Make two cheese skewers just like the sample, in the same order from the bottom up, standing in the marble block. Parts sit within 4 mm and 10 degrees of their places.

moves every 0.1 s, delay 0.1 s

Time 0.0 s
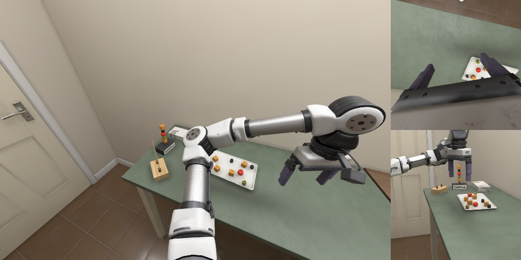C534 R583591310500600500400500498110e505570335

hold
B501500496
B505501484
B510502468
B514503453
B517504443
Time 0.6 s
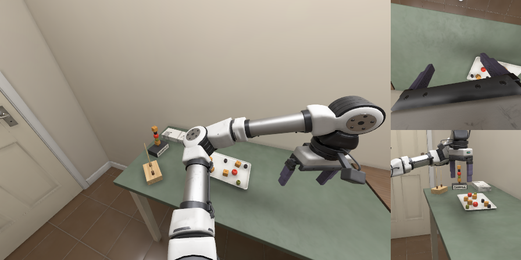C534 R583591310500600500400500498110e503570334

B520504435
B521504432
B521503433
B519503438
B516503446
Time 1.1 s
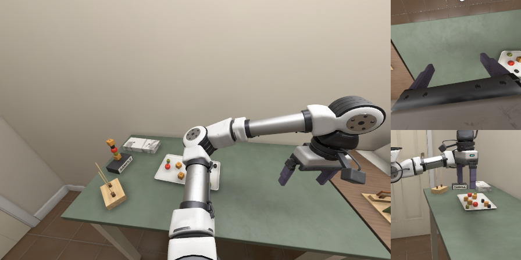C534 R583591310500600500400500498110e502570334

B512503458
B508502474
B503501489
hold
hold
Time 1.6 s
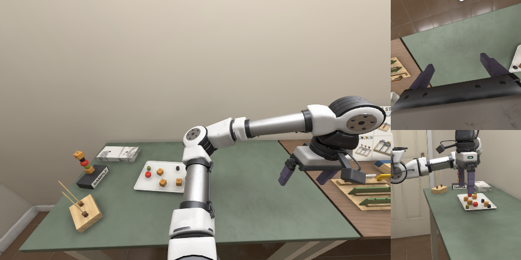C534 R583591310499600500400499498110e505570335

hold
hold
R493501500500494501460e490491499
R485502500500486502460e477479497
R471504500500475504460e459459490
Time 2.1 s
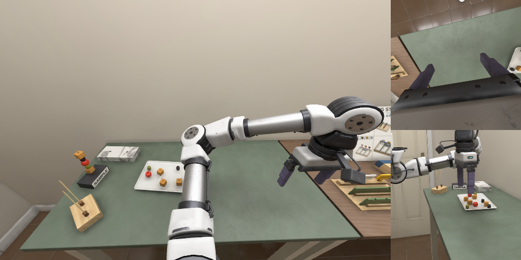C534 R581591310499600500400499492110e503569335

R459507500501465506460e448453484
R450509500502457507460e448463481
R447509500502453508461
R445509500504452508500
R445509500506452509500e455486478
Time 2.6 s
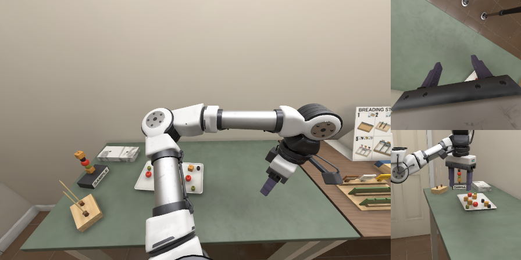C534 R557595310487599499432490428065e479550327

R445508500507452509500e457487475
R445508500508452509500e458483469
R445509500510452510500e460480464
R446509499511453510500e463493469
R446508500513454510500e465496468
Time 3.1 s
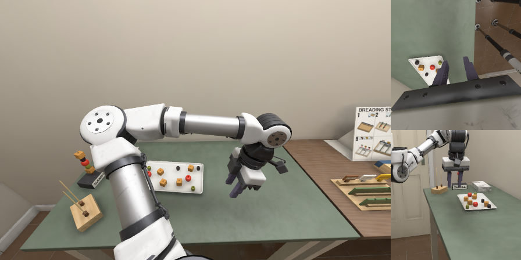C534 R527600310473596497515501401036e455541311

R445508501514454510500e467492462
R445508500515455511500e468498464
R446508500517455511500e472497462
R446508501519456511500e475492458
R445508500520457511500e478492456
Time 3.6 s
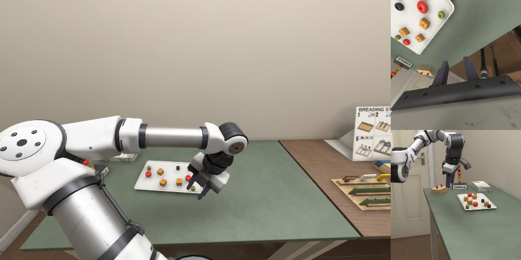C534 R498604310459591494581533451036e437539292

R445508500521457511500e481496459
R445508500522458512500e480507464
R445508500523459512500e478518468
R446508501524459512500e480518468
R446507501526460512500e483516466
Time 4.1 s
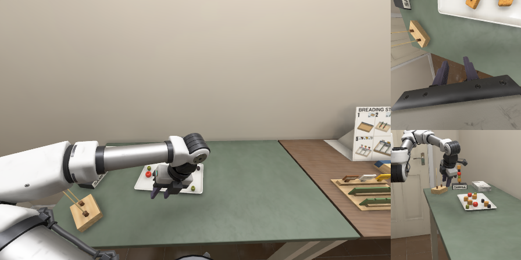C534 R468609310447584492577552537036e425542270

R446508501527461512500e488511465
R445508501528462513500e492505466
R447507501530462513500e495503470
R456505501532462514500e496504480
R463505500532465513500
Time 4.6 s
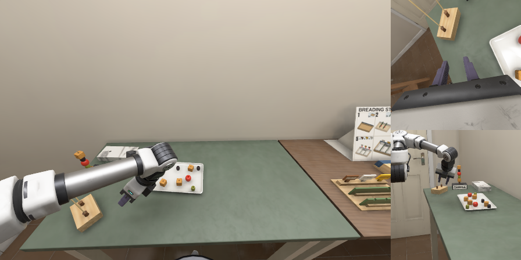C534 R440613310435575490515526595036e419546252

R456508500521477509500
R448511498509491504500
R454511496
R467509497
R483505499
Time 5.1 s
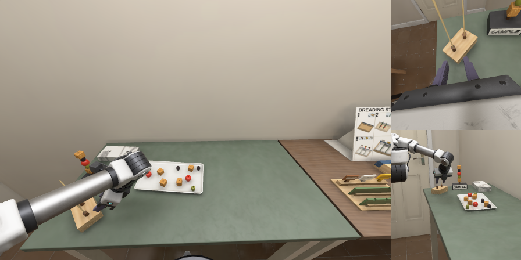C534 R417618308430571490485500599036e417550238

R494502500
hold
hold
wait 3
R495503498
R488507496
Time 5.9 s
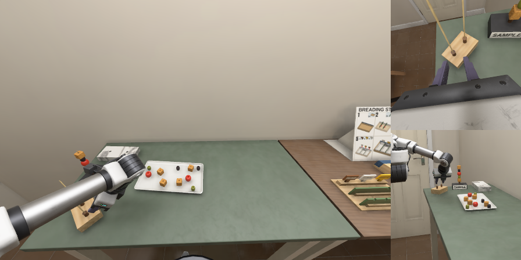C534 R414619308430571490486500599036e417551235

R479510493
R473511492
R476507494
R482502497
R491500499
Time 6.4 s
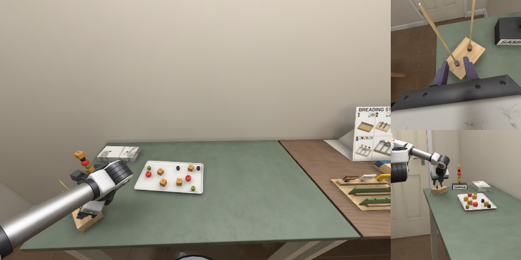C534 R403623305430571490486500599036e418553229

R497500499
hold
R500500500500500500464
hold
hold
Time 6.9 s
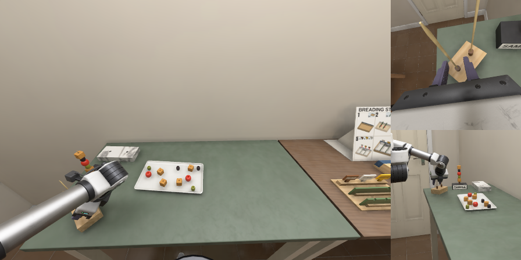C534 R401623305430571490486500599036e418553228

hold
hold
hold
hold
hold
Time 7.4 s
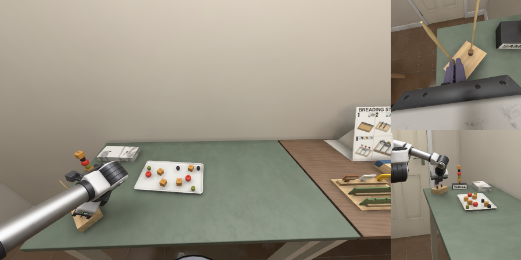C534 R401623305430571490486500599002e418553228

R500492500
R500482501
R501473502e504492495
R500469505e500501496
R497474517500502500500e497503506
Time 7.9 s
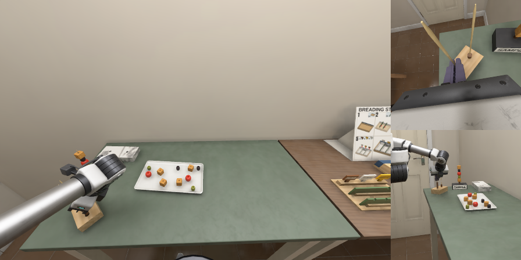C534 R401614306430571490486500599002e419550227

R495483532500505500500e495501521
R493491550500508501500
R491497562500510501500
R490500568501510500500
R490500570501511500500
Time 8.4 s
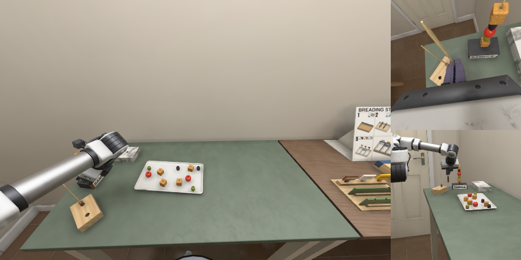C534 R397608329429571498498501600002e416552240

R491500570501511501500
R491500570501511501500
R490500570501511500500
R490500570501511500500
R487499567501512501500
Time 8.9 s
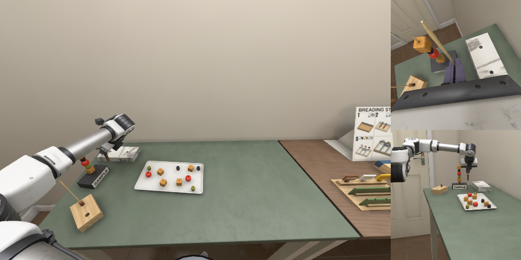C534 R392609366431571511517501599002e418557268

R483500561501511501500
R473501546501507501500
R467504530
R473509515
R485515506
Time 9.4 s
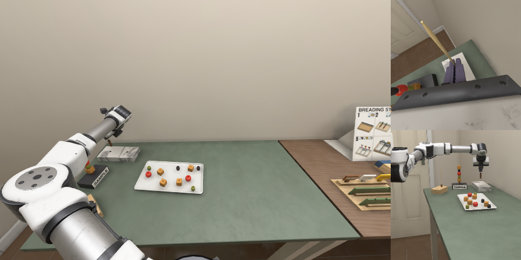C534 R380610391433571520529501596002e424564288

R493512501
R497505500
hold
hold
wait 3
R500502497
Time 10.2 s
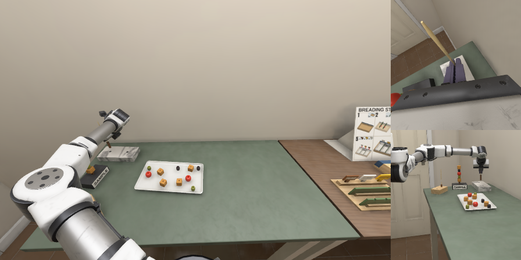C534 R377614392432571520529501596002e424567290

R500505494
R500506492
R501505493
R500504496
R500505498
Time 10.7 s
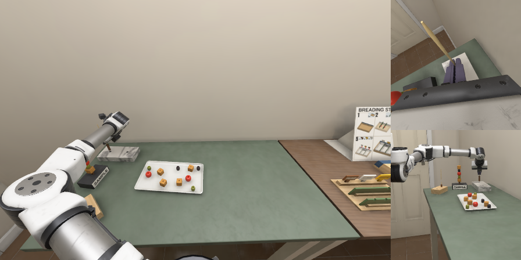C534 R378616389432571520529500596002e422567287

R499508500
R500510500
R500507500
hold
hold
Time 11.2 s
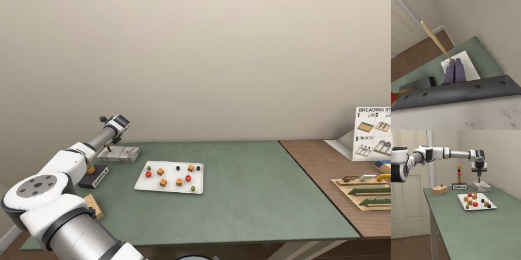C534 R378620389432571520529501596002e422569286

hold
R500506500
R500511500
R500511500
R500507500500500500522
hold
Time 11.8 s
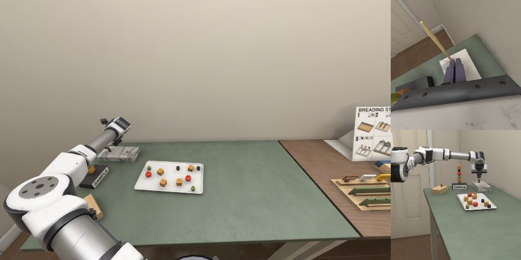C534 R378623389432571520529500596002e422571286

R500501500
hold
hold
hold
hold
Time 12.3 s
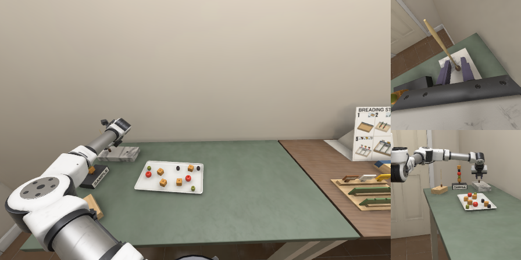C534 R378624389432571520529500596024e422571287

hold
R508499498
R518498495
R534496490
R548496485
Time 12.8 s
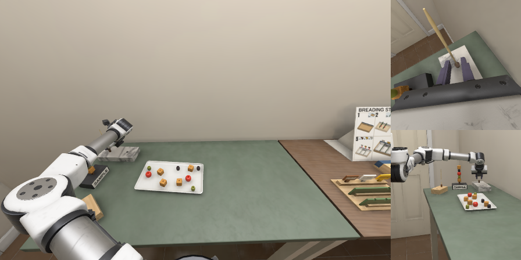C534 R381624388432571521529500596024e421570285

R557496481
R561497479500501500513
R563498477499505500500
R564499476499508499500
R563499476499510499500e500489493
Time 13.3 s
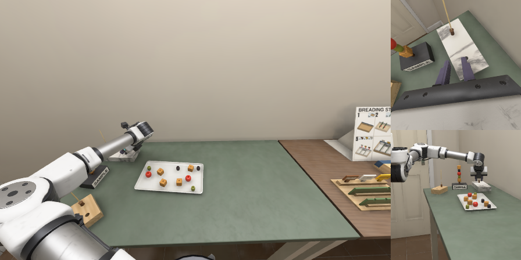C534 R411621378432570524533500594034e420565279

R563500475499510499500e501490496
R563500475499510499500e503494502
R562501476499509499500e504496507
R556503478499509500500e505497510
R548505481499508500500e505499512
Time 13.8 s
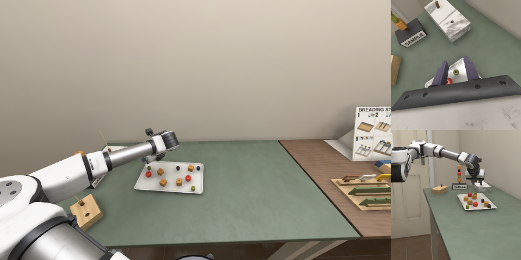C534 R444620365438571535549500587037e420560278

R531512487499505499500
R517518494
R506515498
R502506499500500500500
hold
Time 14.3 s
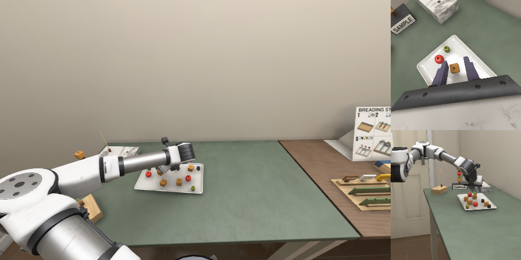C534 R459626358442571539556500583037e422563283

R500501500
hold
hold
hold
R497504497500497500500
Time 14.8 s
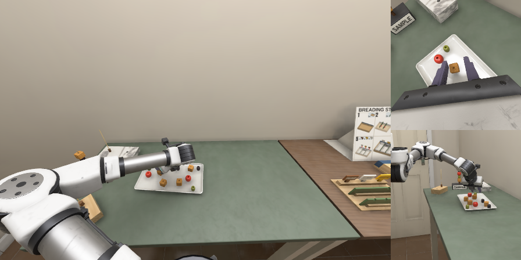C534 R459627358442571540556500583037e422563283

R495509495500495500500
R496516496500496500500
R498521497500498500500
R499520498
R499515500
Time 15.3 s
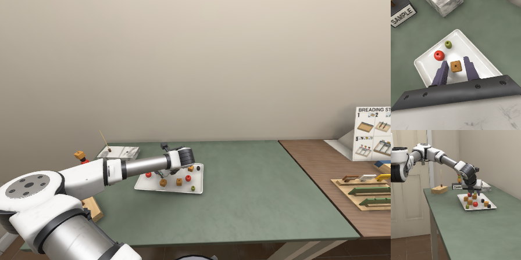C534 R458633357440571536552500586037e422566285

R500508500
hold
hold
R500500500500500500483
hold
hold
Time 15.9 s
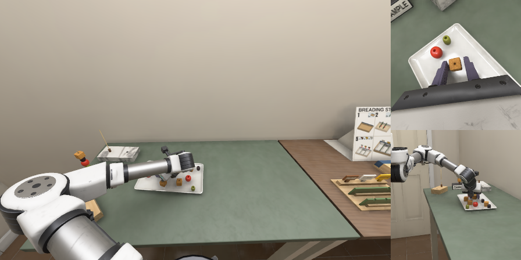C534 R458637356440571536552500586037e421569285

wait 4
R500500500500500500494
hold
hold
R500491500
R499480501
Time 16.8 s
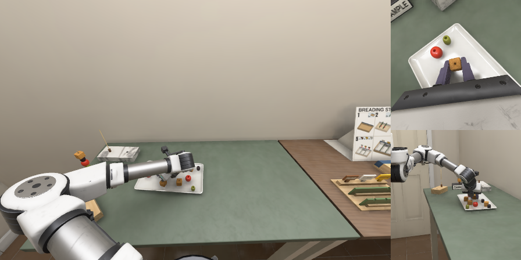C534 R458637356440571536552500586025e421569285

R494467503
R485458507500499500500
R469459514500494500500
R454465520500489500500
R446470524500487500500
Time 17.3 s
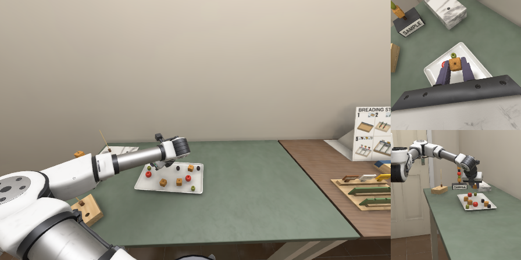C534 R450620360438571534548500588025e421560280

R443472525501487500500
R442472525501488501500
R442472525501489501500
R442472526501489501500
R442473526501489501500
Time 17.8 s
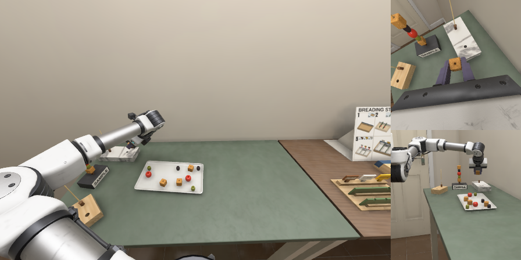C534 R420605373432571518527500596025e422556280

R443473525500489501500
R447475524500489501500
R458480519501491501500
R471486514501494501500
R484492508
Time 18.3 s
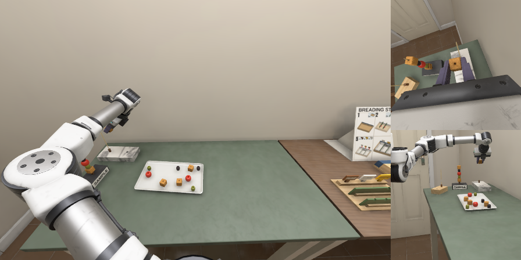C534 R392592385430572504506501600025e429555292

hold
R499500501
hold
hold
hold
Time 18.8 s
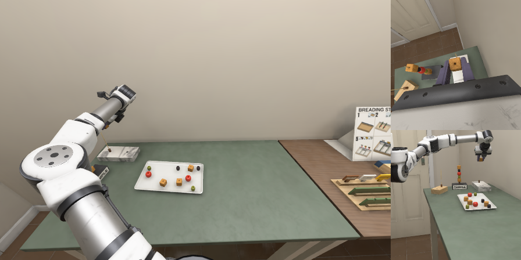C534 R387590388430571503504500600025e431555295

hold
R491500500
R482500501
R479500501
R482500501
R488501501
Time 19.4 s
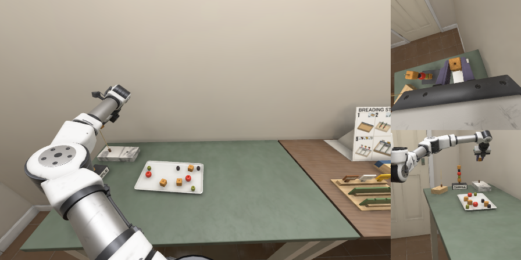C534 R380590388430571502504501600025e432556296

R495503501
R499505500
R500509500
R500514500
R500520500
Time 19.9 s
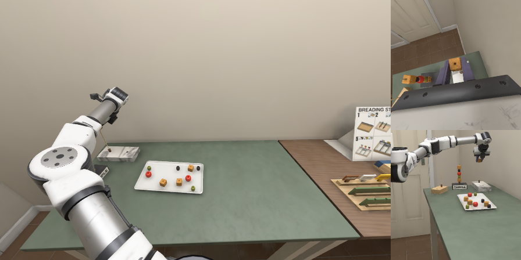C534 R378593388430571503504500600025e431558297

R500529500
R499537500
R499542500
R500542500
R500542499
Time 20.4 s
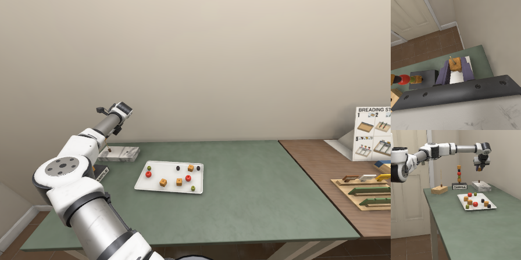C534 R378611388430571503504500600025e429565296

R500540499
R500528500
R500515500
hold
R500501500
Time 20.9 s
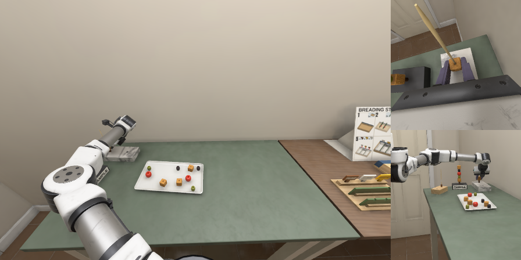C534 R378626388430571503505500600025e427573296

R500500500
hold
R500500500500499500515
R500500500500499500512
R500500500500500500500
hold
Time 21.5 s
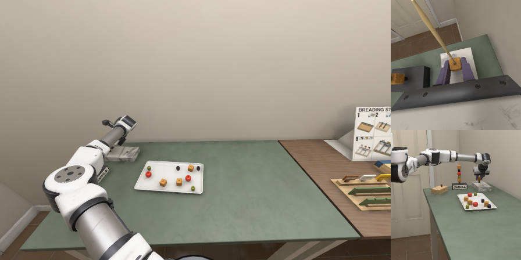C534 R378626388430571502504500600032e427574296

hold
hold
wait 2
R507499500
R517497499
R532495498
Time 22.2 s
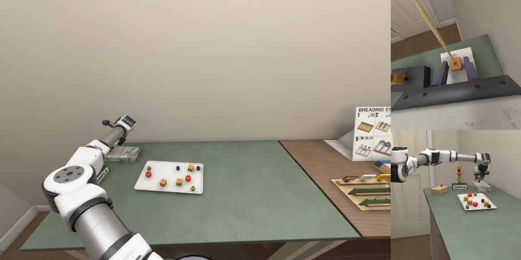C534 R379626388430571503504500600037e427573296

R544495495500501500494
R549495491500506500500
R549496486499511500500
R548498480499517500504
R549499476499523499500
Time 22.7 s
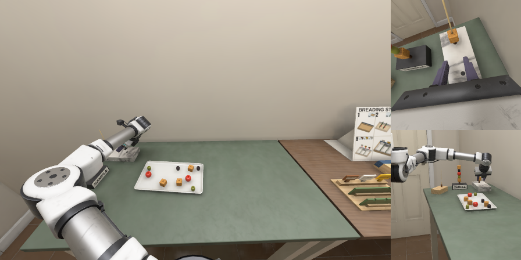C534 R401623384430570509513500599031e424568290

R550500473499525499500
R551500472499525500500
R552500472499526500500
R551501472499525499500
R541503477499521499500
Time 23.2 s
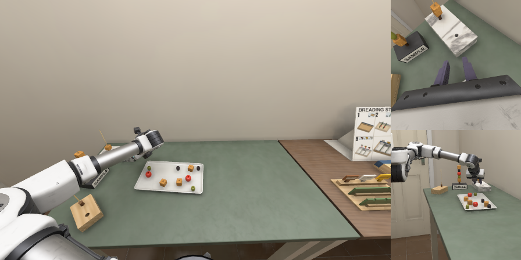C534 R428622370440570539555500584031e417563271

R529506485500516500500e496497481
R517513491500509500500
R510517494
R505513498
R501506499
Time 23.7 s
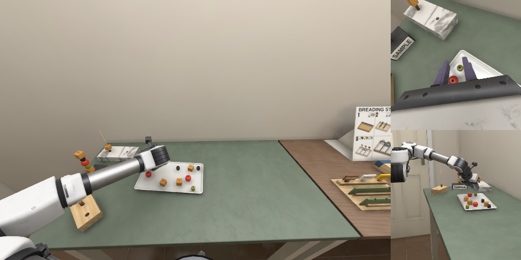C534 R442626362451570552573500568031e415563263

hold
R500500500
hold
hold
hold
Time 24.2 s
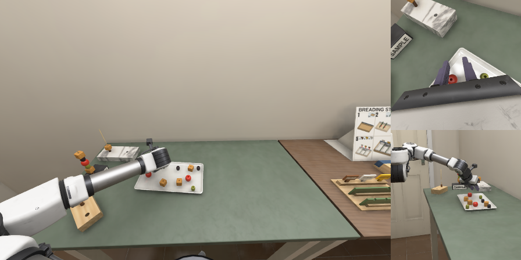C534 R443628362452571552573500568031e415564264

R501500500
R509501502
R519502504
R531502508
R537504509
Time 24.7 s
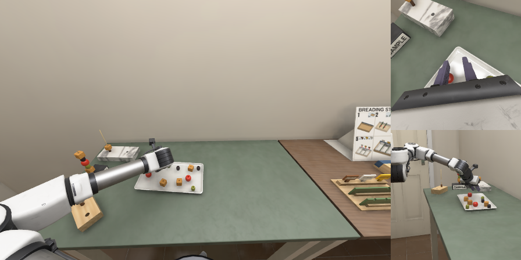C534 R447628363452571552573500568031e416564267

R529509507
R517514504
R507517502500500499500
R502518501e501507505
R500512500
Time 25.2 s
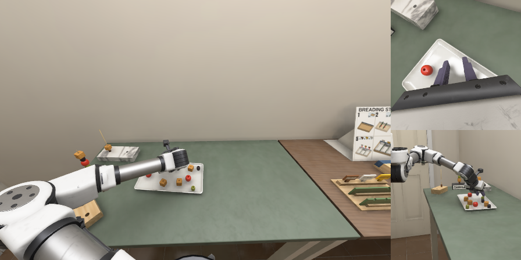C534 R459634366452571552573500568031e419569280

R500507499499501500500
R500507499498501500483
hold
hold
hold
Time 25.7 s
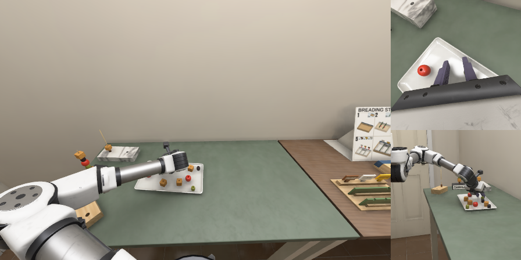C534 R459635366452570553573499568031e419570281

hold
hold
hold
hold
R500499498
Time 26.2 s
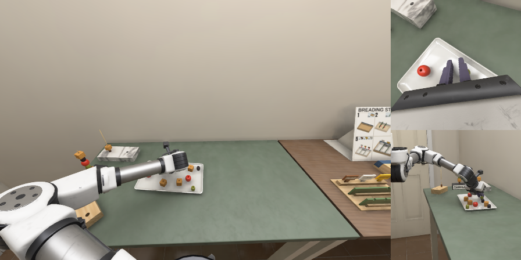C534 R459635367452570553574499568015e419570280

R501492498498500500536
R504483499
R509478498
R516480497
R520485497
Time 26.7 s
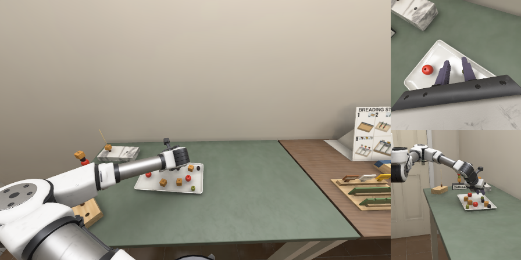C534 R461629366452571552573500568035e420566280

R515492498
R507497499
hold
hold
hold
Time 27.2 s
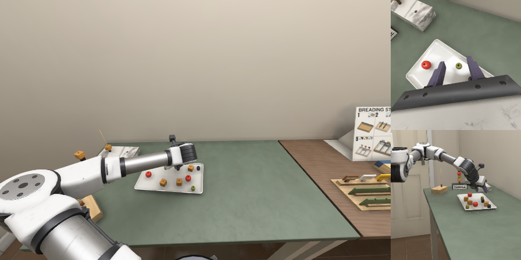C534 R467625365452571552574500568051e422564284

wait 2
R499506501500500500480
R499512502
R499519502
R499522503
R499520503
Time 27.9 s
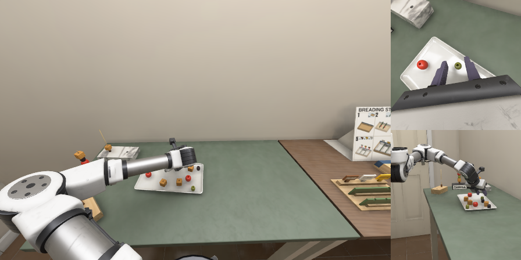C534 R467631365452571552574500568032e422567285

R499515502
R500508500
hold
R500500500
R500500500500500500484
hold
R500500500
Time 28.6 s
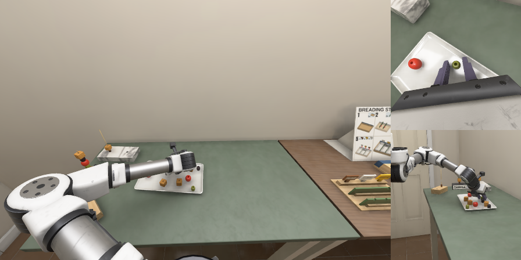C534 R467637366452571552573500568031e422571286

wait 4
R500500500500500500496
hold
hold
R500493500
R499483500
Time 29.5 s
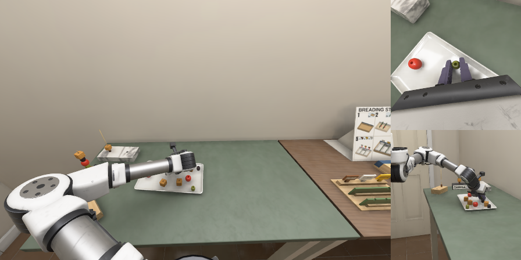C534 R466637366452571552573500568018e422571286

R495470501e499481491
R488461503500499500500e498476486
R473461507500495500500
R458467511500491500500
R448473513500490500500
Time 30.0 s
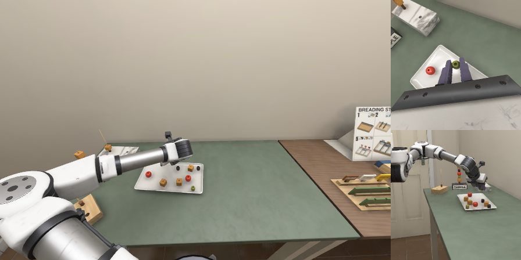C534 R460621368451571550571500570018e421562281

R443475514501489500500
R442476514501489501500
R442476514500489501500
R441477514500489500500
R441476514501489500500
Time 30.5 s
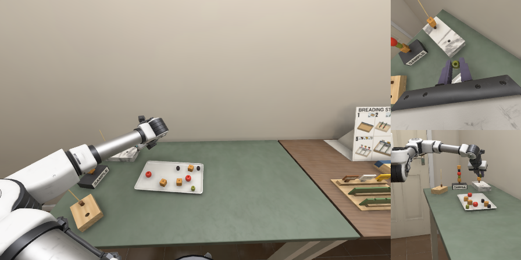C534 R430607375442571539556500583018e419558274

R442476514501490501500
R443476514501490501500
R444477514501490501500
R448478513500490501500
R459483510500492501500
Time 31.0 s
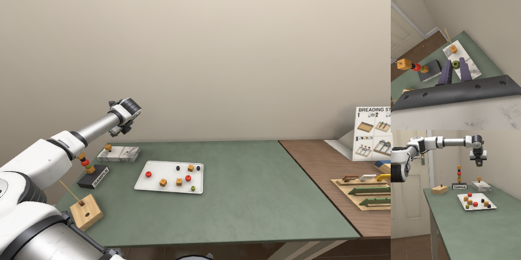C534 R399595382435571527538500592018e421556277

R472488507501495501500
R485493505
R495497502500499500500
R500500501
hold
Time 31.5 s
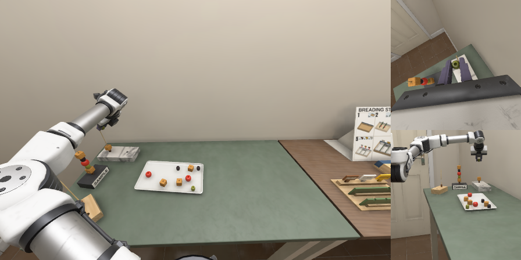C534 R386590386433571521530500595018e424555283

hold
hold
hold
R493500502
R486500505
R483500506
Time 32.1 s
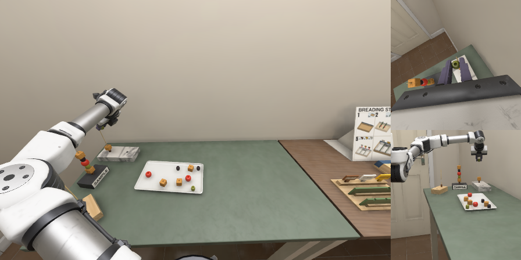C534 R384590387433571521530500595018e424556283

R485500506501500501500
R491500504
R496502502
R499506500
R499509500
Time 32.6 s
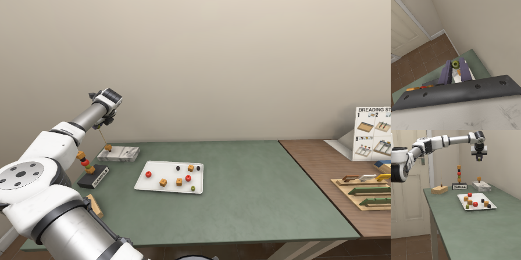C534 R378591389433571521530500595018e425557286

R499514500
R500520500
R500531500
R500542500
R500548500
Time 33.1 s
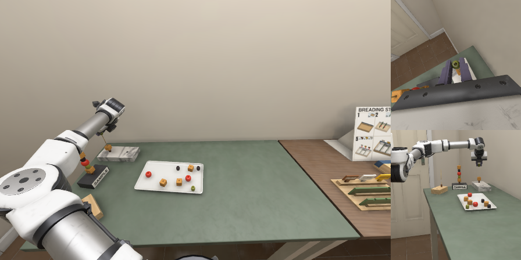C534 R378602389433571521530500595018e423561285

R500547499
R500532499
R500516500
R500505500
hold
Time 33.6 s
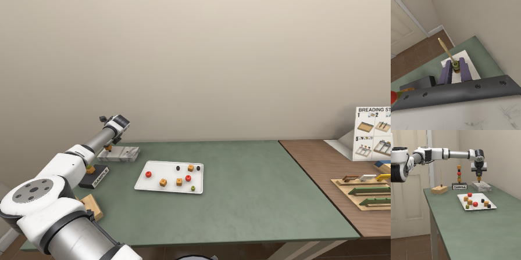C534 R378619388433571521530500595018e421571285

hold
R500500500499500500514
R500500500499500500513
hold
hold
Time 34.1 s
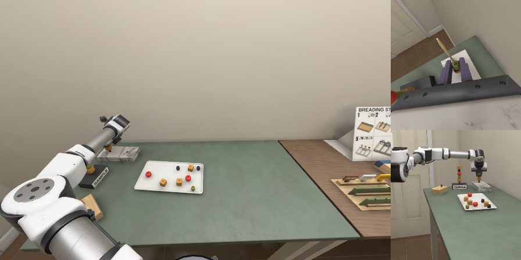C534 R378620388433571521530500595026e421571285

hold
hold
R509499497
R520499494
R536497489
R551496484
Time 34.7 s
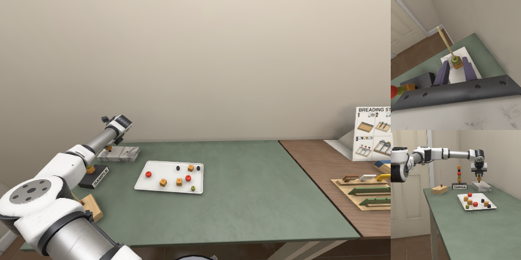C534 R382619387432571521530500595031e421570284

R561496481e499486492
R565497478500499499509
R567500477499497499500
R567501476499495500500
R567503476499495500500
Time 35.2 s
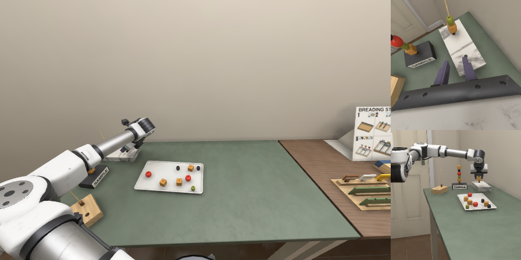C534 R414617377432571521529500596033e420564281

R566503475499496499500e513485518
R567503475499496499500e518476522
R567503475500495500500e523476527
R567504475500495500500e524485530
R567503475499496499500e530485533
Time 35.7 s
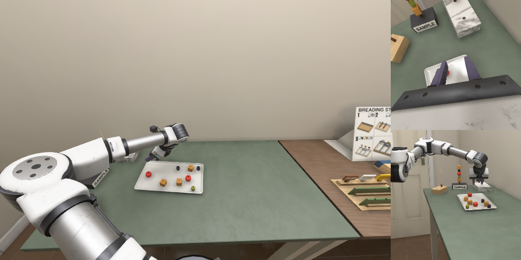C534 R449618363431570516522499598040e428556291

R567502475499496499500e533489535
R566502475499495500500e537489536
R561505477499495500500e540489534
R553507480500496499500e538495530
R537513486e529499522
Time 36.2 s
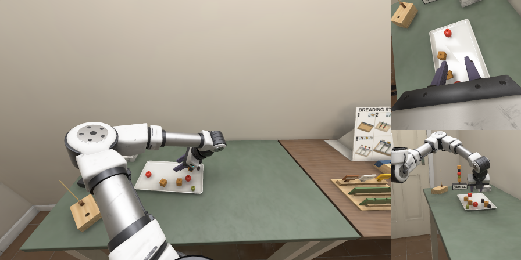C534 R483620350430570510514500599040e446549309

R520518493e521498514
R507515498e513498507
R502507500
hold
hold
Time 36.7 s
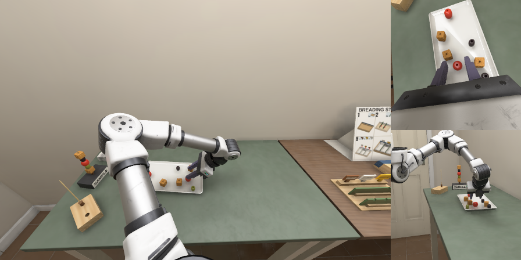C534 R494626346430571509513500599040e455548315

hold
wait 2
R499505500
R498511500
R497517500
R496521500
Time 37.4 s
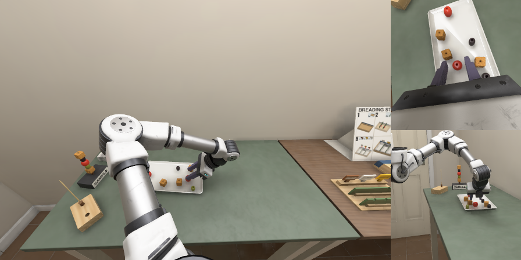C534 R494628346430571509513500599040e455550316

R496519500
R498514500500500500500
R499507500
hold
hold
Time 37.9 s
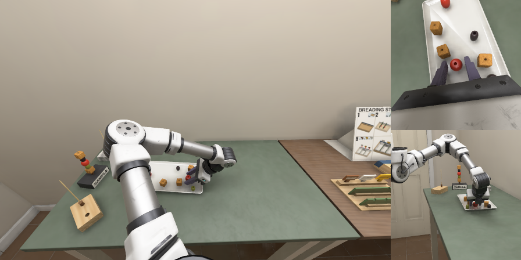C534 R492637346430571509513500599040e455554318

R500500500500500500483
hold
hold
hold
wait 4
R500491500
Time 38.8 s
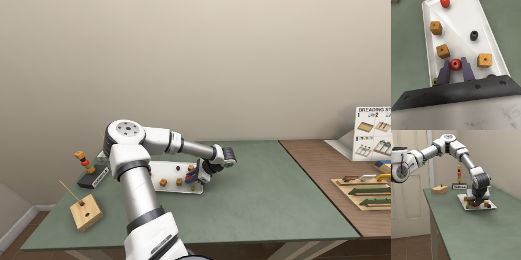C534 R492637346430571509513500599026e455554318

R499480500
R492466502
R482459506
R464463513500501500500
R449472519500503500500
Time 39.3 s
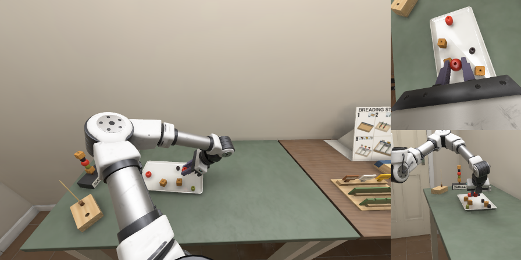C534 R487622348430571509513500599026e452546311

R440478523500504500500e467493462
R437480524500504501500e464506464
R435481524500503501500e470505466
R436480524500503501500e474507469
R436480524500503501500e477511473
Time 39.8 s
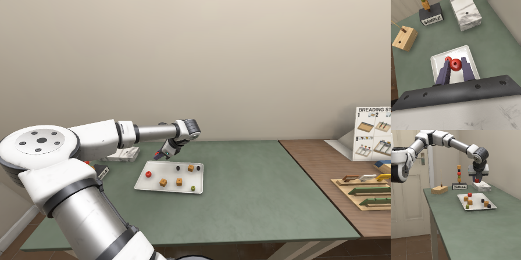C534 R454610360431571513519501598026e435542292

R436481524500503500500e482508476
R436481524501504500500e483513480
R437480524501504501500e486515485
R436481524501503501500e492510492
R437480525501503501500
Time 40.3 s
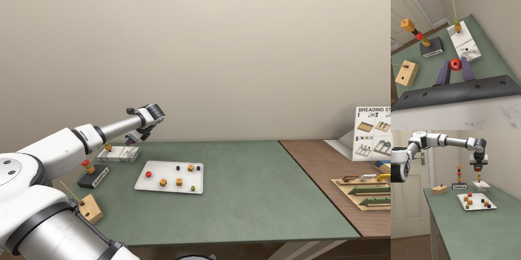C534 R419599373432571516524501597026e425549280

R438480524501504500500
R442481523
R454485519501503501500
R468490514
R483494508
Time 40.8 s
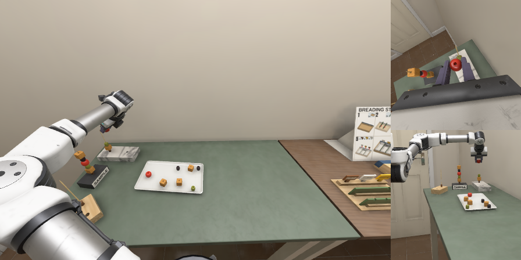C534 R390591384432571520529501596026e425551281

R495498504
hold
hold
hold
hold
hold
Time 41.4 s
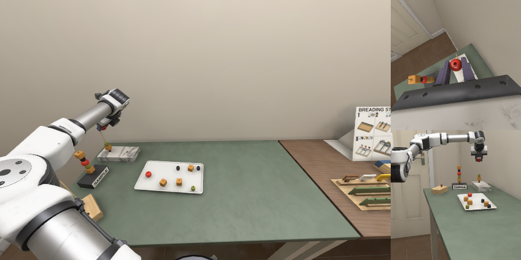C534 R387590385432571520529500596026e425552283

R492500503
R484500506
R481500507
R483500507
R489501505
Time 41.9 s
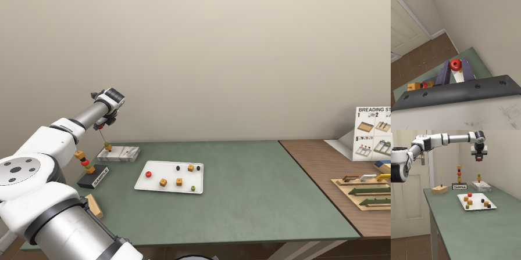C534 R380590388432571520529501596026e426553285

R495502502
R498505500
R499509500
R500514500
R500519500
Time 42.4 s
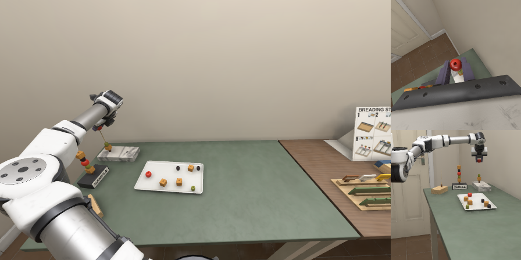C534 R378593389432571520529500596026e426555286

R500526500
R500532499
R499536499
R499534500
R500525500
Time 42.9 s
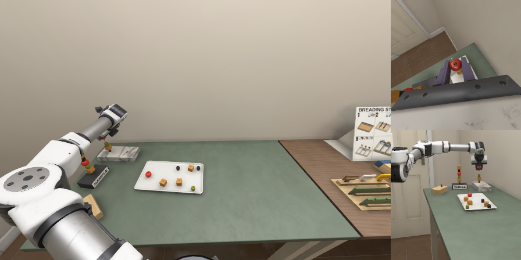C534 R378609388432571520529500596026e423561286

R501514500
hold
R500501500
hold
R500501500500501499500
R500501500
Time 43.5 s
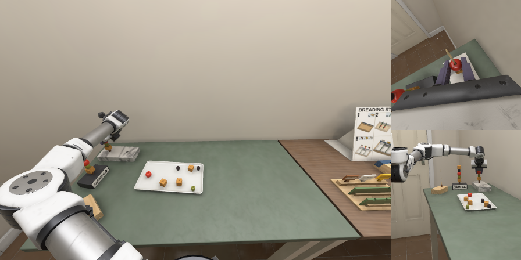C534 R378614389432571521529500596026e422565286

hold
R500501501500500500514
hold
R500501500
hold
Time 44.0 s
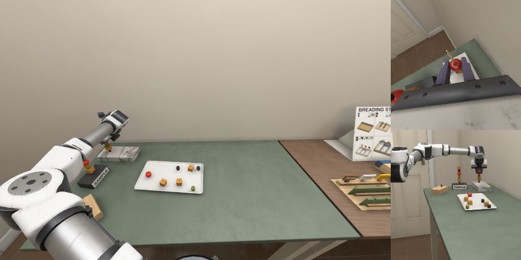C534 R378614389433571521530500595027e422565286

hold
hold
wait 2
R508499498
R518497495
R533495489
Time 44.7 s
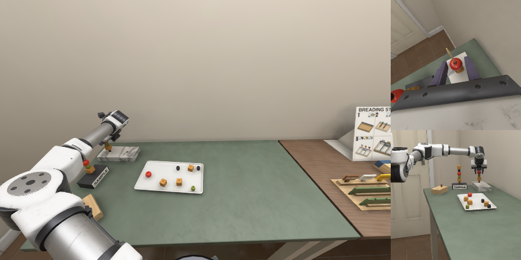C534 R380614388433571521530500595040e422565285

R546495485499501500491
R550498486499506500500
R548501488500513500500
R547504489500520500500
R547505489499525500500
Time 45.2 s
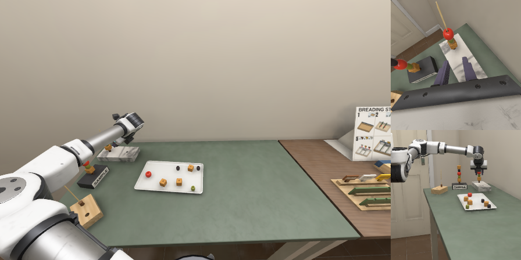C534 R402612382435570528539500592031e420559277

R550507489499527499500
R552508489499527499500
R553508488499528499500
R554508487500528500500e495500476
R554508487500527500500e496500479
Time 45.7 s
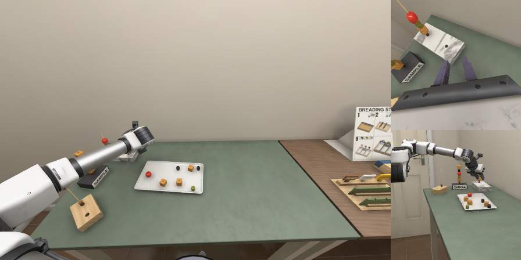C534 R429615375455571554578501563031e416559263

R554507487500527499500e497503483
R555507487499528499500e497504485
R555507486500528500500e498503488
R555507485500528499500e499502491
R553507485500527499500e499501494
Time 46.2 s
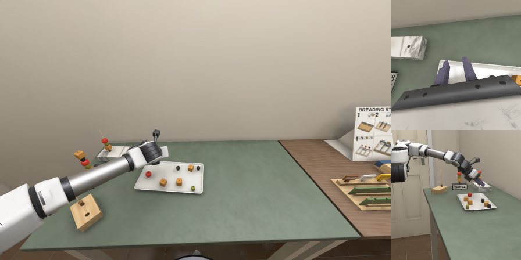C534 R458619368487571570598501518031e414559254

R544507488500524499500
R533509491500520500500
R521515494500512500500
R513520496
R506515498
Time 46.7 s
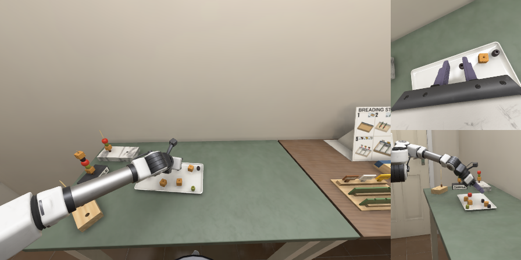C534 R479624362514571569598501480031e414562253

hold
R500501500
hold
hold
hold
hold
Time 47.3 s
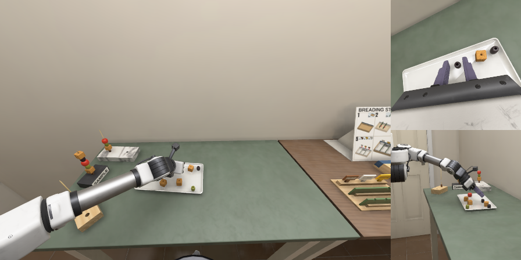C534 R480628361515571569598500479031e413566254

R500508502
R501517504
R501521504e499514508
R501519503e499511506
R501511502e500508505
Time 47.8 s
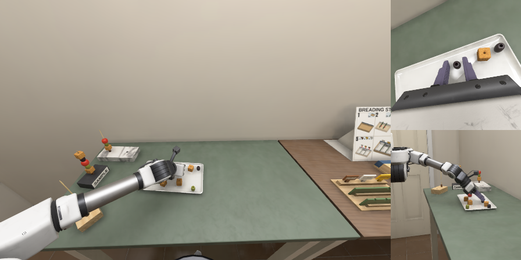C534 R481635363515571569598500479031e413570257

R500504501499500500500e499503501
hold
R500499500500500500483
R500499500
hold
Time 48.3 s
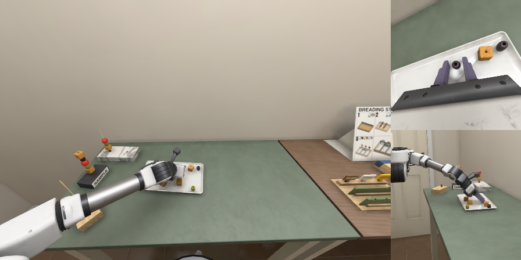C534 R481636363515571569598500479031e412572258

hold
hold
hold
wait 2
R500492500
R500481500
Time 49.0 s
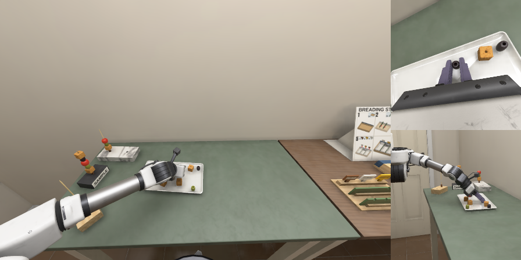C534 R481636363515571569598500479018e412572258

R497465501
R491454502e507457487
R481451504e508458480
R469455506e503481475
R454465509500498499500e500497475
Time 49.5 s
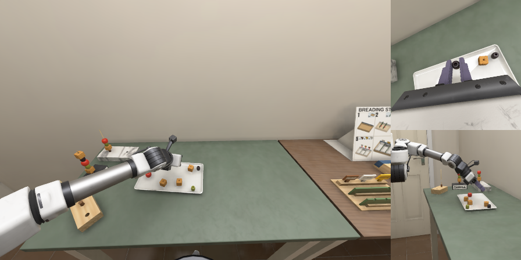C534 R476618364514571569598501479018e415556252

R441474511500496499500e499502477
R435480512501496500500
R434484512501496501500
R433485513501496501500
R433485513500496500500
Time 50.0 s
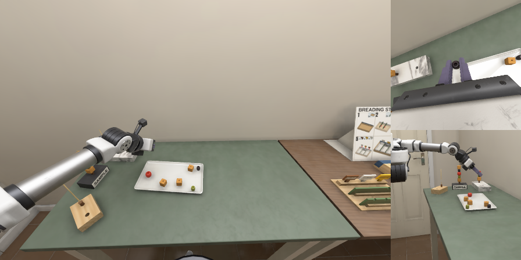C534 R446604370511571570599500484018e414558242

R433485512500496500500
R434485512500496501500
R434485512501497501500
R434485512501497501500
R435485512500496501500
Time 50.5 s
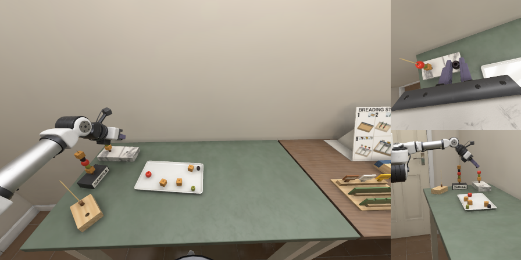C534 R410596376507571570600500490017e413564245

R439485511500496501500
R451488509500497501500
R465492507
R482495504501498500500
R494498502
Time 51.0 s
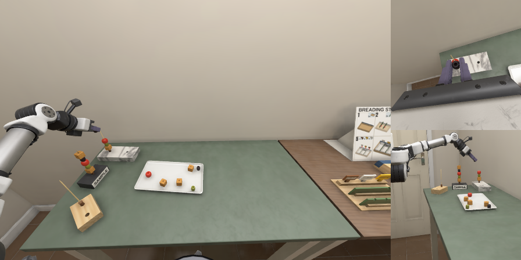C534 R382590382504571570600500495017e413566258

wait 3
R500500500
hold
hold
R500500508
R501501515499501501500
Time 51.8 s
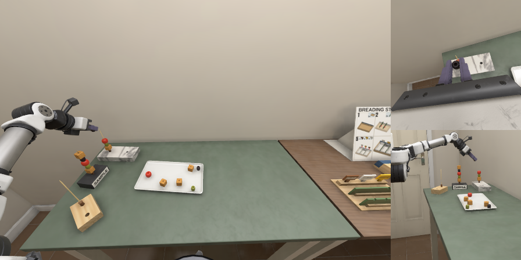C534 R380589382503571571600500496017e413567259

R501501518
R501500516500500500500
R500501510
R500503504
R500506501
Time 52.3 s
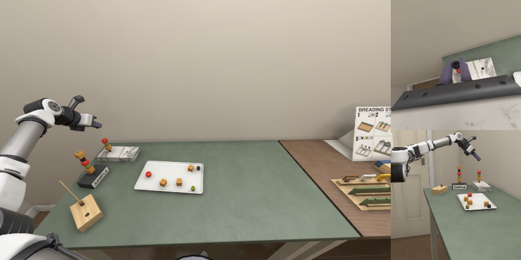C534 R380590390503571570600500495017e415567268

R500509500
R500513500
R500519500
R499529499
R499536499
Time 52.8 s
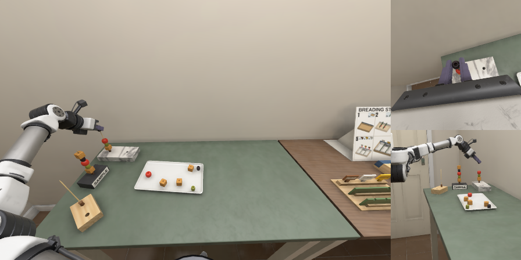C534 R380596390503571570600500495017e415570267

R499529500
R500516500
R500506499
hold
hold
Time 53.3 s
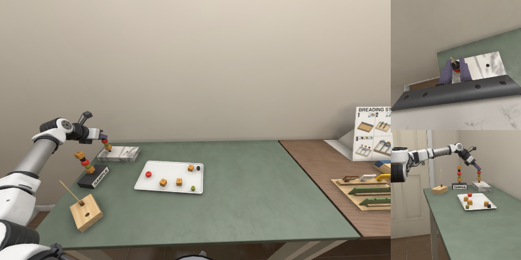C534 R380608390503571570600500495017e413576265

hold
R500500500500500500514
hold
hold
hold
hold
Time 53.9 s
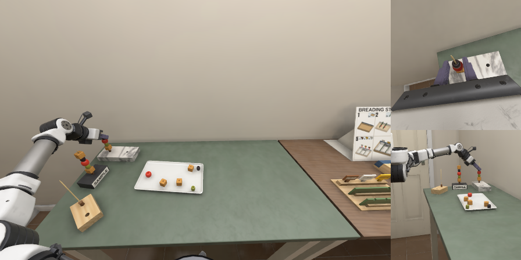C534 R380608389503571570600500495031e414576265

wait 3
R500494495
R500487488
R499477476
R499469468500500500505
R503468467
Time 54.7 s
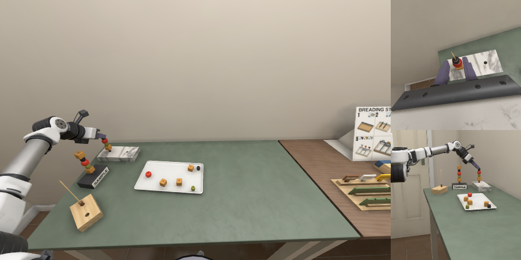C534 R380603384503571570600500495031e413573260

R511473470500502500500
R528482475499504500500
R544490479499505499500
R555499480500506499500
R559506478500507500500
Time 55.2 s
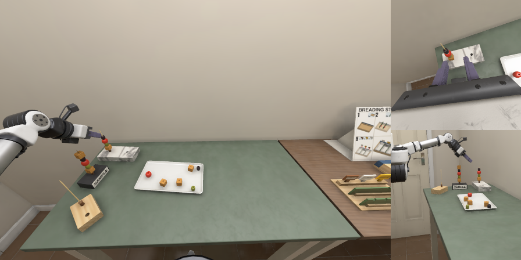C534 R391590369506571570600501491036e412567243

R560516478500508500500
R559523478499509499500
R558529479499509499500e503508477
R557531480500509499500e503509479
R556531479500508499500
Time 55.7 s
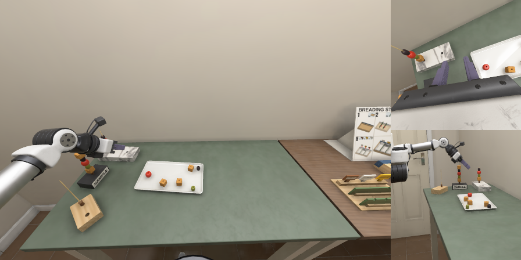C534 R422598357515571569597501478036e414568227

R556531479500508499500
R556532479499508499500
R554531480499507500500
R551530481500507500500
R544530482500507499500
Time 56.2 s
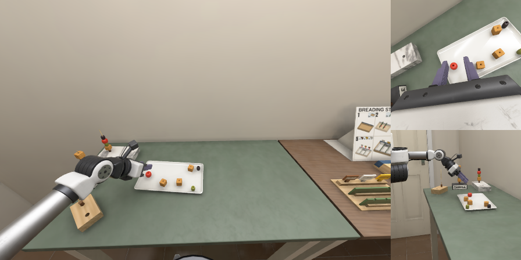C534 R452615346525571566593501464036e416572219

R529529488
R515525494
R505516498
hold
R499502500
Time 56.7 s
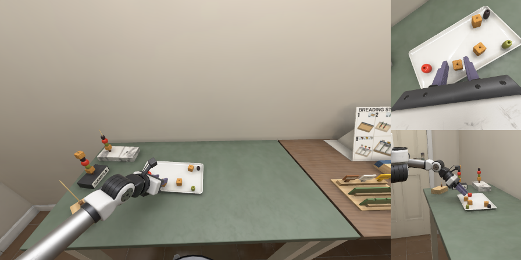C534 R466628341529571564591500459036e415577218

hold
R500500500
hold
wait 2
R501507502
R502515503
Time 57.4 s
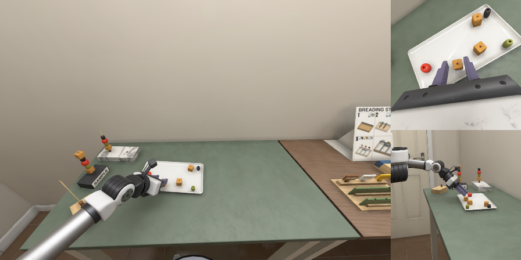C534 R465628341529571564591500459036e415577219

R503518503
R503517502
R502511501
hold
hold
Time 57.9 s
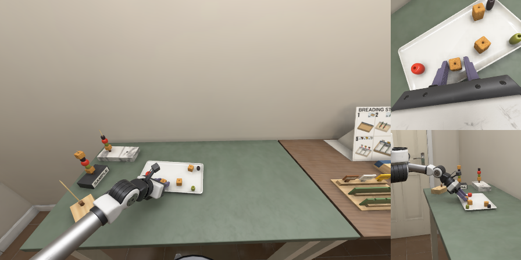C534 R467636342529571564591500459036e414582221

R499499500500500501484
hold
R500500500
hold
hold
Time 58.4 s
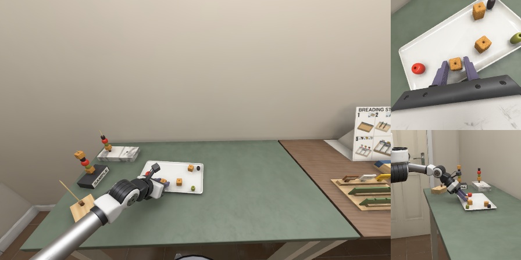C534 R467636342529571564591501459036e414581221

hold
hold
R500500500500500500494
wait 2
R500491500
R499480501
R494466503
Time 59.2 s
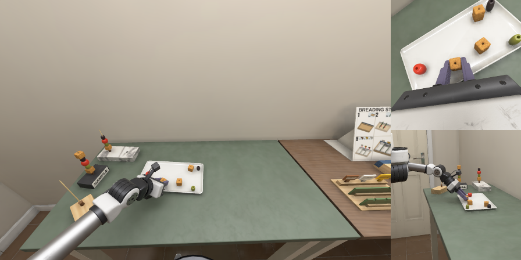C534 R467634342529571564591501459025e414581221

R486455507
R471453514500497500500
R456458520500493499500
R447463524500492499500
R443465526501492500500
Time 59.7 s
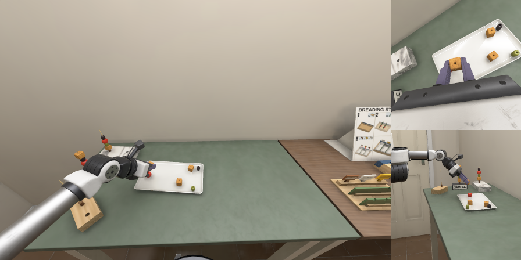C534 R451612349525571566594500465025e415570221

R442468527501492501500
R440472527500492501500
R439475527500492500500
R438478527501492500500
R436482528501492501500
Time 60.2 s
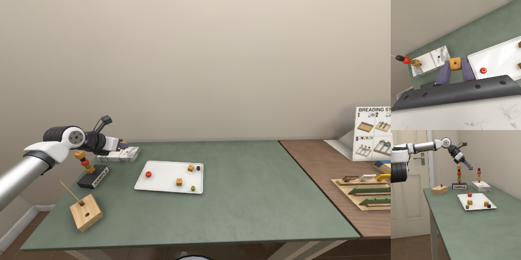C534 R419596363516571568598499478025e413567232

R435485528501491501500
R436488528500491501500
R440492526500492501500
R452495521500493501500
R465498515501495501500
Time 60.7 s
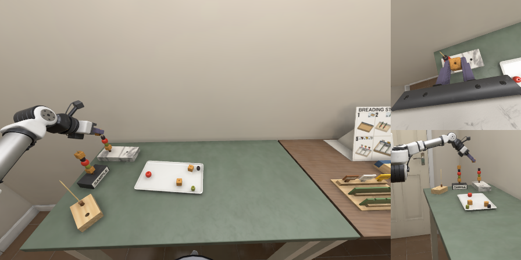C534 R387590377507571570600499491025e413566251

R480499508501497501500
R492501503
hold
hold
hold
R500500500
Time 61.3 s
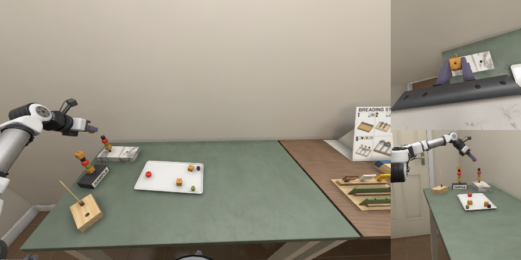C534 R380590381503571570600500495025e413567258

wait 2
R501500509
R501500517
R502501521
R501501518500499501500
R501501512
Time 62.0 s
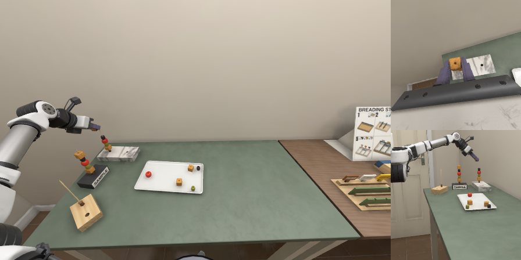C534 R380590386504571570600500495025e414567264

R500502505
R500505501
R500510500
R500520500
R499529500
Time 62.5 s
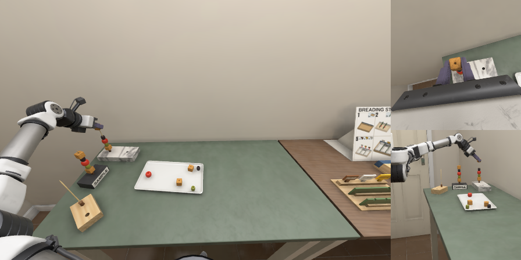C534 R380592390503571570600501496025e415568267

R499525500
R500516499
R500506499
R500502500
hold
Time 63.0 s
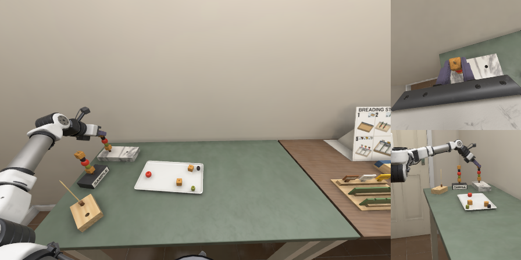C534 R380602389503571571600501496025e414573265

hold
R500501500500500500514
R500501500500500500512
hold
hold
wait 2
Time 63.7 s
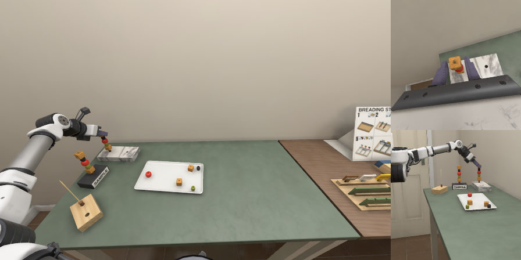C534 R380603389503571570600500496039e414573265

hold
hold
R499497493
R499492484
R499484470
R500476458499499500487
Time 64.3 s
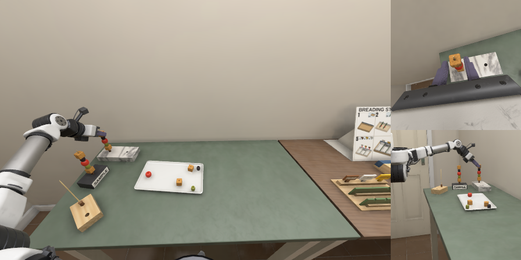C534 R380601386503571570600501496037e413572262

R504467454499493499500
R510462454500486499500
R518466455500480500500
R524475456499476499500e518457449
R523491461499474499500e516471460
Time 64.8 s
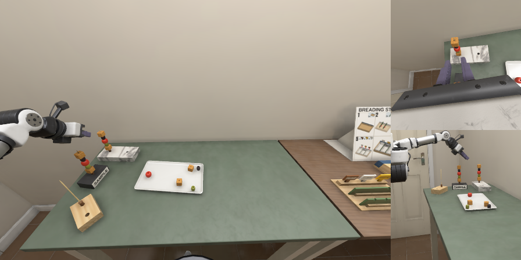C534 R383584363489571570599501515024e415558236

R519506467500473499500e510489471
R517520467500471499500e505502478
R518529464500470500500e504503483
R521536460500470500500e500511488
R523541458499469500500e498510494
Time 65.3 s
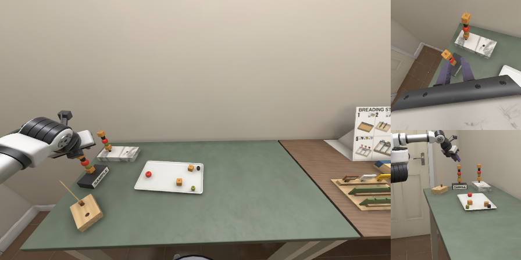C534 R394588343456571555578500562024e420551220

R523544457499469499500
R522542457499469500500
R519536462499469500500
R513531469499471500500
R501528477499480500500
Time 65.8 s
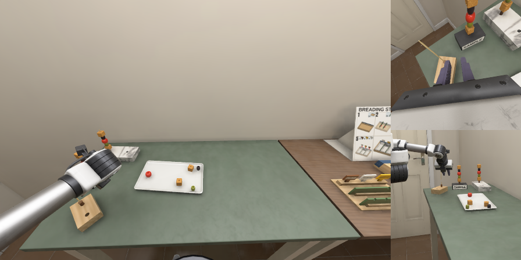C534 R406609321433571523532500595024e419554221

R490526483499490499500
R481520490499496499500
R479514497
R486508501
R494502501
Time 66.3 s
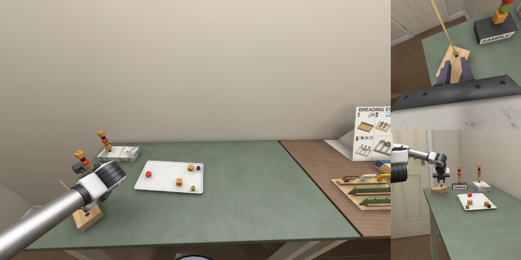C534 R400621313431571509513500599024e417559223

hold
hold
hold
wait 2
R492501501500500500492
R483501502
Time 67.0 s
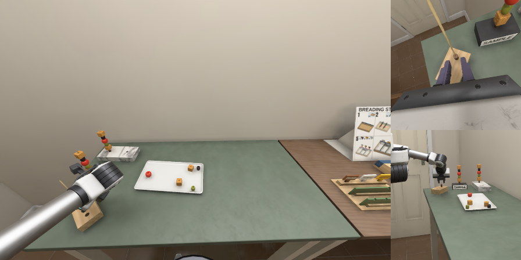C534 R399621314431571509514501599024e417559223

R480501503
R482501502
R489501501501500501500
hold
hold
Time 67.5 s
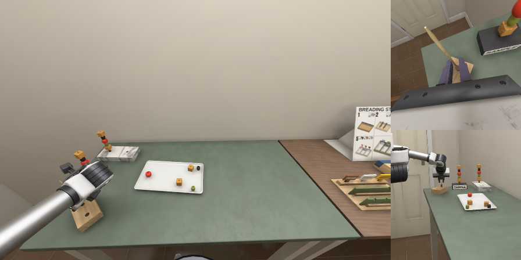C534 R390622315430571509513500599016e417560222

R500500501500500500484
hold
hold
hold
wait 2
R501493500
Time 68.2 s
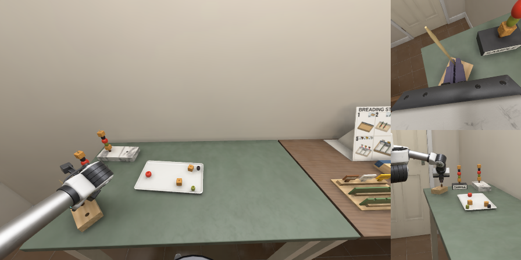C534 R390622315430571509513500599002e417560222

R501484500
R501474501
R501470503e505482500
R502474512500503500500
R503481524500507500500
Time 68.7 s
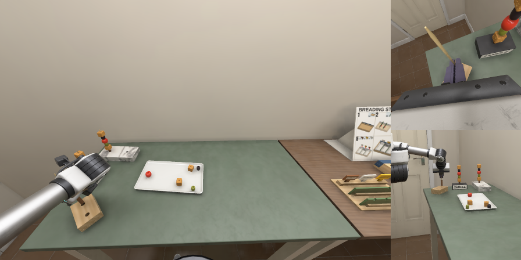C534 R391612315430571509513500599002e419555221

R506491542500512500500
R508498557500515500500
R510501565500517500500
R511502568501519500500
R512501568501519500500e496507542
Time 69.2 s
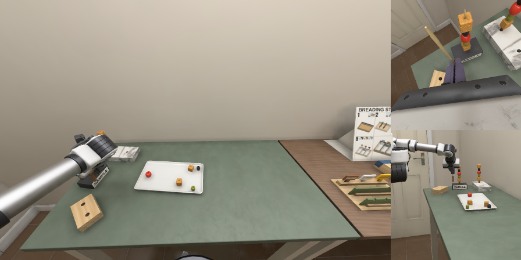C534 R394608339434571524535501594002e416555236

R512501568501519500500e499506543
R512502567501519501500
R511502565501518501500
R510502556501517500500
R508504543501514500500
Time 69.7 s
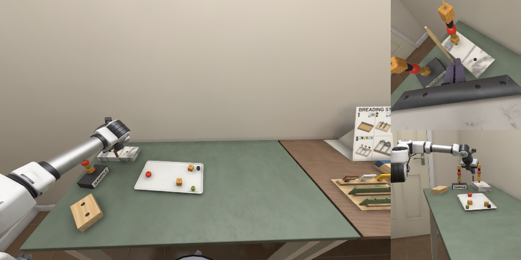C534 R401609375446571545564501577002e415560260

R505511527501508500500
R502517514
R500513505
R500505501
hold
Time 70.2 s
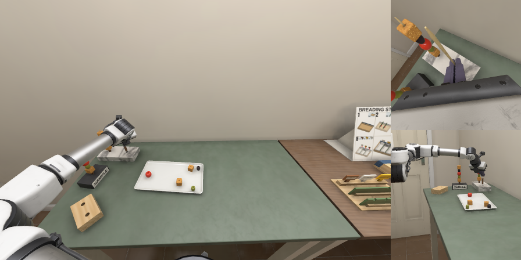C534 R403614389452571552574500568002e416565268

R500501500
hold
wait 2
R500501501
R500502502
R500503501
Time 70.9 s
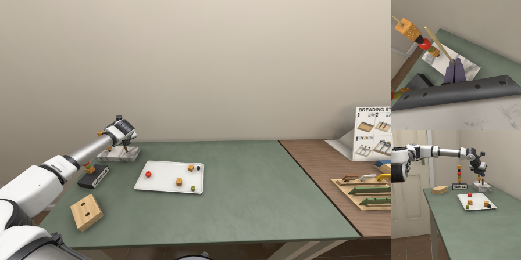C534 R403615389452571552573500568002e416566269

R500504500
R500508500
R500510500
R500507500
hold
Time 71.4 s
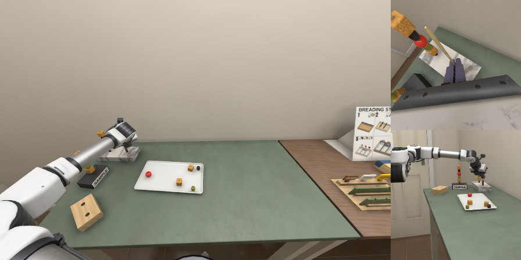C534 R403619389452571552573500568002e416567269

hold
R500505500
R500511500
R500511500
R500507500500500500522
R500504500
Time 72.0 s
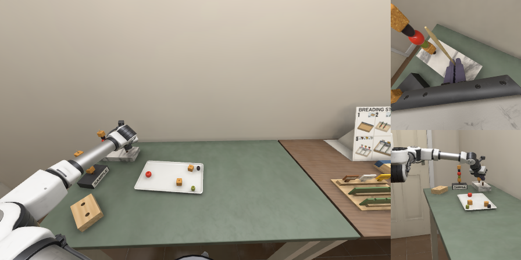C534 R403622389452571552573500568002e415569269

hold
hold
hold
hold
hold
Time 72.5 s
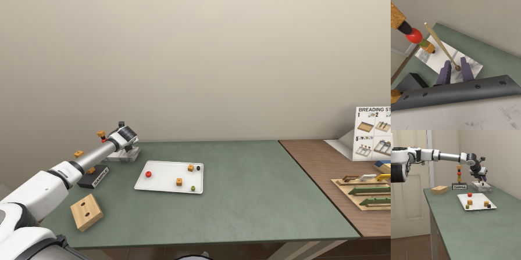C534 R403623389452571552573500568024e415570269

hold
R505498495
R512497487
R523496476
R534495468499499500513e498487482
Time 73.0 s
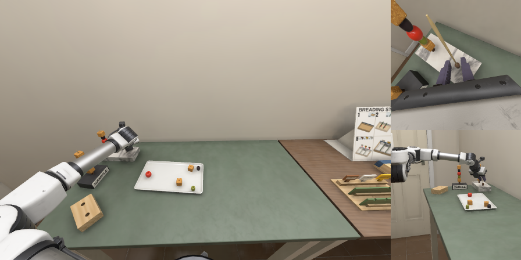C534 R406622386452571552574500568024e415569267

R541496466499494500500e500486489
R546497467499489500500e502489501
R552500469499484500500e506492519
R556501471500480500500e510493533
R559502471500479500500
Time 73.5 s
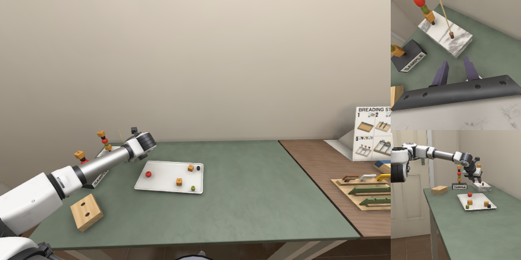C534 R428620369445571544563500578037e415564265

R560502471499479499500e519490547
R560501471499479499500e529478552
R560501471499479500500e536472553
R560501470499479500500e541475551
R558501471499479500500e544480548
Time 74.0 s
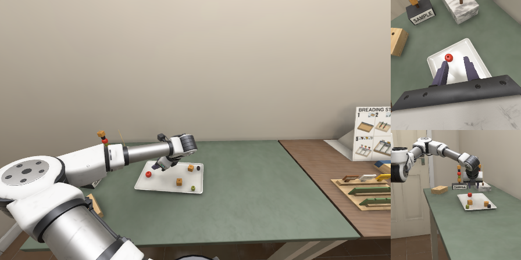C534 R459621353433571522530499595037e427556289

R551502475499480500500e540485540
R540505480500483500500e535489531
R526513487500490500500e526492521
R515518494e516500514
R506514498e506504507
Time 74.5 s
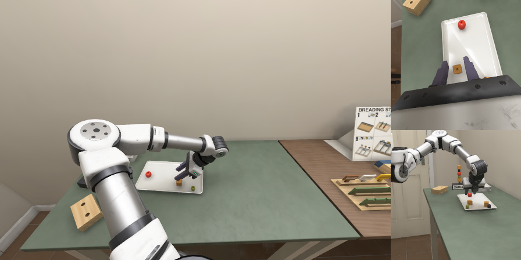C534 R482624341429570501501500600037e446548308

R502506500
hold
hold
hold
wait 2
R498509500
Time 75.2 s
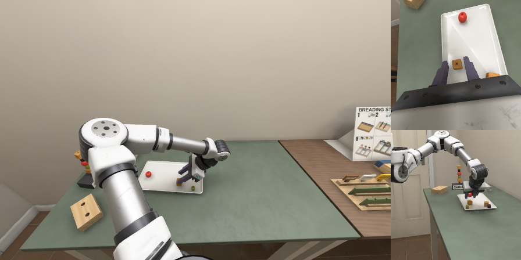C534 R484627341429571500500500600037e448549310

R495518500
R494522500
R495520500
R498512500
hold
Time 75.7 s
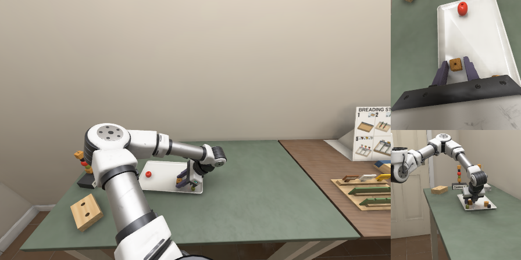C534 R482636341429571500500500600037e447553312

hold
R500500499500500499483
hold
hold
hold
hold
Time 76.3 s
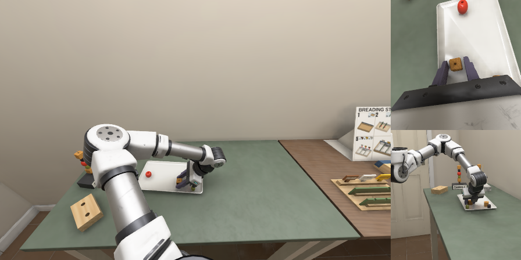C534 R482637341430571500500500600037e447554312

hold
hold
hold
R500492500
R499483501
R495470503
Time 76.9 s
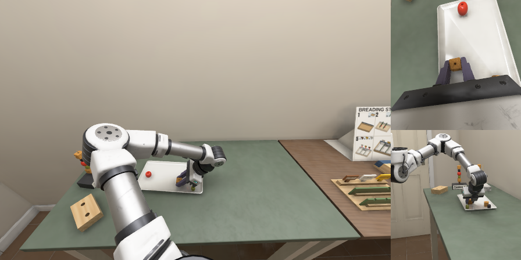C534 R482634341430571500500500600025e447553311

R489461507
R476461516500501500500
R463467524
R454473529500501501500
R451476532
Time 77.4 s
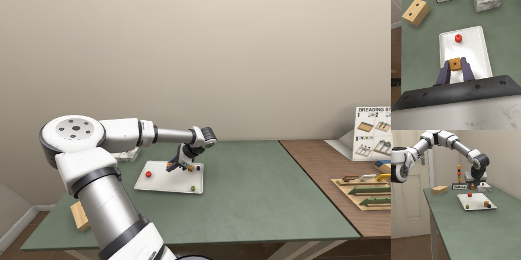C534 R470616349430572500501500600025e442542301

R450476533e488496482
R450476534501501500500e484509487
R449477533e486511490
R448478533500502501500e492505493
R449476534
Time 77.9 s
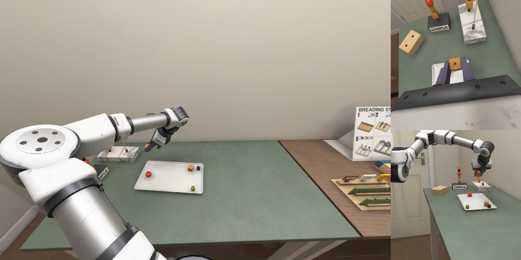C534 R442603367430572501502501600025e435542292

R450476534
R452478532501501501500
R455480530
R464484524
R475488518501501500500
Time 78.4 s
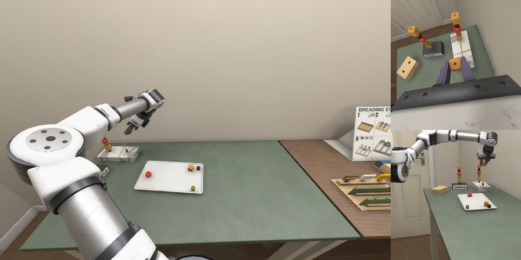C534 R417592383430571501503501600025e436543294

R487494510
R496498504
hold
hold
hold
hold
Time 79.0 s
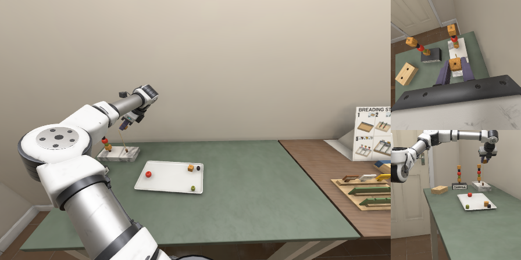C534 R412590387430571502504500600025e437544296

hold
R491500501e496507500
R483500501e492513498
R480500500e492511497
R482500500500501501500
R488501500
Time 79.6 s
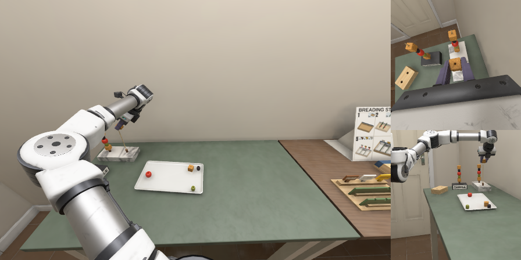C534 R405590387430571502504500600025e435548296

R494502500
R499505500
R500509500
R500514500
R500519500
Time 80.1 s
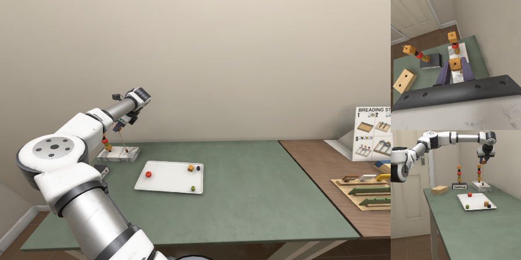C534 R403593387430571503504500600025e433550295

R500529500
R500538500
R500543500
R500543500
R500543500
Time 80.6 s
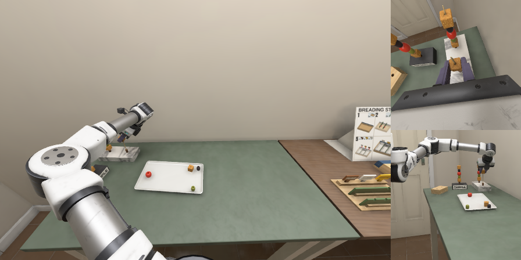C534 R403611387430571503504500600025e431557296

R500540499
R500528500
R500515500
R500506500
hold
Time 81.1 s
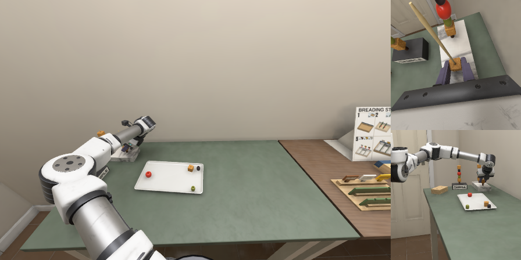C534 R403626387429571503505500600025e429565297

hold
R500502500500499500515
R500502500500499500512
hold
hold
hold
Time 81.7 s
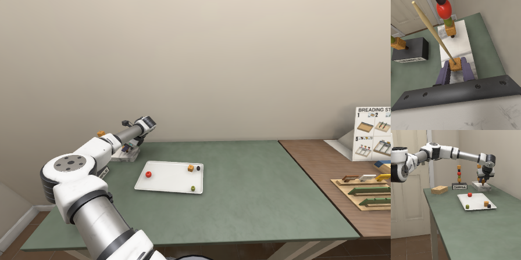C534 R403626387429571503504500600032e430566298

hold
hold
hold
R508496499
R518491499
R533483498
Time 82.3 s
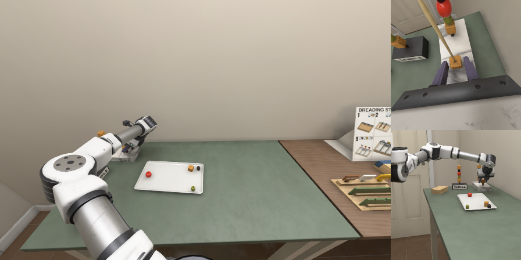C534 R405625387429571503504500600037e430565297

R546479496500501499494
R549483493499507500500
R545491491499514500500
R540498489499522500504
R539502488500529500500
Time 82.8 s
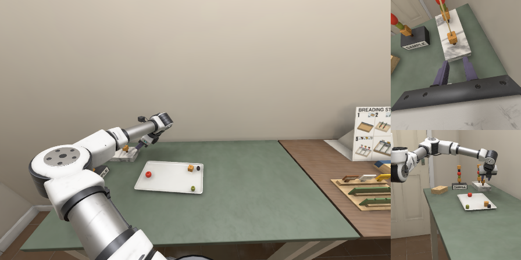C534 R428618383431571513519500598031e431558296

R541505486500532500500
R545506484499532500500
R547507484499532500500
R547507483499533499500e483512472
R547506482499533499500e483518473
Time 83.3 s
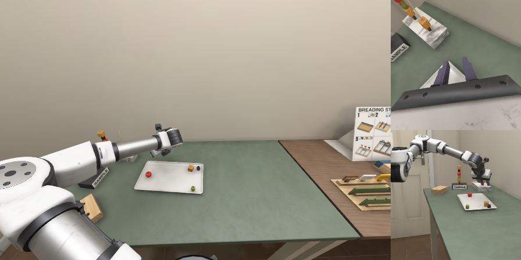C534 R452620376449571549570501571031e424554283

R547506482500533499500e488511475
R549506482500533500500
R549507481500533500500
R549506481500533499500
R549506480500532499500e495501484
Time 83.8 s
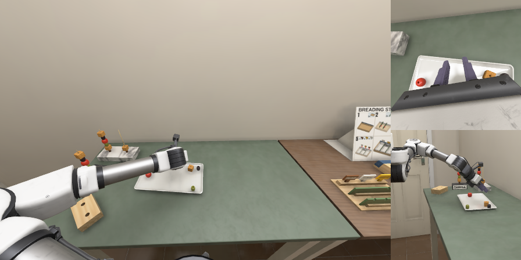C534 R478623365486571569598501519031e418559270

R546505480500531499500e499497488
R542505482500528500500e499496492
R530504487500521500500
R519503491499513499500
R509501496499506499500
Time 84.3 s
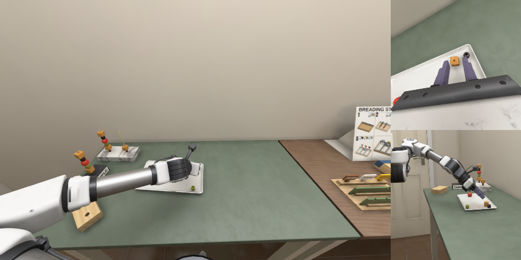C534 R499624356520571568596501471031e417558265

hold
hold
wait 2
B499500500
R500500500 B490500500
B475500500
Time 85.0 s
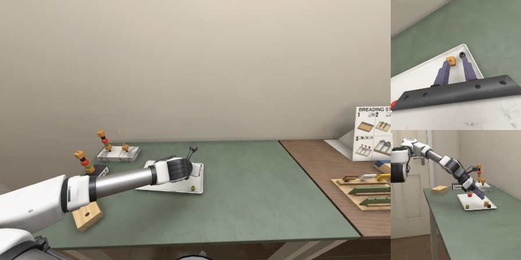C534 R500625356522571567595500468031e417557265

B460500500
B453500500
B457500500
B470500500
B487500500
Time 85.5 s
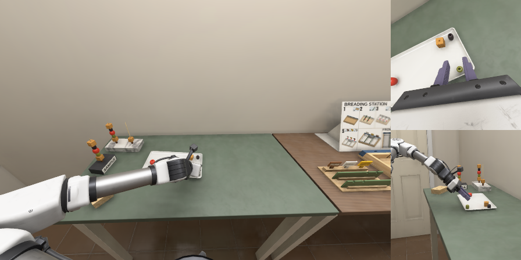C534 R500624356522571567595500468031e417557267

hold
hold
hold
hold
hold
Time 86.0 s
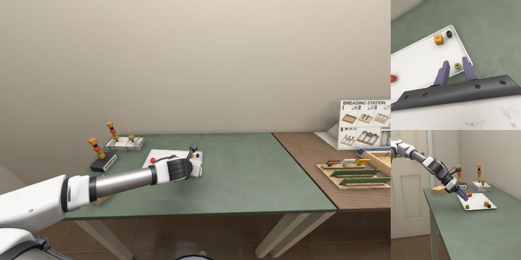C534 R500625356522571567595500468031e417557265

hold
R500506501
R500512501
R500518503
R500521504
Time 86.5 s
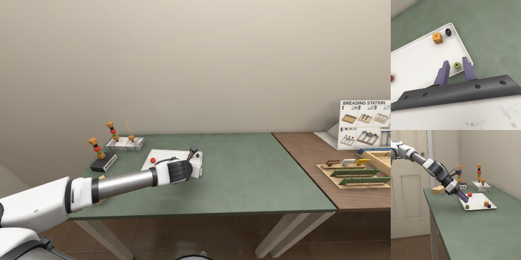C534 R500628356522571567595500468031e416560266

R501520503
R501515501e499512505
R500508501
hold
R500500500
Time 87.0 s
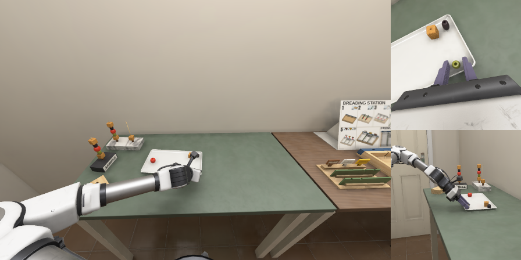C534 R500636357522571567595500468031e415568269

R500500499500500500483
hold
R500500500
hold
hold
hold
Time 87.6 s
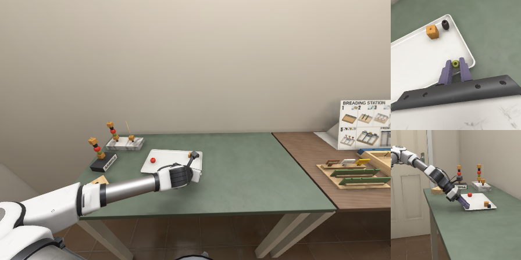C534 R500636357522571567595500468018e415568269

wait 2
R500492500
R499482501
R494469503e504468489
R487460506500499500500e505462482
R472462514500496500500e501480478
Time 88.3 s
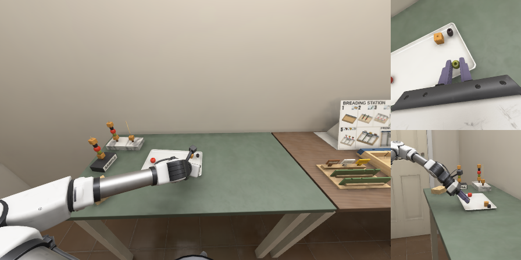C534 R498626358522571567595500469018e416561266

R457470522501492500500
R446477527501490499500e497499480
R442479529501490500500e495508485
R441480529500490500500e496508491
R442480528500490500500e500500497
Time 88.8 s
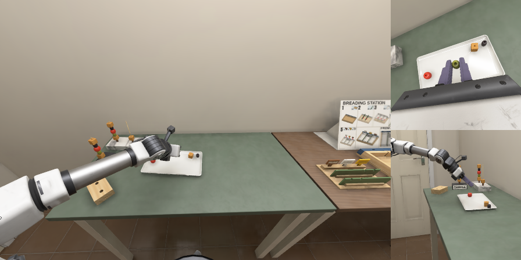C534 R473612371512571569599500483018e416556256

R442480528500490500500e501495500
R441480528501490501500
R441480529501490501500
R441480528501490501500
R442479528500490500500
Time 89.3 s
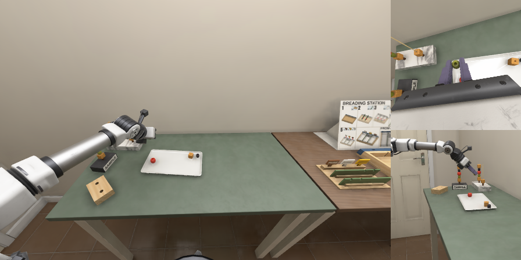C534 R441602386499571570600500501018e416556257

R442479528500490500500
R443480528501490501500
R447482526501491501500
R458485520501493501500
R471489514501495500500
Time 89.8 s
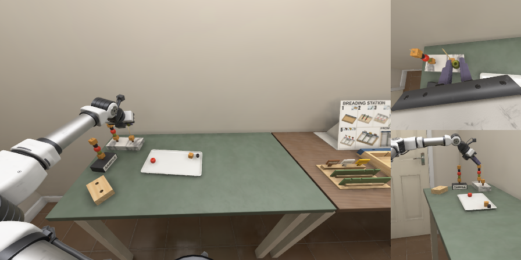C534 R411592401488571569598500518018e418556268

R485494508500497500500
R494498503
R499500501500499501500
R500500500
hold
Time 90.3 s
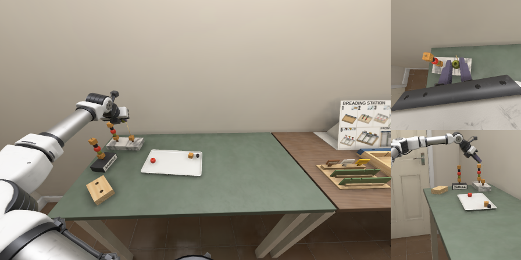C534 R406590403484571569598500522018e419557273

hold
hold
R499500507
R497500515
R497501518
R497502516
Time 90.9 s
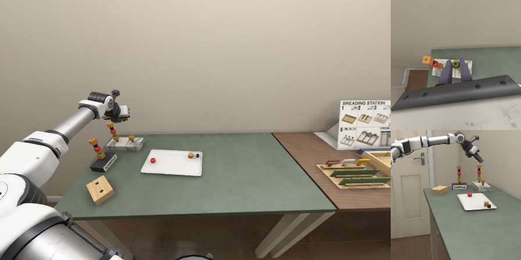C534 R405590408485571568598500522018e420557276

R498502510501500500500
R499502504
R499505501
R500509500
R500514500
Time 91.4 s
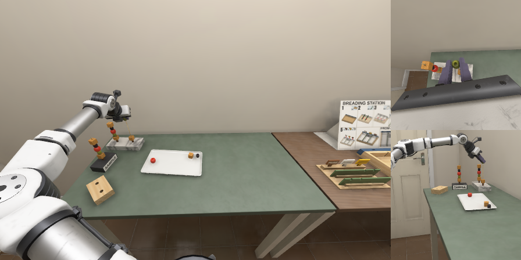C534 R404592411484571569598500522018e422559281

R500519500
R499531500
R499543500
R500549500
R500547499
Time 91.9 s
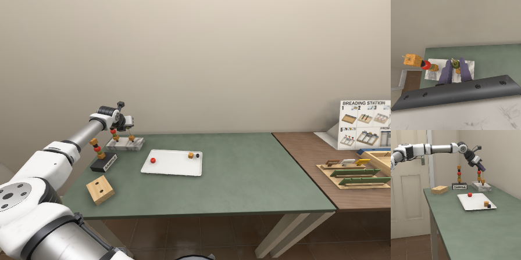C534 R404608411485571569598500522018e420565280

R500532499
R499516499
R499506500
R500502500
R500502500
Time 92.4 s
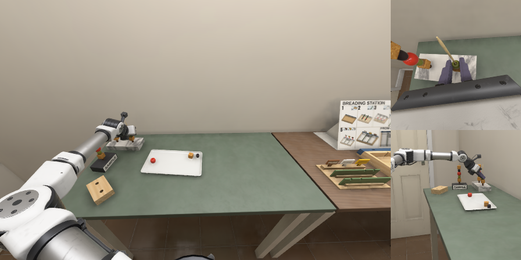C534 R404620411485570569598500522018e418572280

hold
R500502500499500500515
R500502500499500500513
hold
hold
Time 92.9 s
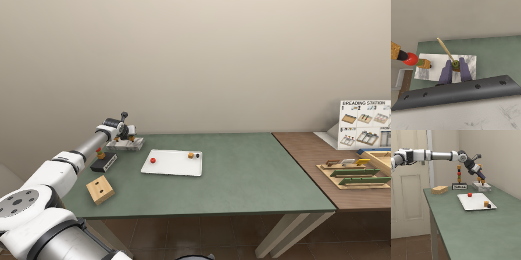C534 R404619411484571569598500522018e418572280

hold
hold
hold
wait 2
R501499492
R504498482
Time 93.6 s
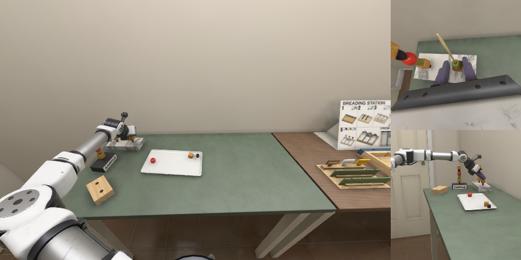C534 R404620411485571569598500522031e419572280

R510496467
R519495456500500500509
R533498453
R547502457
R556505464499501499500
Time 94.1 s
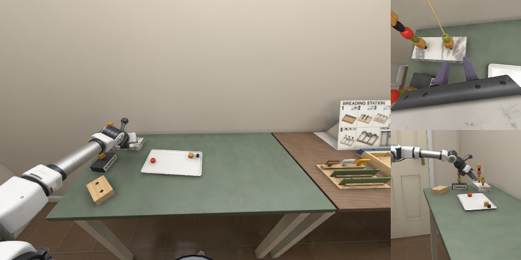C534 R415618391484570569597500522040e414566262

R558507469e500492485
R554509474e501495494
R547512478499500500500
R532516486
R517520493
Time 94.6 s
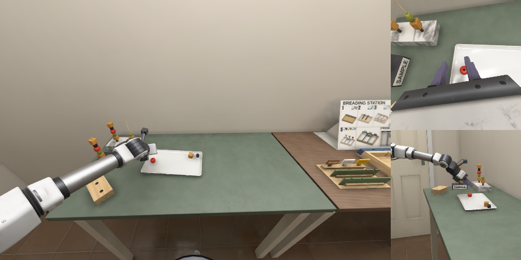C534 R442622376484571569598500522040e414562254

R506515497
R502506499
R500502500
hold
hold
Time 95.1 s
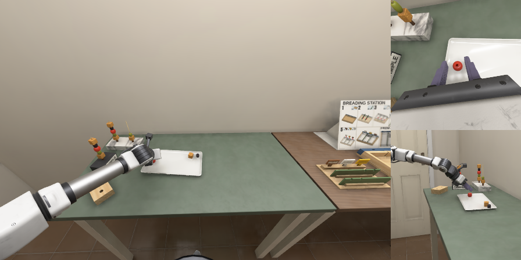C534 R445627375484571569598500522040e413566255

hold
hold
R499509501
R499518502
R499523503
R499521503e499513505
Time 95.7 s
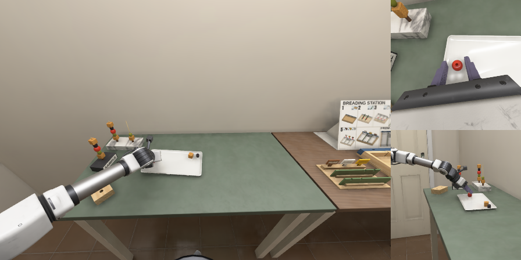C534 R445632375485571569598500522040e413569256

R499513502
hold
hold
R500500500500500500483
R500500500
hold
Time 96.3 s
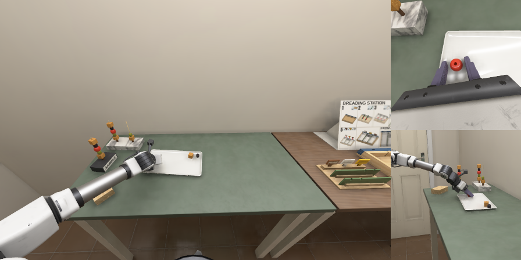C534 R444637376485571569598500522040e412573257

hold
hold
hold
R500491500
R499479501
R494464504
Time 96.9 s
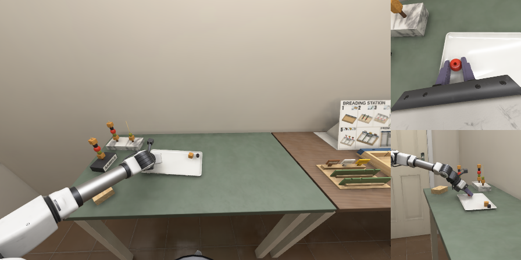C534 R444634376485571569598500522026e412572257

R487453509e506466498
R474451518
R462453527
R454456532
R452457533501500500500
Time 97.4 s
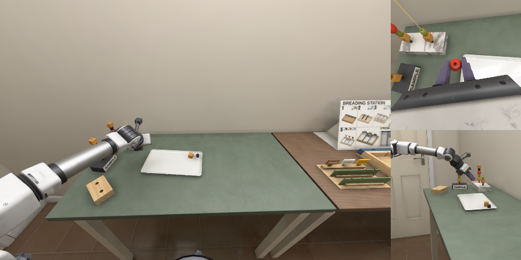C534 R431611385485571568598500522026e415558258

R452458532
R455461530
R464469525
R474478518
R486489509
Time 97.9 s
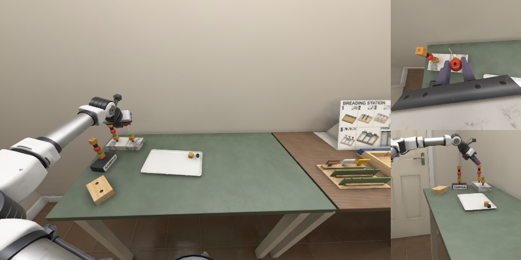C534 R408591401485571568598499521026e418556269

R495496503
hold
hold
hold
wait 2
R498500509
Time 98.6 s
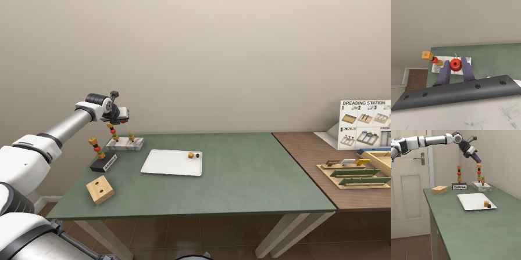C534 R406590402485571569598500522026e419556272

R496500518
R496501521
R496501518
R497501512
R499502505
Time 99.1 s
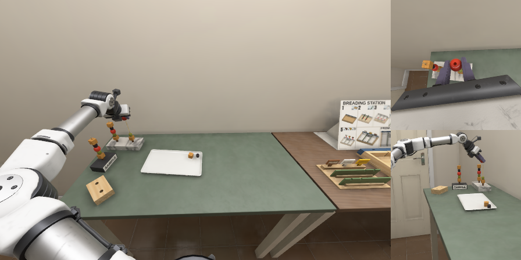C534 R404590411485571568598500522026e421558280

R500505501
R499508500501500500500
R499514500
R500519500
R500526500
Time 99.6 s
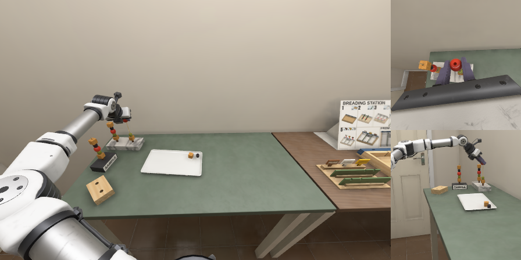C534 R404595412485571569598500522026e421560281

R500533500
R500537500
R500534500
R499525499
R500513500
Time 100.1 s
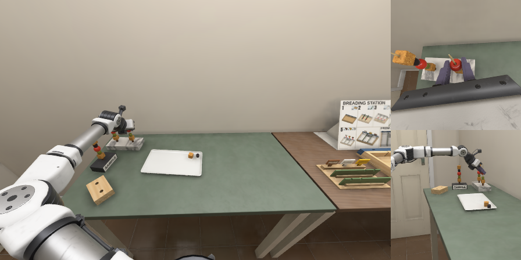C534 R404612411485571569598500522026e419568280

R500506500
hold
hold
R500500500500500500514
hold
hold
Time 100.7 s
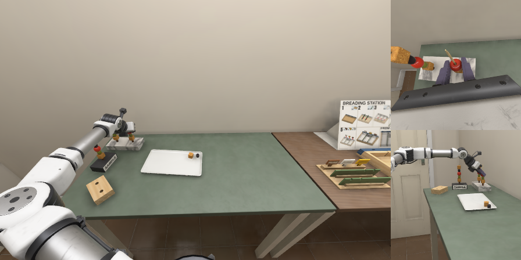C534 R404614411485571569598500522026e419569280

hold
hold
hold
R502499491
R506497480
R512495466
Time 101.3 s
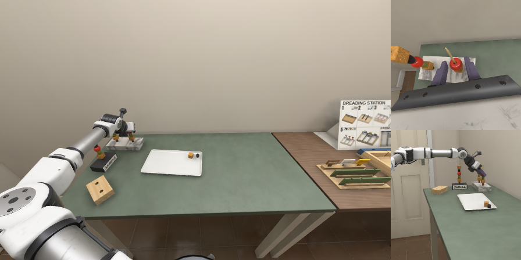C534 R405614410485571569598500521040e418569278

R522495458499499500491
R534499464499492500500
R545503476499486500500
R557507487499482499500
R564508493499480499500
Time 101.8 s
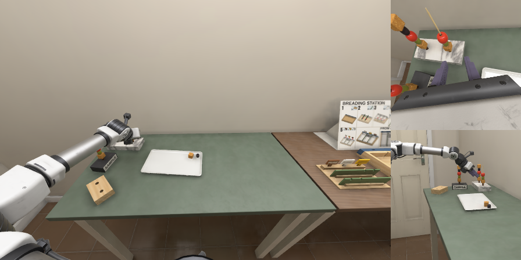C534 R419612393477571567595500532038e416559265

R568508495500479500500
R569507495500478500500
R569508495499478500500
R568508495499479500500
R569507494500479500500e543502561
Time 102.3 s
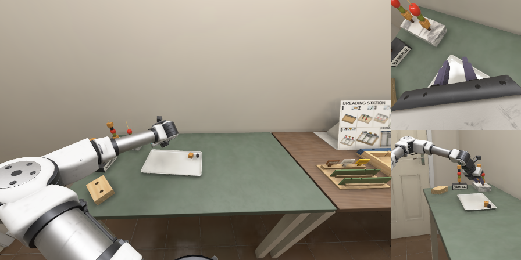C534 R454616389454571554576500566031e426555288

R569507493500478500500e550504560
R570507493499479500500
R568508493499479500500e561506550
R559508494500480500500e560501539
R548508495500483500500e553498528
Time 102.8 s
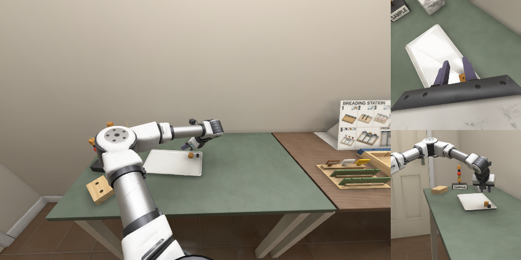C534 R491620385437571531545500589031e453558318

R532514497500490499500e537498517
R518520499e520503509
R507515500
R502507499
hold
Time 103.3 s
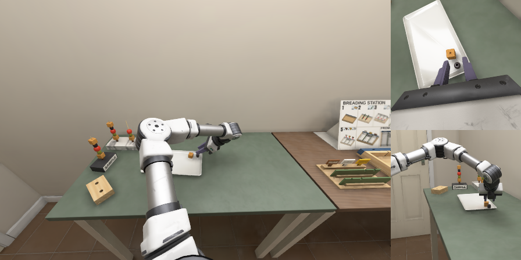C534 R506627384432571521530500596031e471558327

hold
hold
hold
hold
R498509501
R496517501
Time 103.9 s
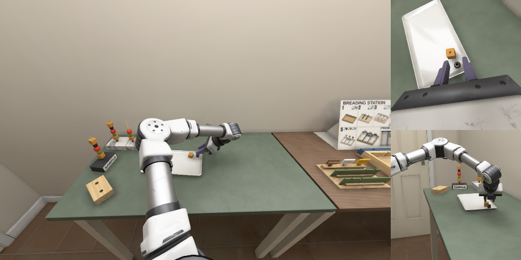C534 R506628384433571521530500595031e471558327

R495521501
R495519501
R497512500
R499504500
hold
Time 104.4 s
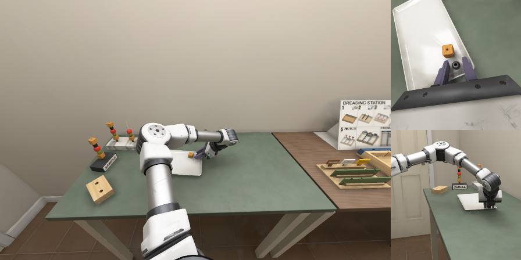C534 R504636384433571521530500595031e470563328

R500500500500500500483
hold
hold
hold
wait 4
R500492500
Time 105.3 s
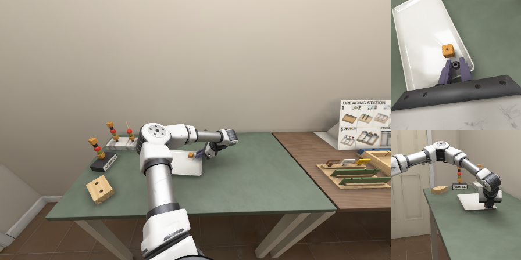C534 R504636384433571521530500595019e470563328

R499481500
R493468501
R485460502500501500500
R471464506500508500500
R458472509500515501500
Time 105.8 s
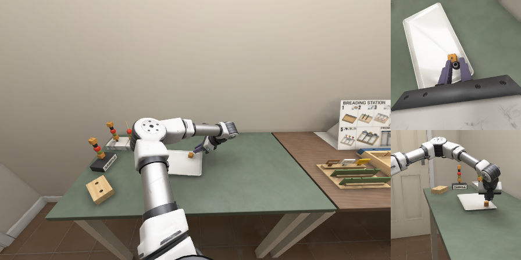C534 R501624384433571522531500595019e467556324

R446478511500518501500e452484464
R441480512500519500500e444500460
R438480513500519500500e443512457
R438480513500519500500e449512454
R438480512500519500500e455515453
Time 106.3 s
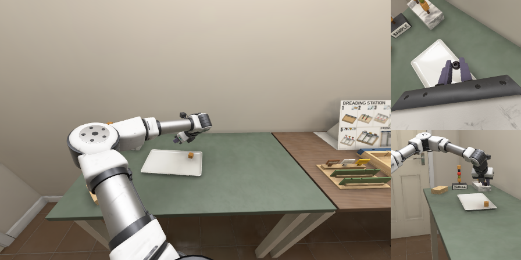C534 R473612391443571541559500581019e441551305

R439480512501519501500e462514454
R438480512501519501500
R439479512500519500500
R439479512500519500500
R440480512501519500500
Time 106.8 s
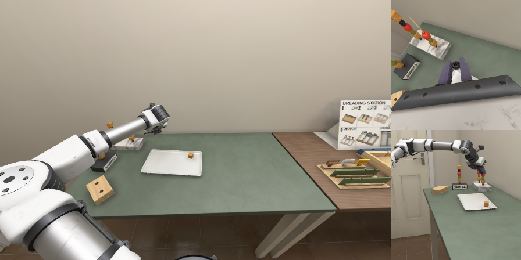C534 R440601397461571558583500556018e422557281

R441480511501519500500
R444481510501517501500
R455484508501514501500
R469489506501510501500
R484494503500505501500
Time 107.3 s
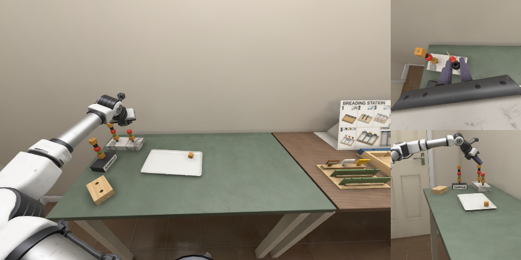C534 R410591403482571568596499527019e418563273

R495498501
hold
R500500500500500500500
hold
hold
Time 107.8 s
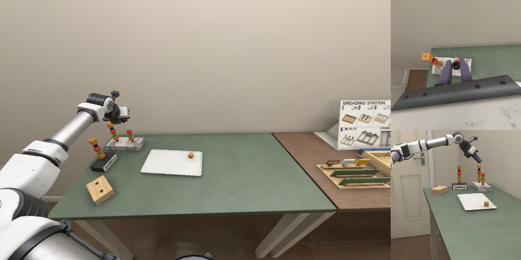C534 R406590404484571569598500522019e418564274

hold
R498501508
R496501515
R496501518
R496500517
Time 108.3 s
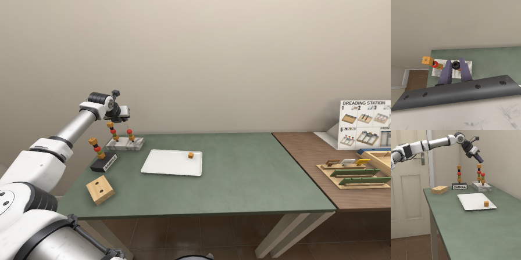C534 R405590408485571569598500522019e419565277

R498501511
R499503505
R499505501
R500508500
R500513500
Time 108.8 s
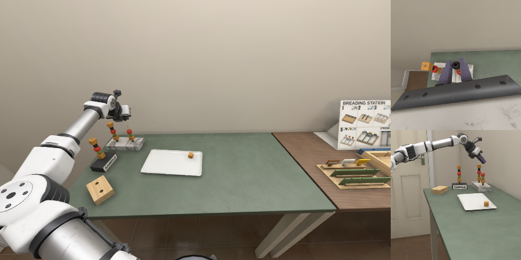C534 R404592412484571569598500522019e421566283

R500519500
R500530499
R499537499
R499529500
R500516500
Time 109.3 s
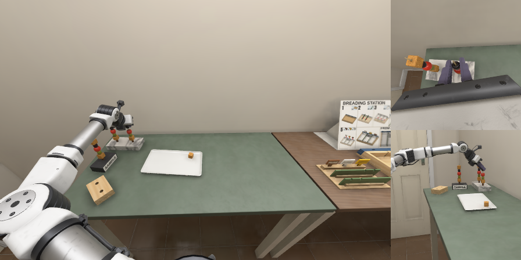C534 R404606412484571569598500522019e419572281

R500506499
hold
R500503501
hold
hold
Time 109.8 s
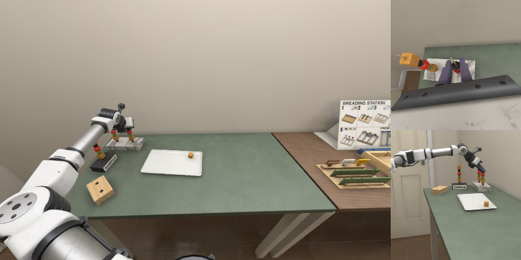C534 R404608412484570569598500522019e419574281

hold
R500503500499501500515
R500503500499501500513
hold
hold
R500502501
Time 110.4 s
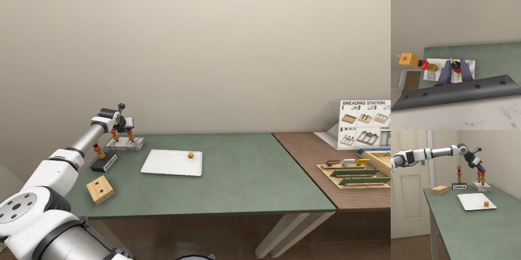C534 R404608411485571569598500521028e419574281

hold
hold
hold
hold
R502499492
R505498481
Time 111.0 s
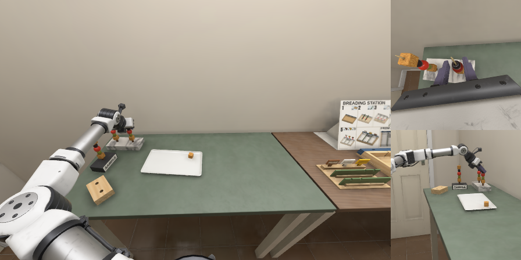C534 R404608412485571569598500521032e419574281

R511496466
R521496458500501500505
R537501463500505500500
R552507474499510499500
R563512484499513499500
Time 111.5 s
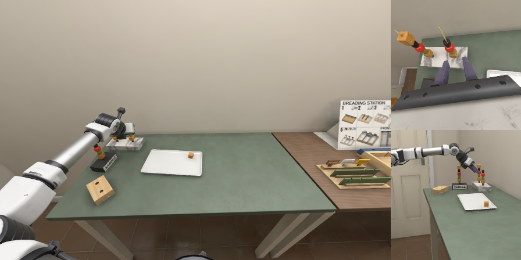C534 R413607395486570570598501519037e414572264

R569514490499514500500
R571514492499514500500
R571514493500514499500
R571514493500514499500
R571514493500514500500e504503518
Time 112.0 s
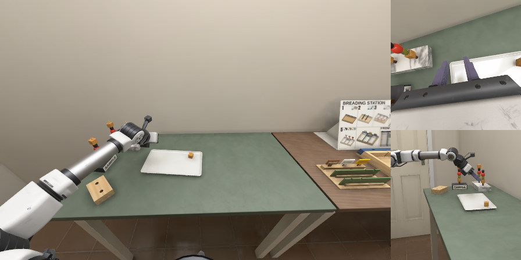C534 R449613389504571571600500494037e413574263

R570514492499514500500e505502521
R568514492499513500500e506506524
R562514493500513500500e507507524
R554515494500512499500
R536518496500508499500
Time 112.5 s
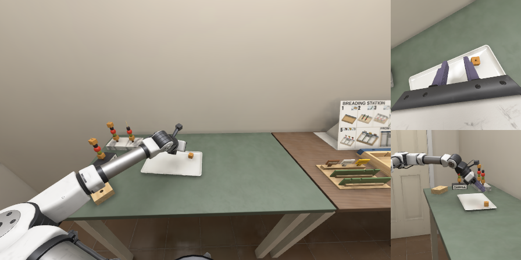C534 R486620385521571567595501470037e416577275

R518521498
R506515499
R502506499
hold
hold
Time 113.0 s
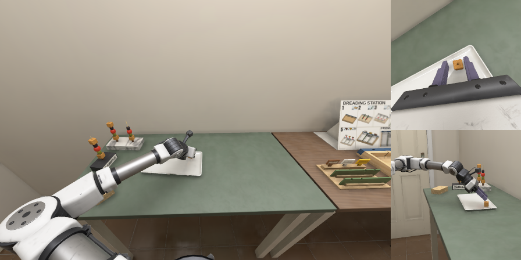C534 R496628383526571566593500463037e418582279

hold
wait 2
R501508502
R502516503
R502520504
R502518504
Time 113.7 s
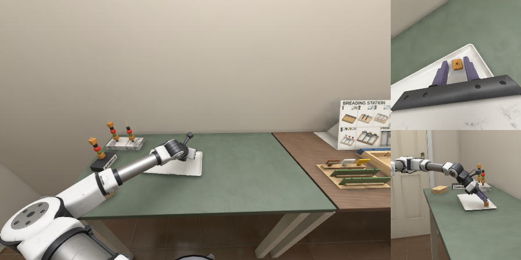C534 R497631384526571566593500463037e418584280

R501511502
hold
hold
R500500500500500501484
hold
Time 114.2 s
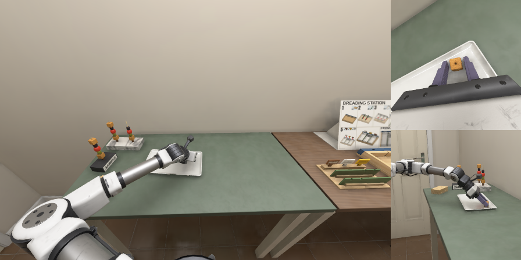C534 R497636385526571566593500463037e419588281

hold
hold
hold
hold
hold
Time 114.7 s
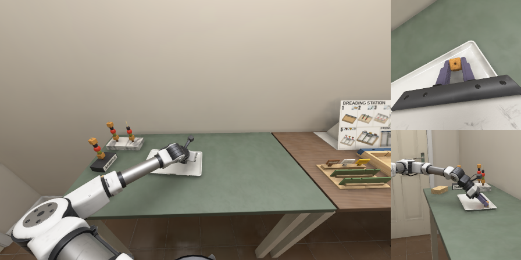C534 R497636385525571566593501463025e419588281

R500500500500500500495
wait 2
R500492500
R499481500
R493467501
R484458503
R465460506500497499500e494470482
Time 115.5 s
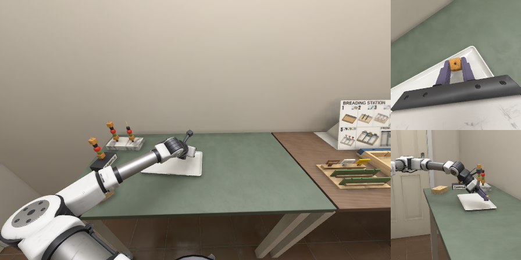C534 R495626385525571566593501463025e418583280

R448468510500494499500e494478479
R439474512500493500500
R436477512500493500500
R435477512500493500500
R434477512500493500500
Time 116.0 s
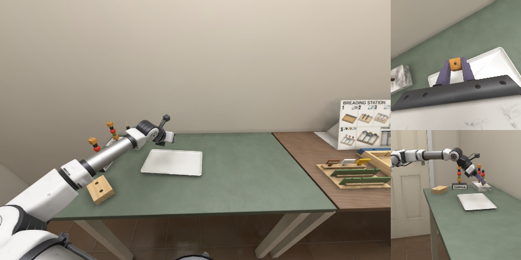C534 R465610391519571568596500473025e415573270

R434478512500493501500
R435477513501493501500
R435477512501493500500
R435477512501492500500
R436478512500493501500
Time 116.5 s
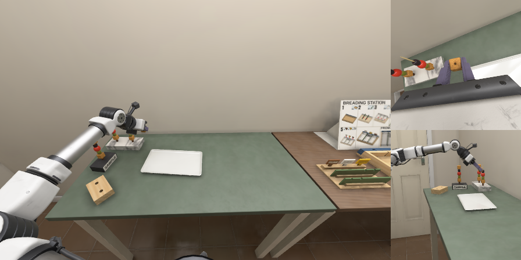C534 R430598397510571570599499486025e414571267

R440479511500493501500
R452483508500494500500
R467488506501496500500
R482494504
R493498502500499501500
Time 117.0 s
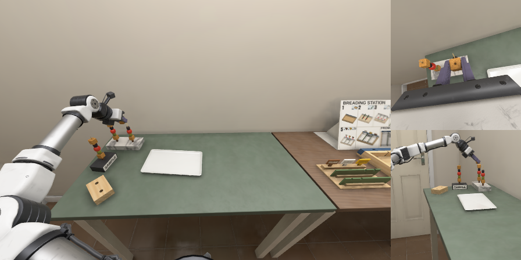C534 R405590402504571570600499495025e417569273

hold
hold
hold
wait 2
R501500509
R501500517
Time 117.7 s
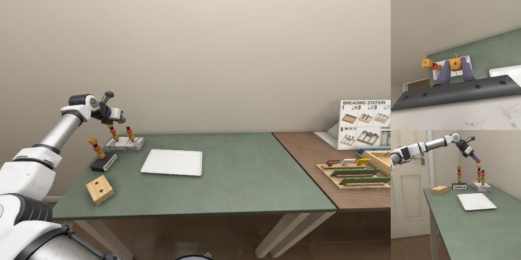C534 R404589402503571570600500496025e417568274

R502500521
R501500518
R501500512
R500502505
R500505501
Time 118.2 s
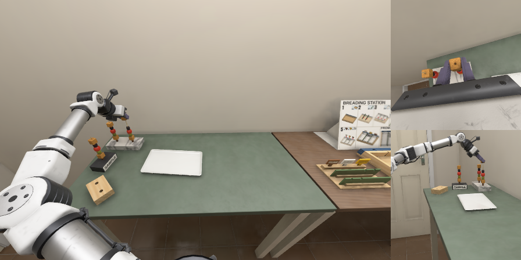C534 R404590411503571570600500496025e421568283

R500510500
R500520500
R500529500
R499525500
R499516500
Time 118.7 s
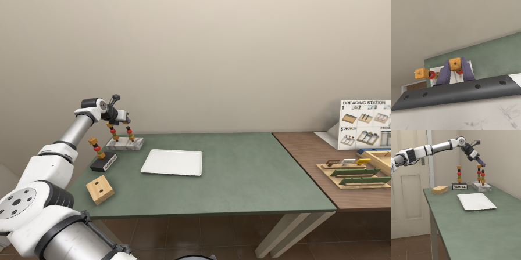C534 R405598411503571570600500496025e420572282

R500507499
hold
hold
hold
R500502501500500500515
R500502501500500500512
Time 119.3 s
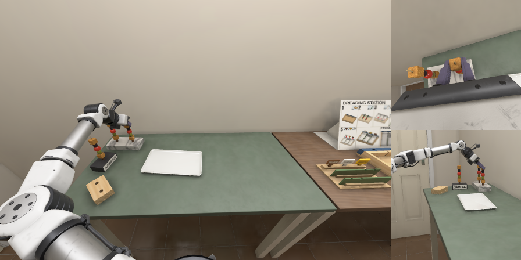C534 R404602411503571570600500496025e419574282

hold
hold
R500501500
hold
hold
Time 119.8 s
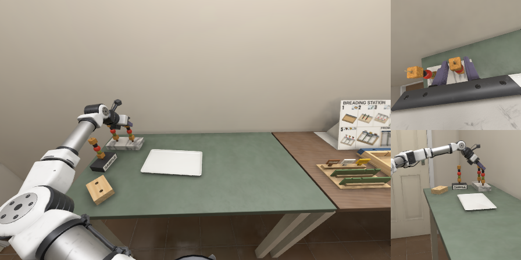C534 R405602411503571570600500496037e419575282

hold
hold
R500499492
R500497481
R501494464
R504491450
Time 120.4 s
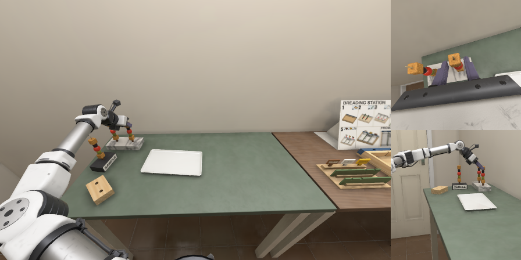C534 R405602407503571571600500496037e417574277

R513490445
R522490449499501499500
R521493463
R514496477
R507499489
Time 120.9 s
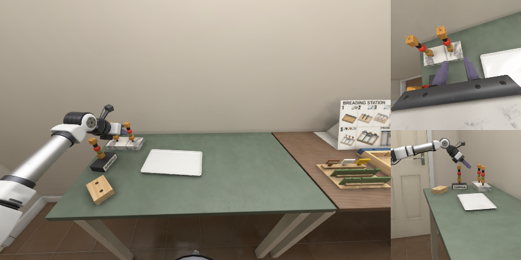C534 R411596383503571571600500496037e412571252

hold
hold
hold
hold
hold
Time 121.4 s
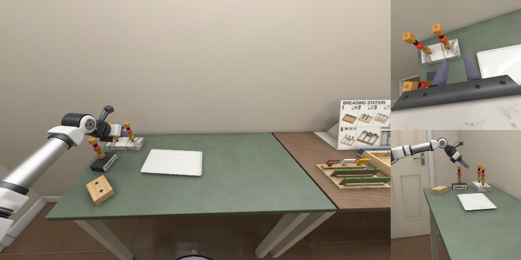C534 R413596380503571570600500495037e412571249

hold
hold
hold
hold
hold
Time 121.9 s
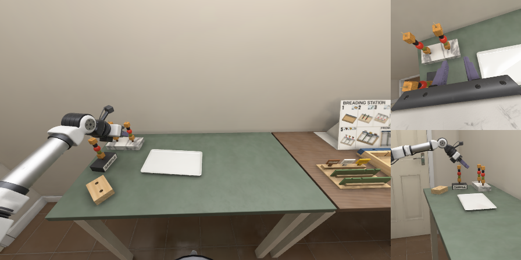C534 R413596380503571570600500495037e412571249

done
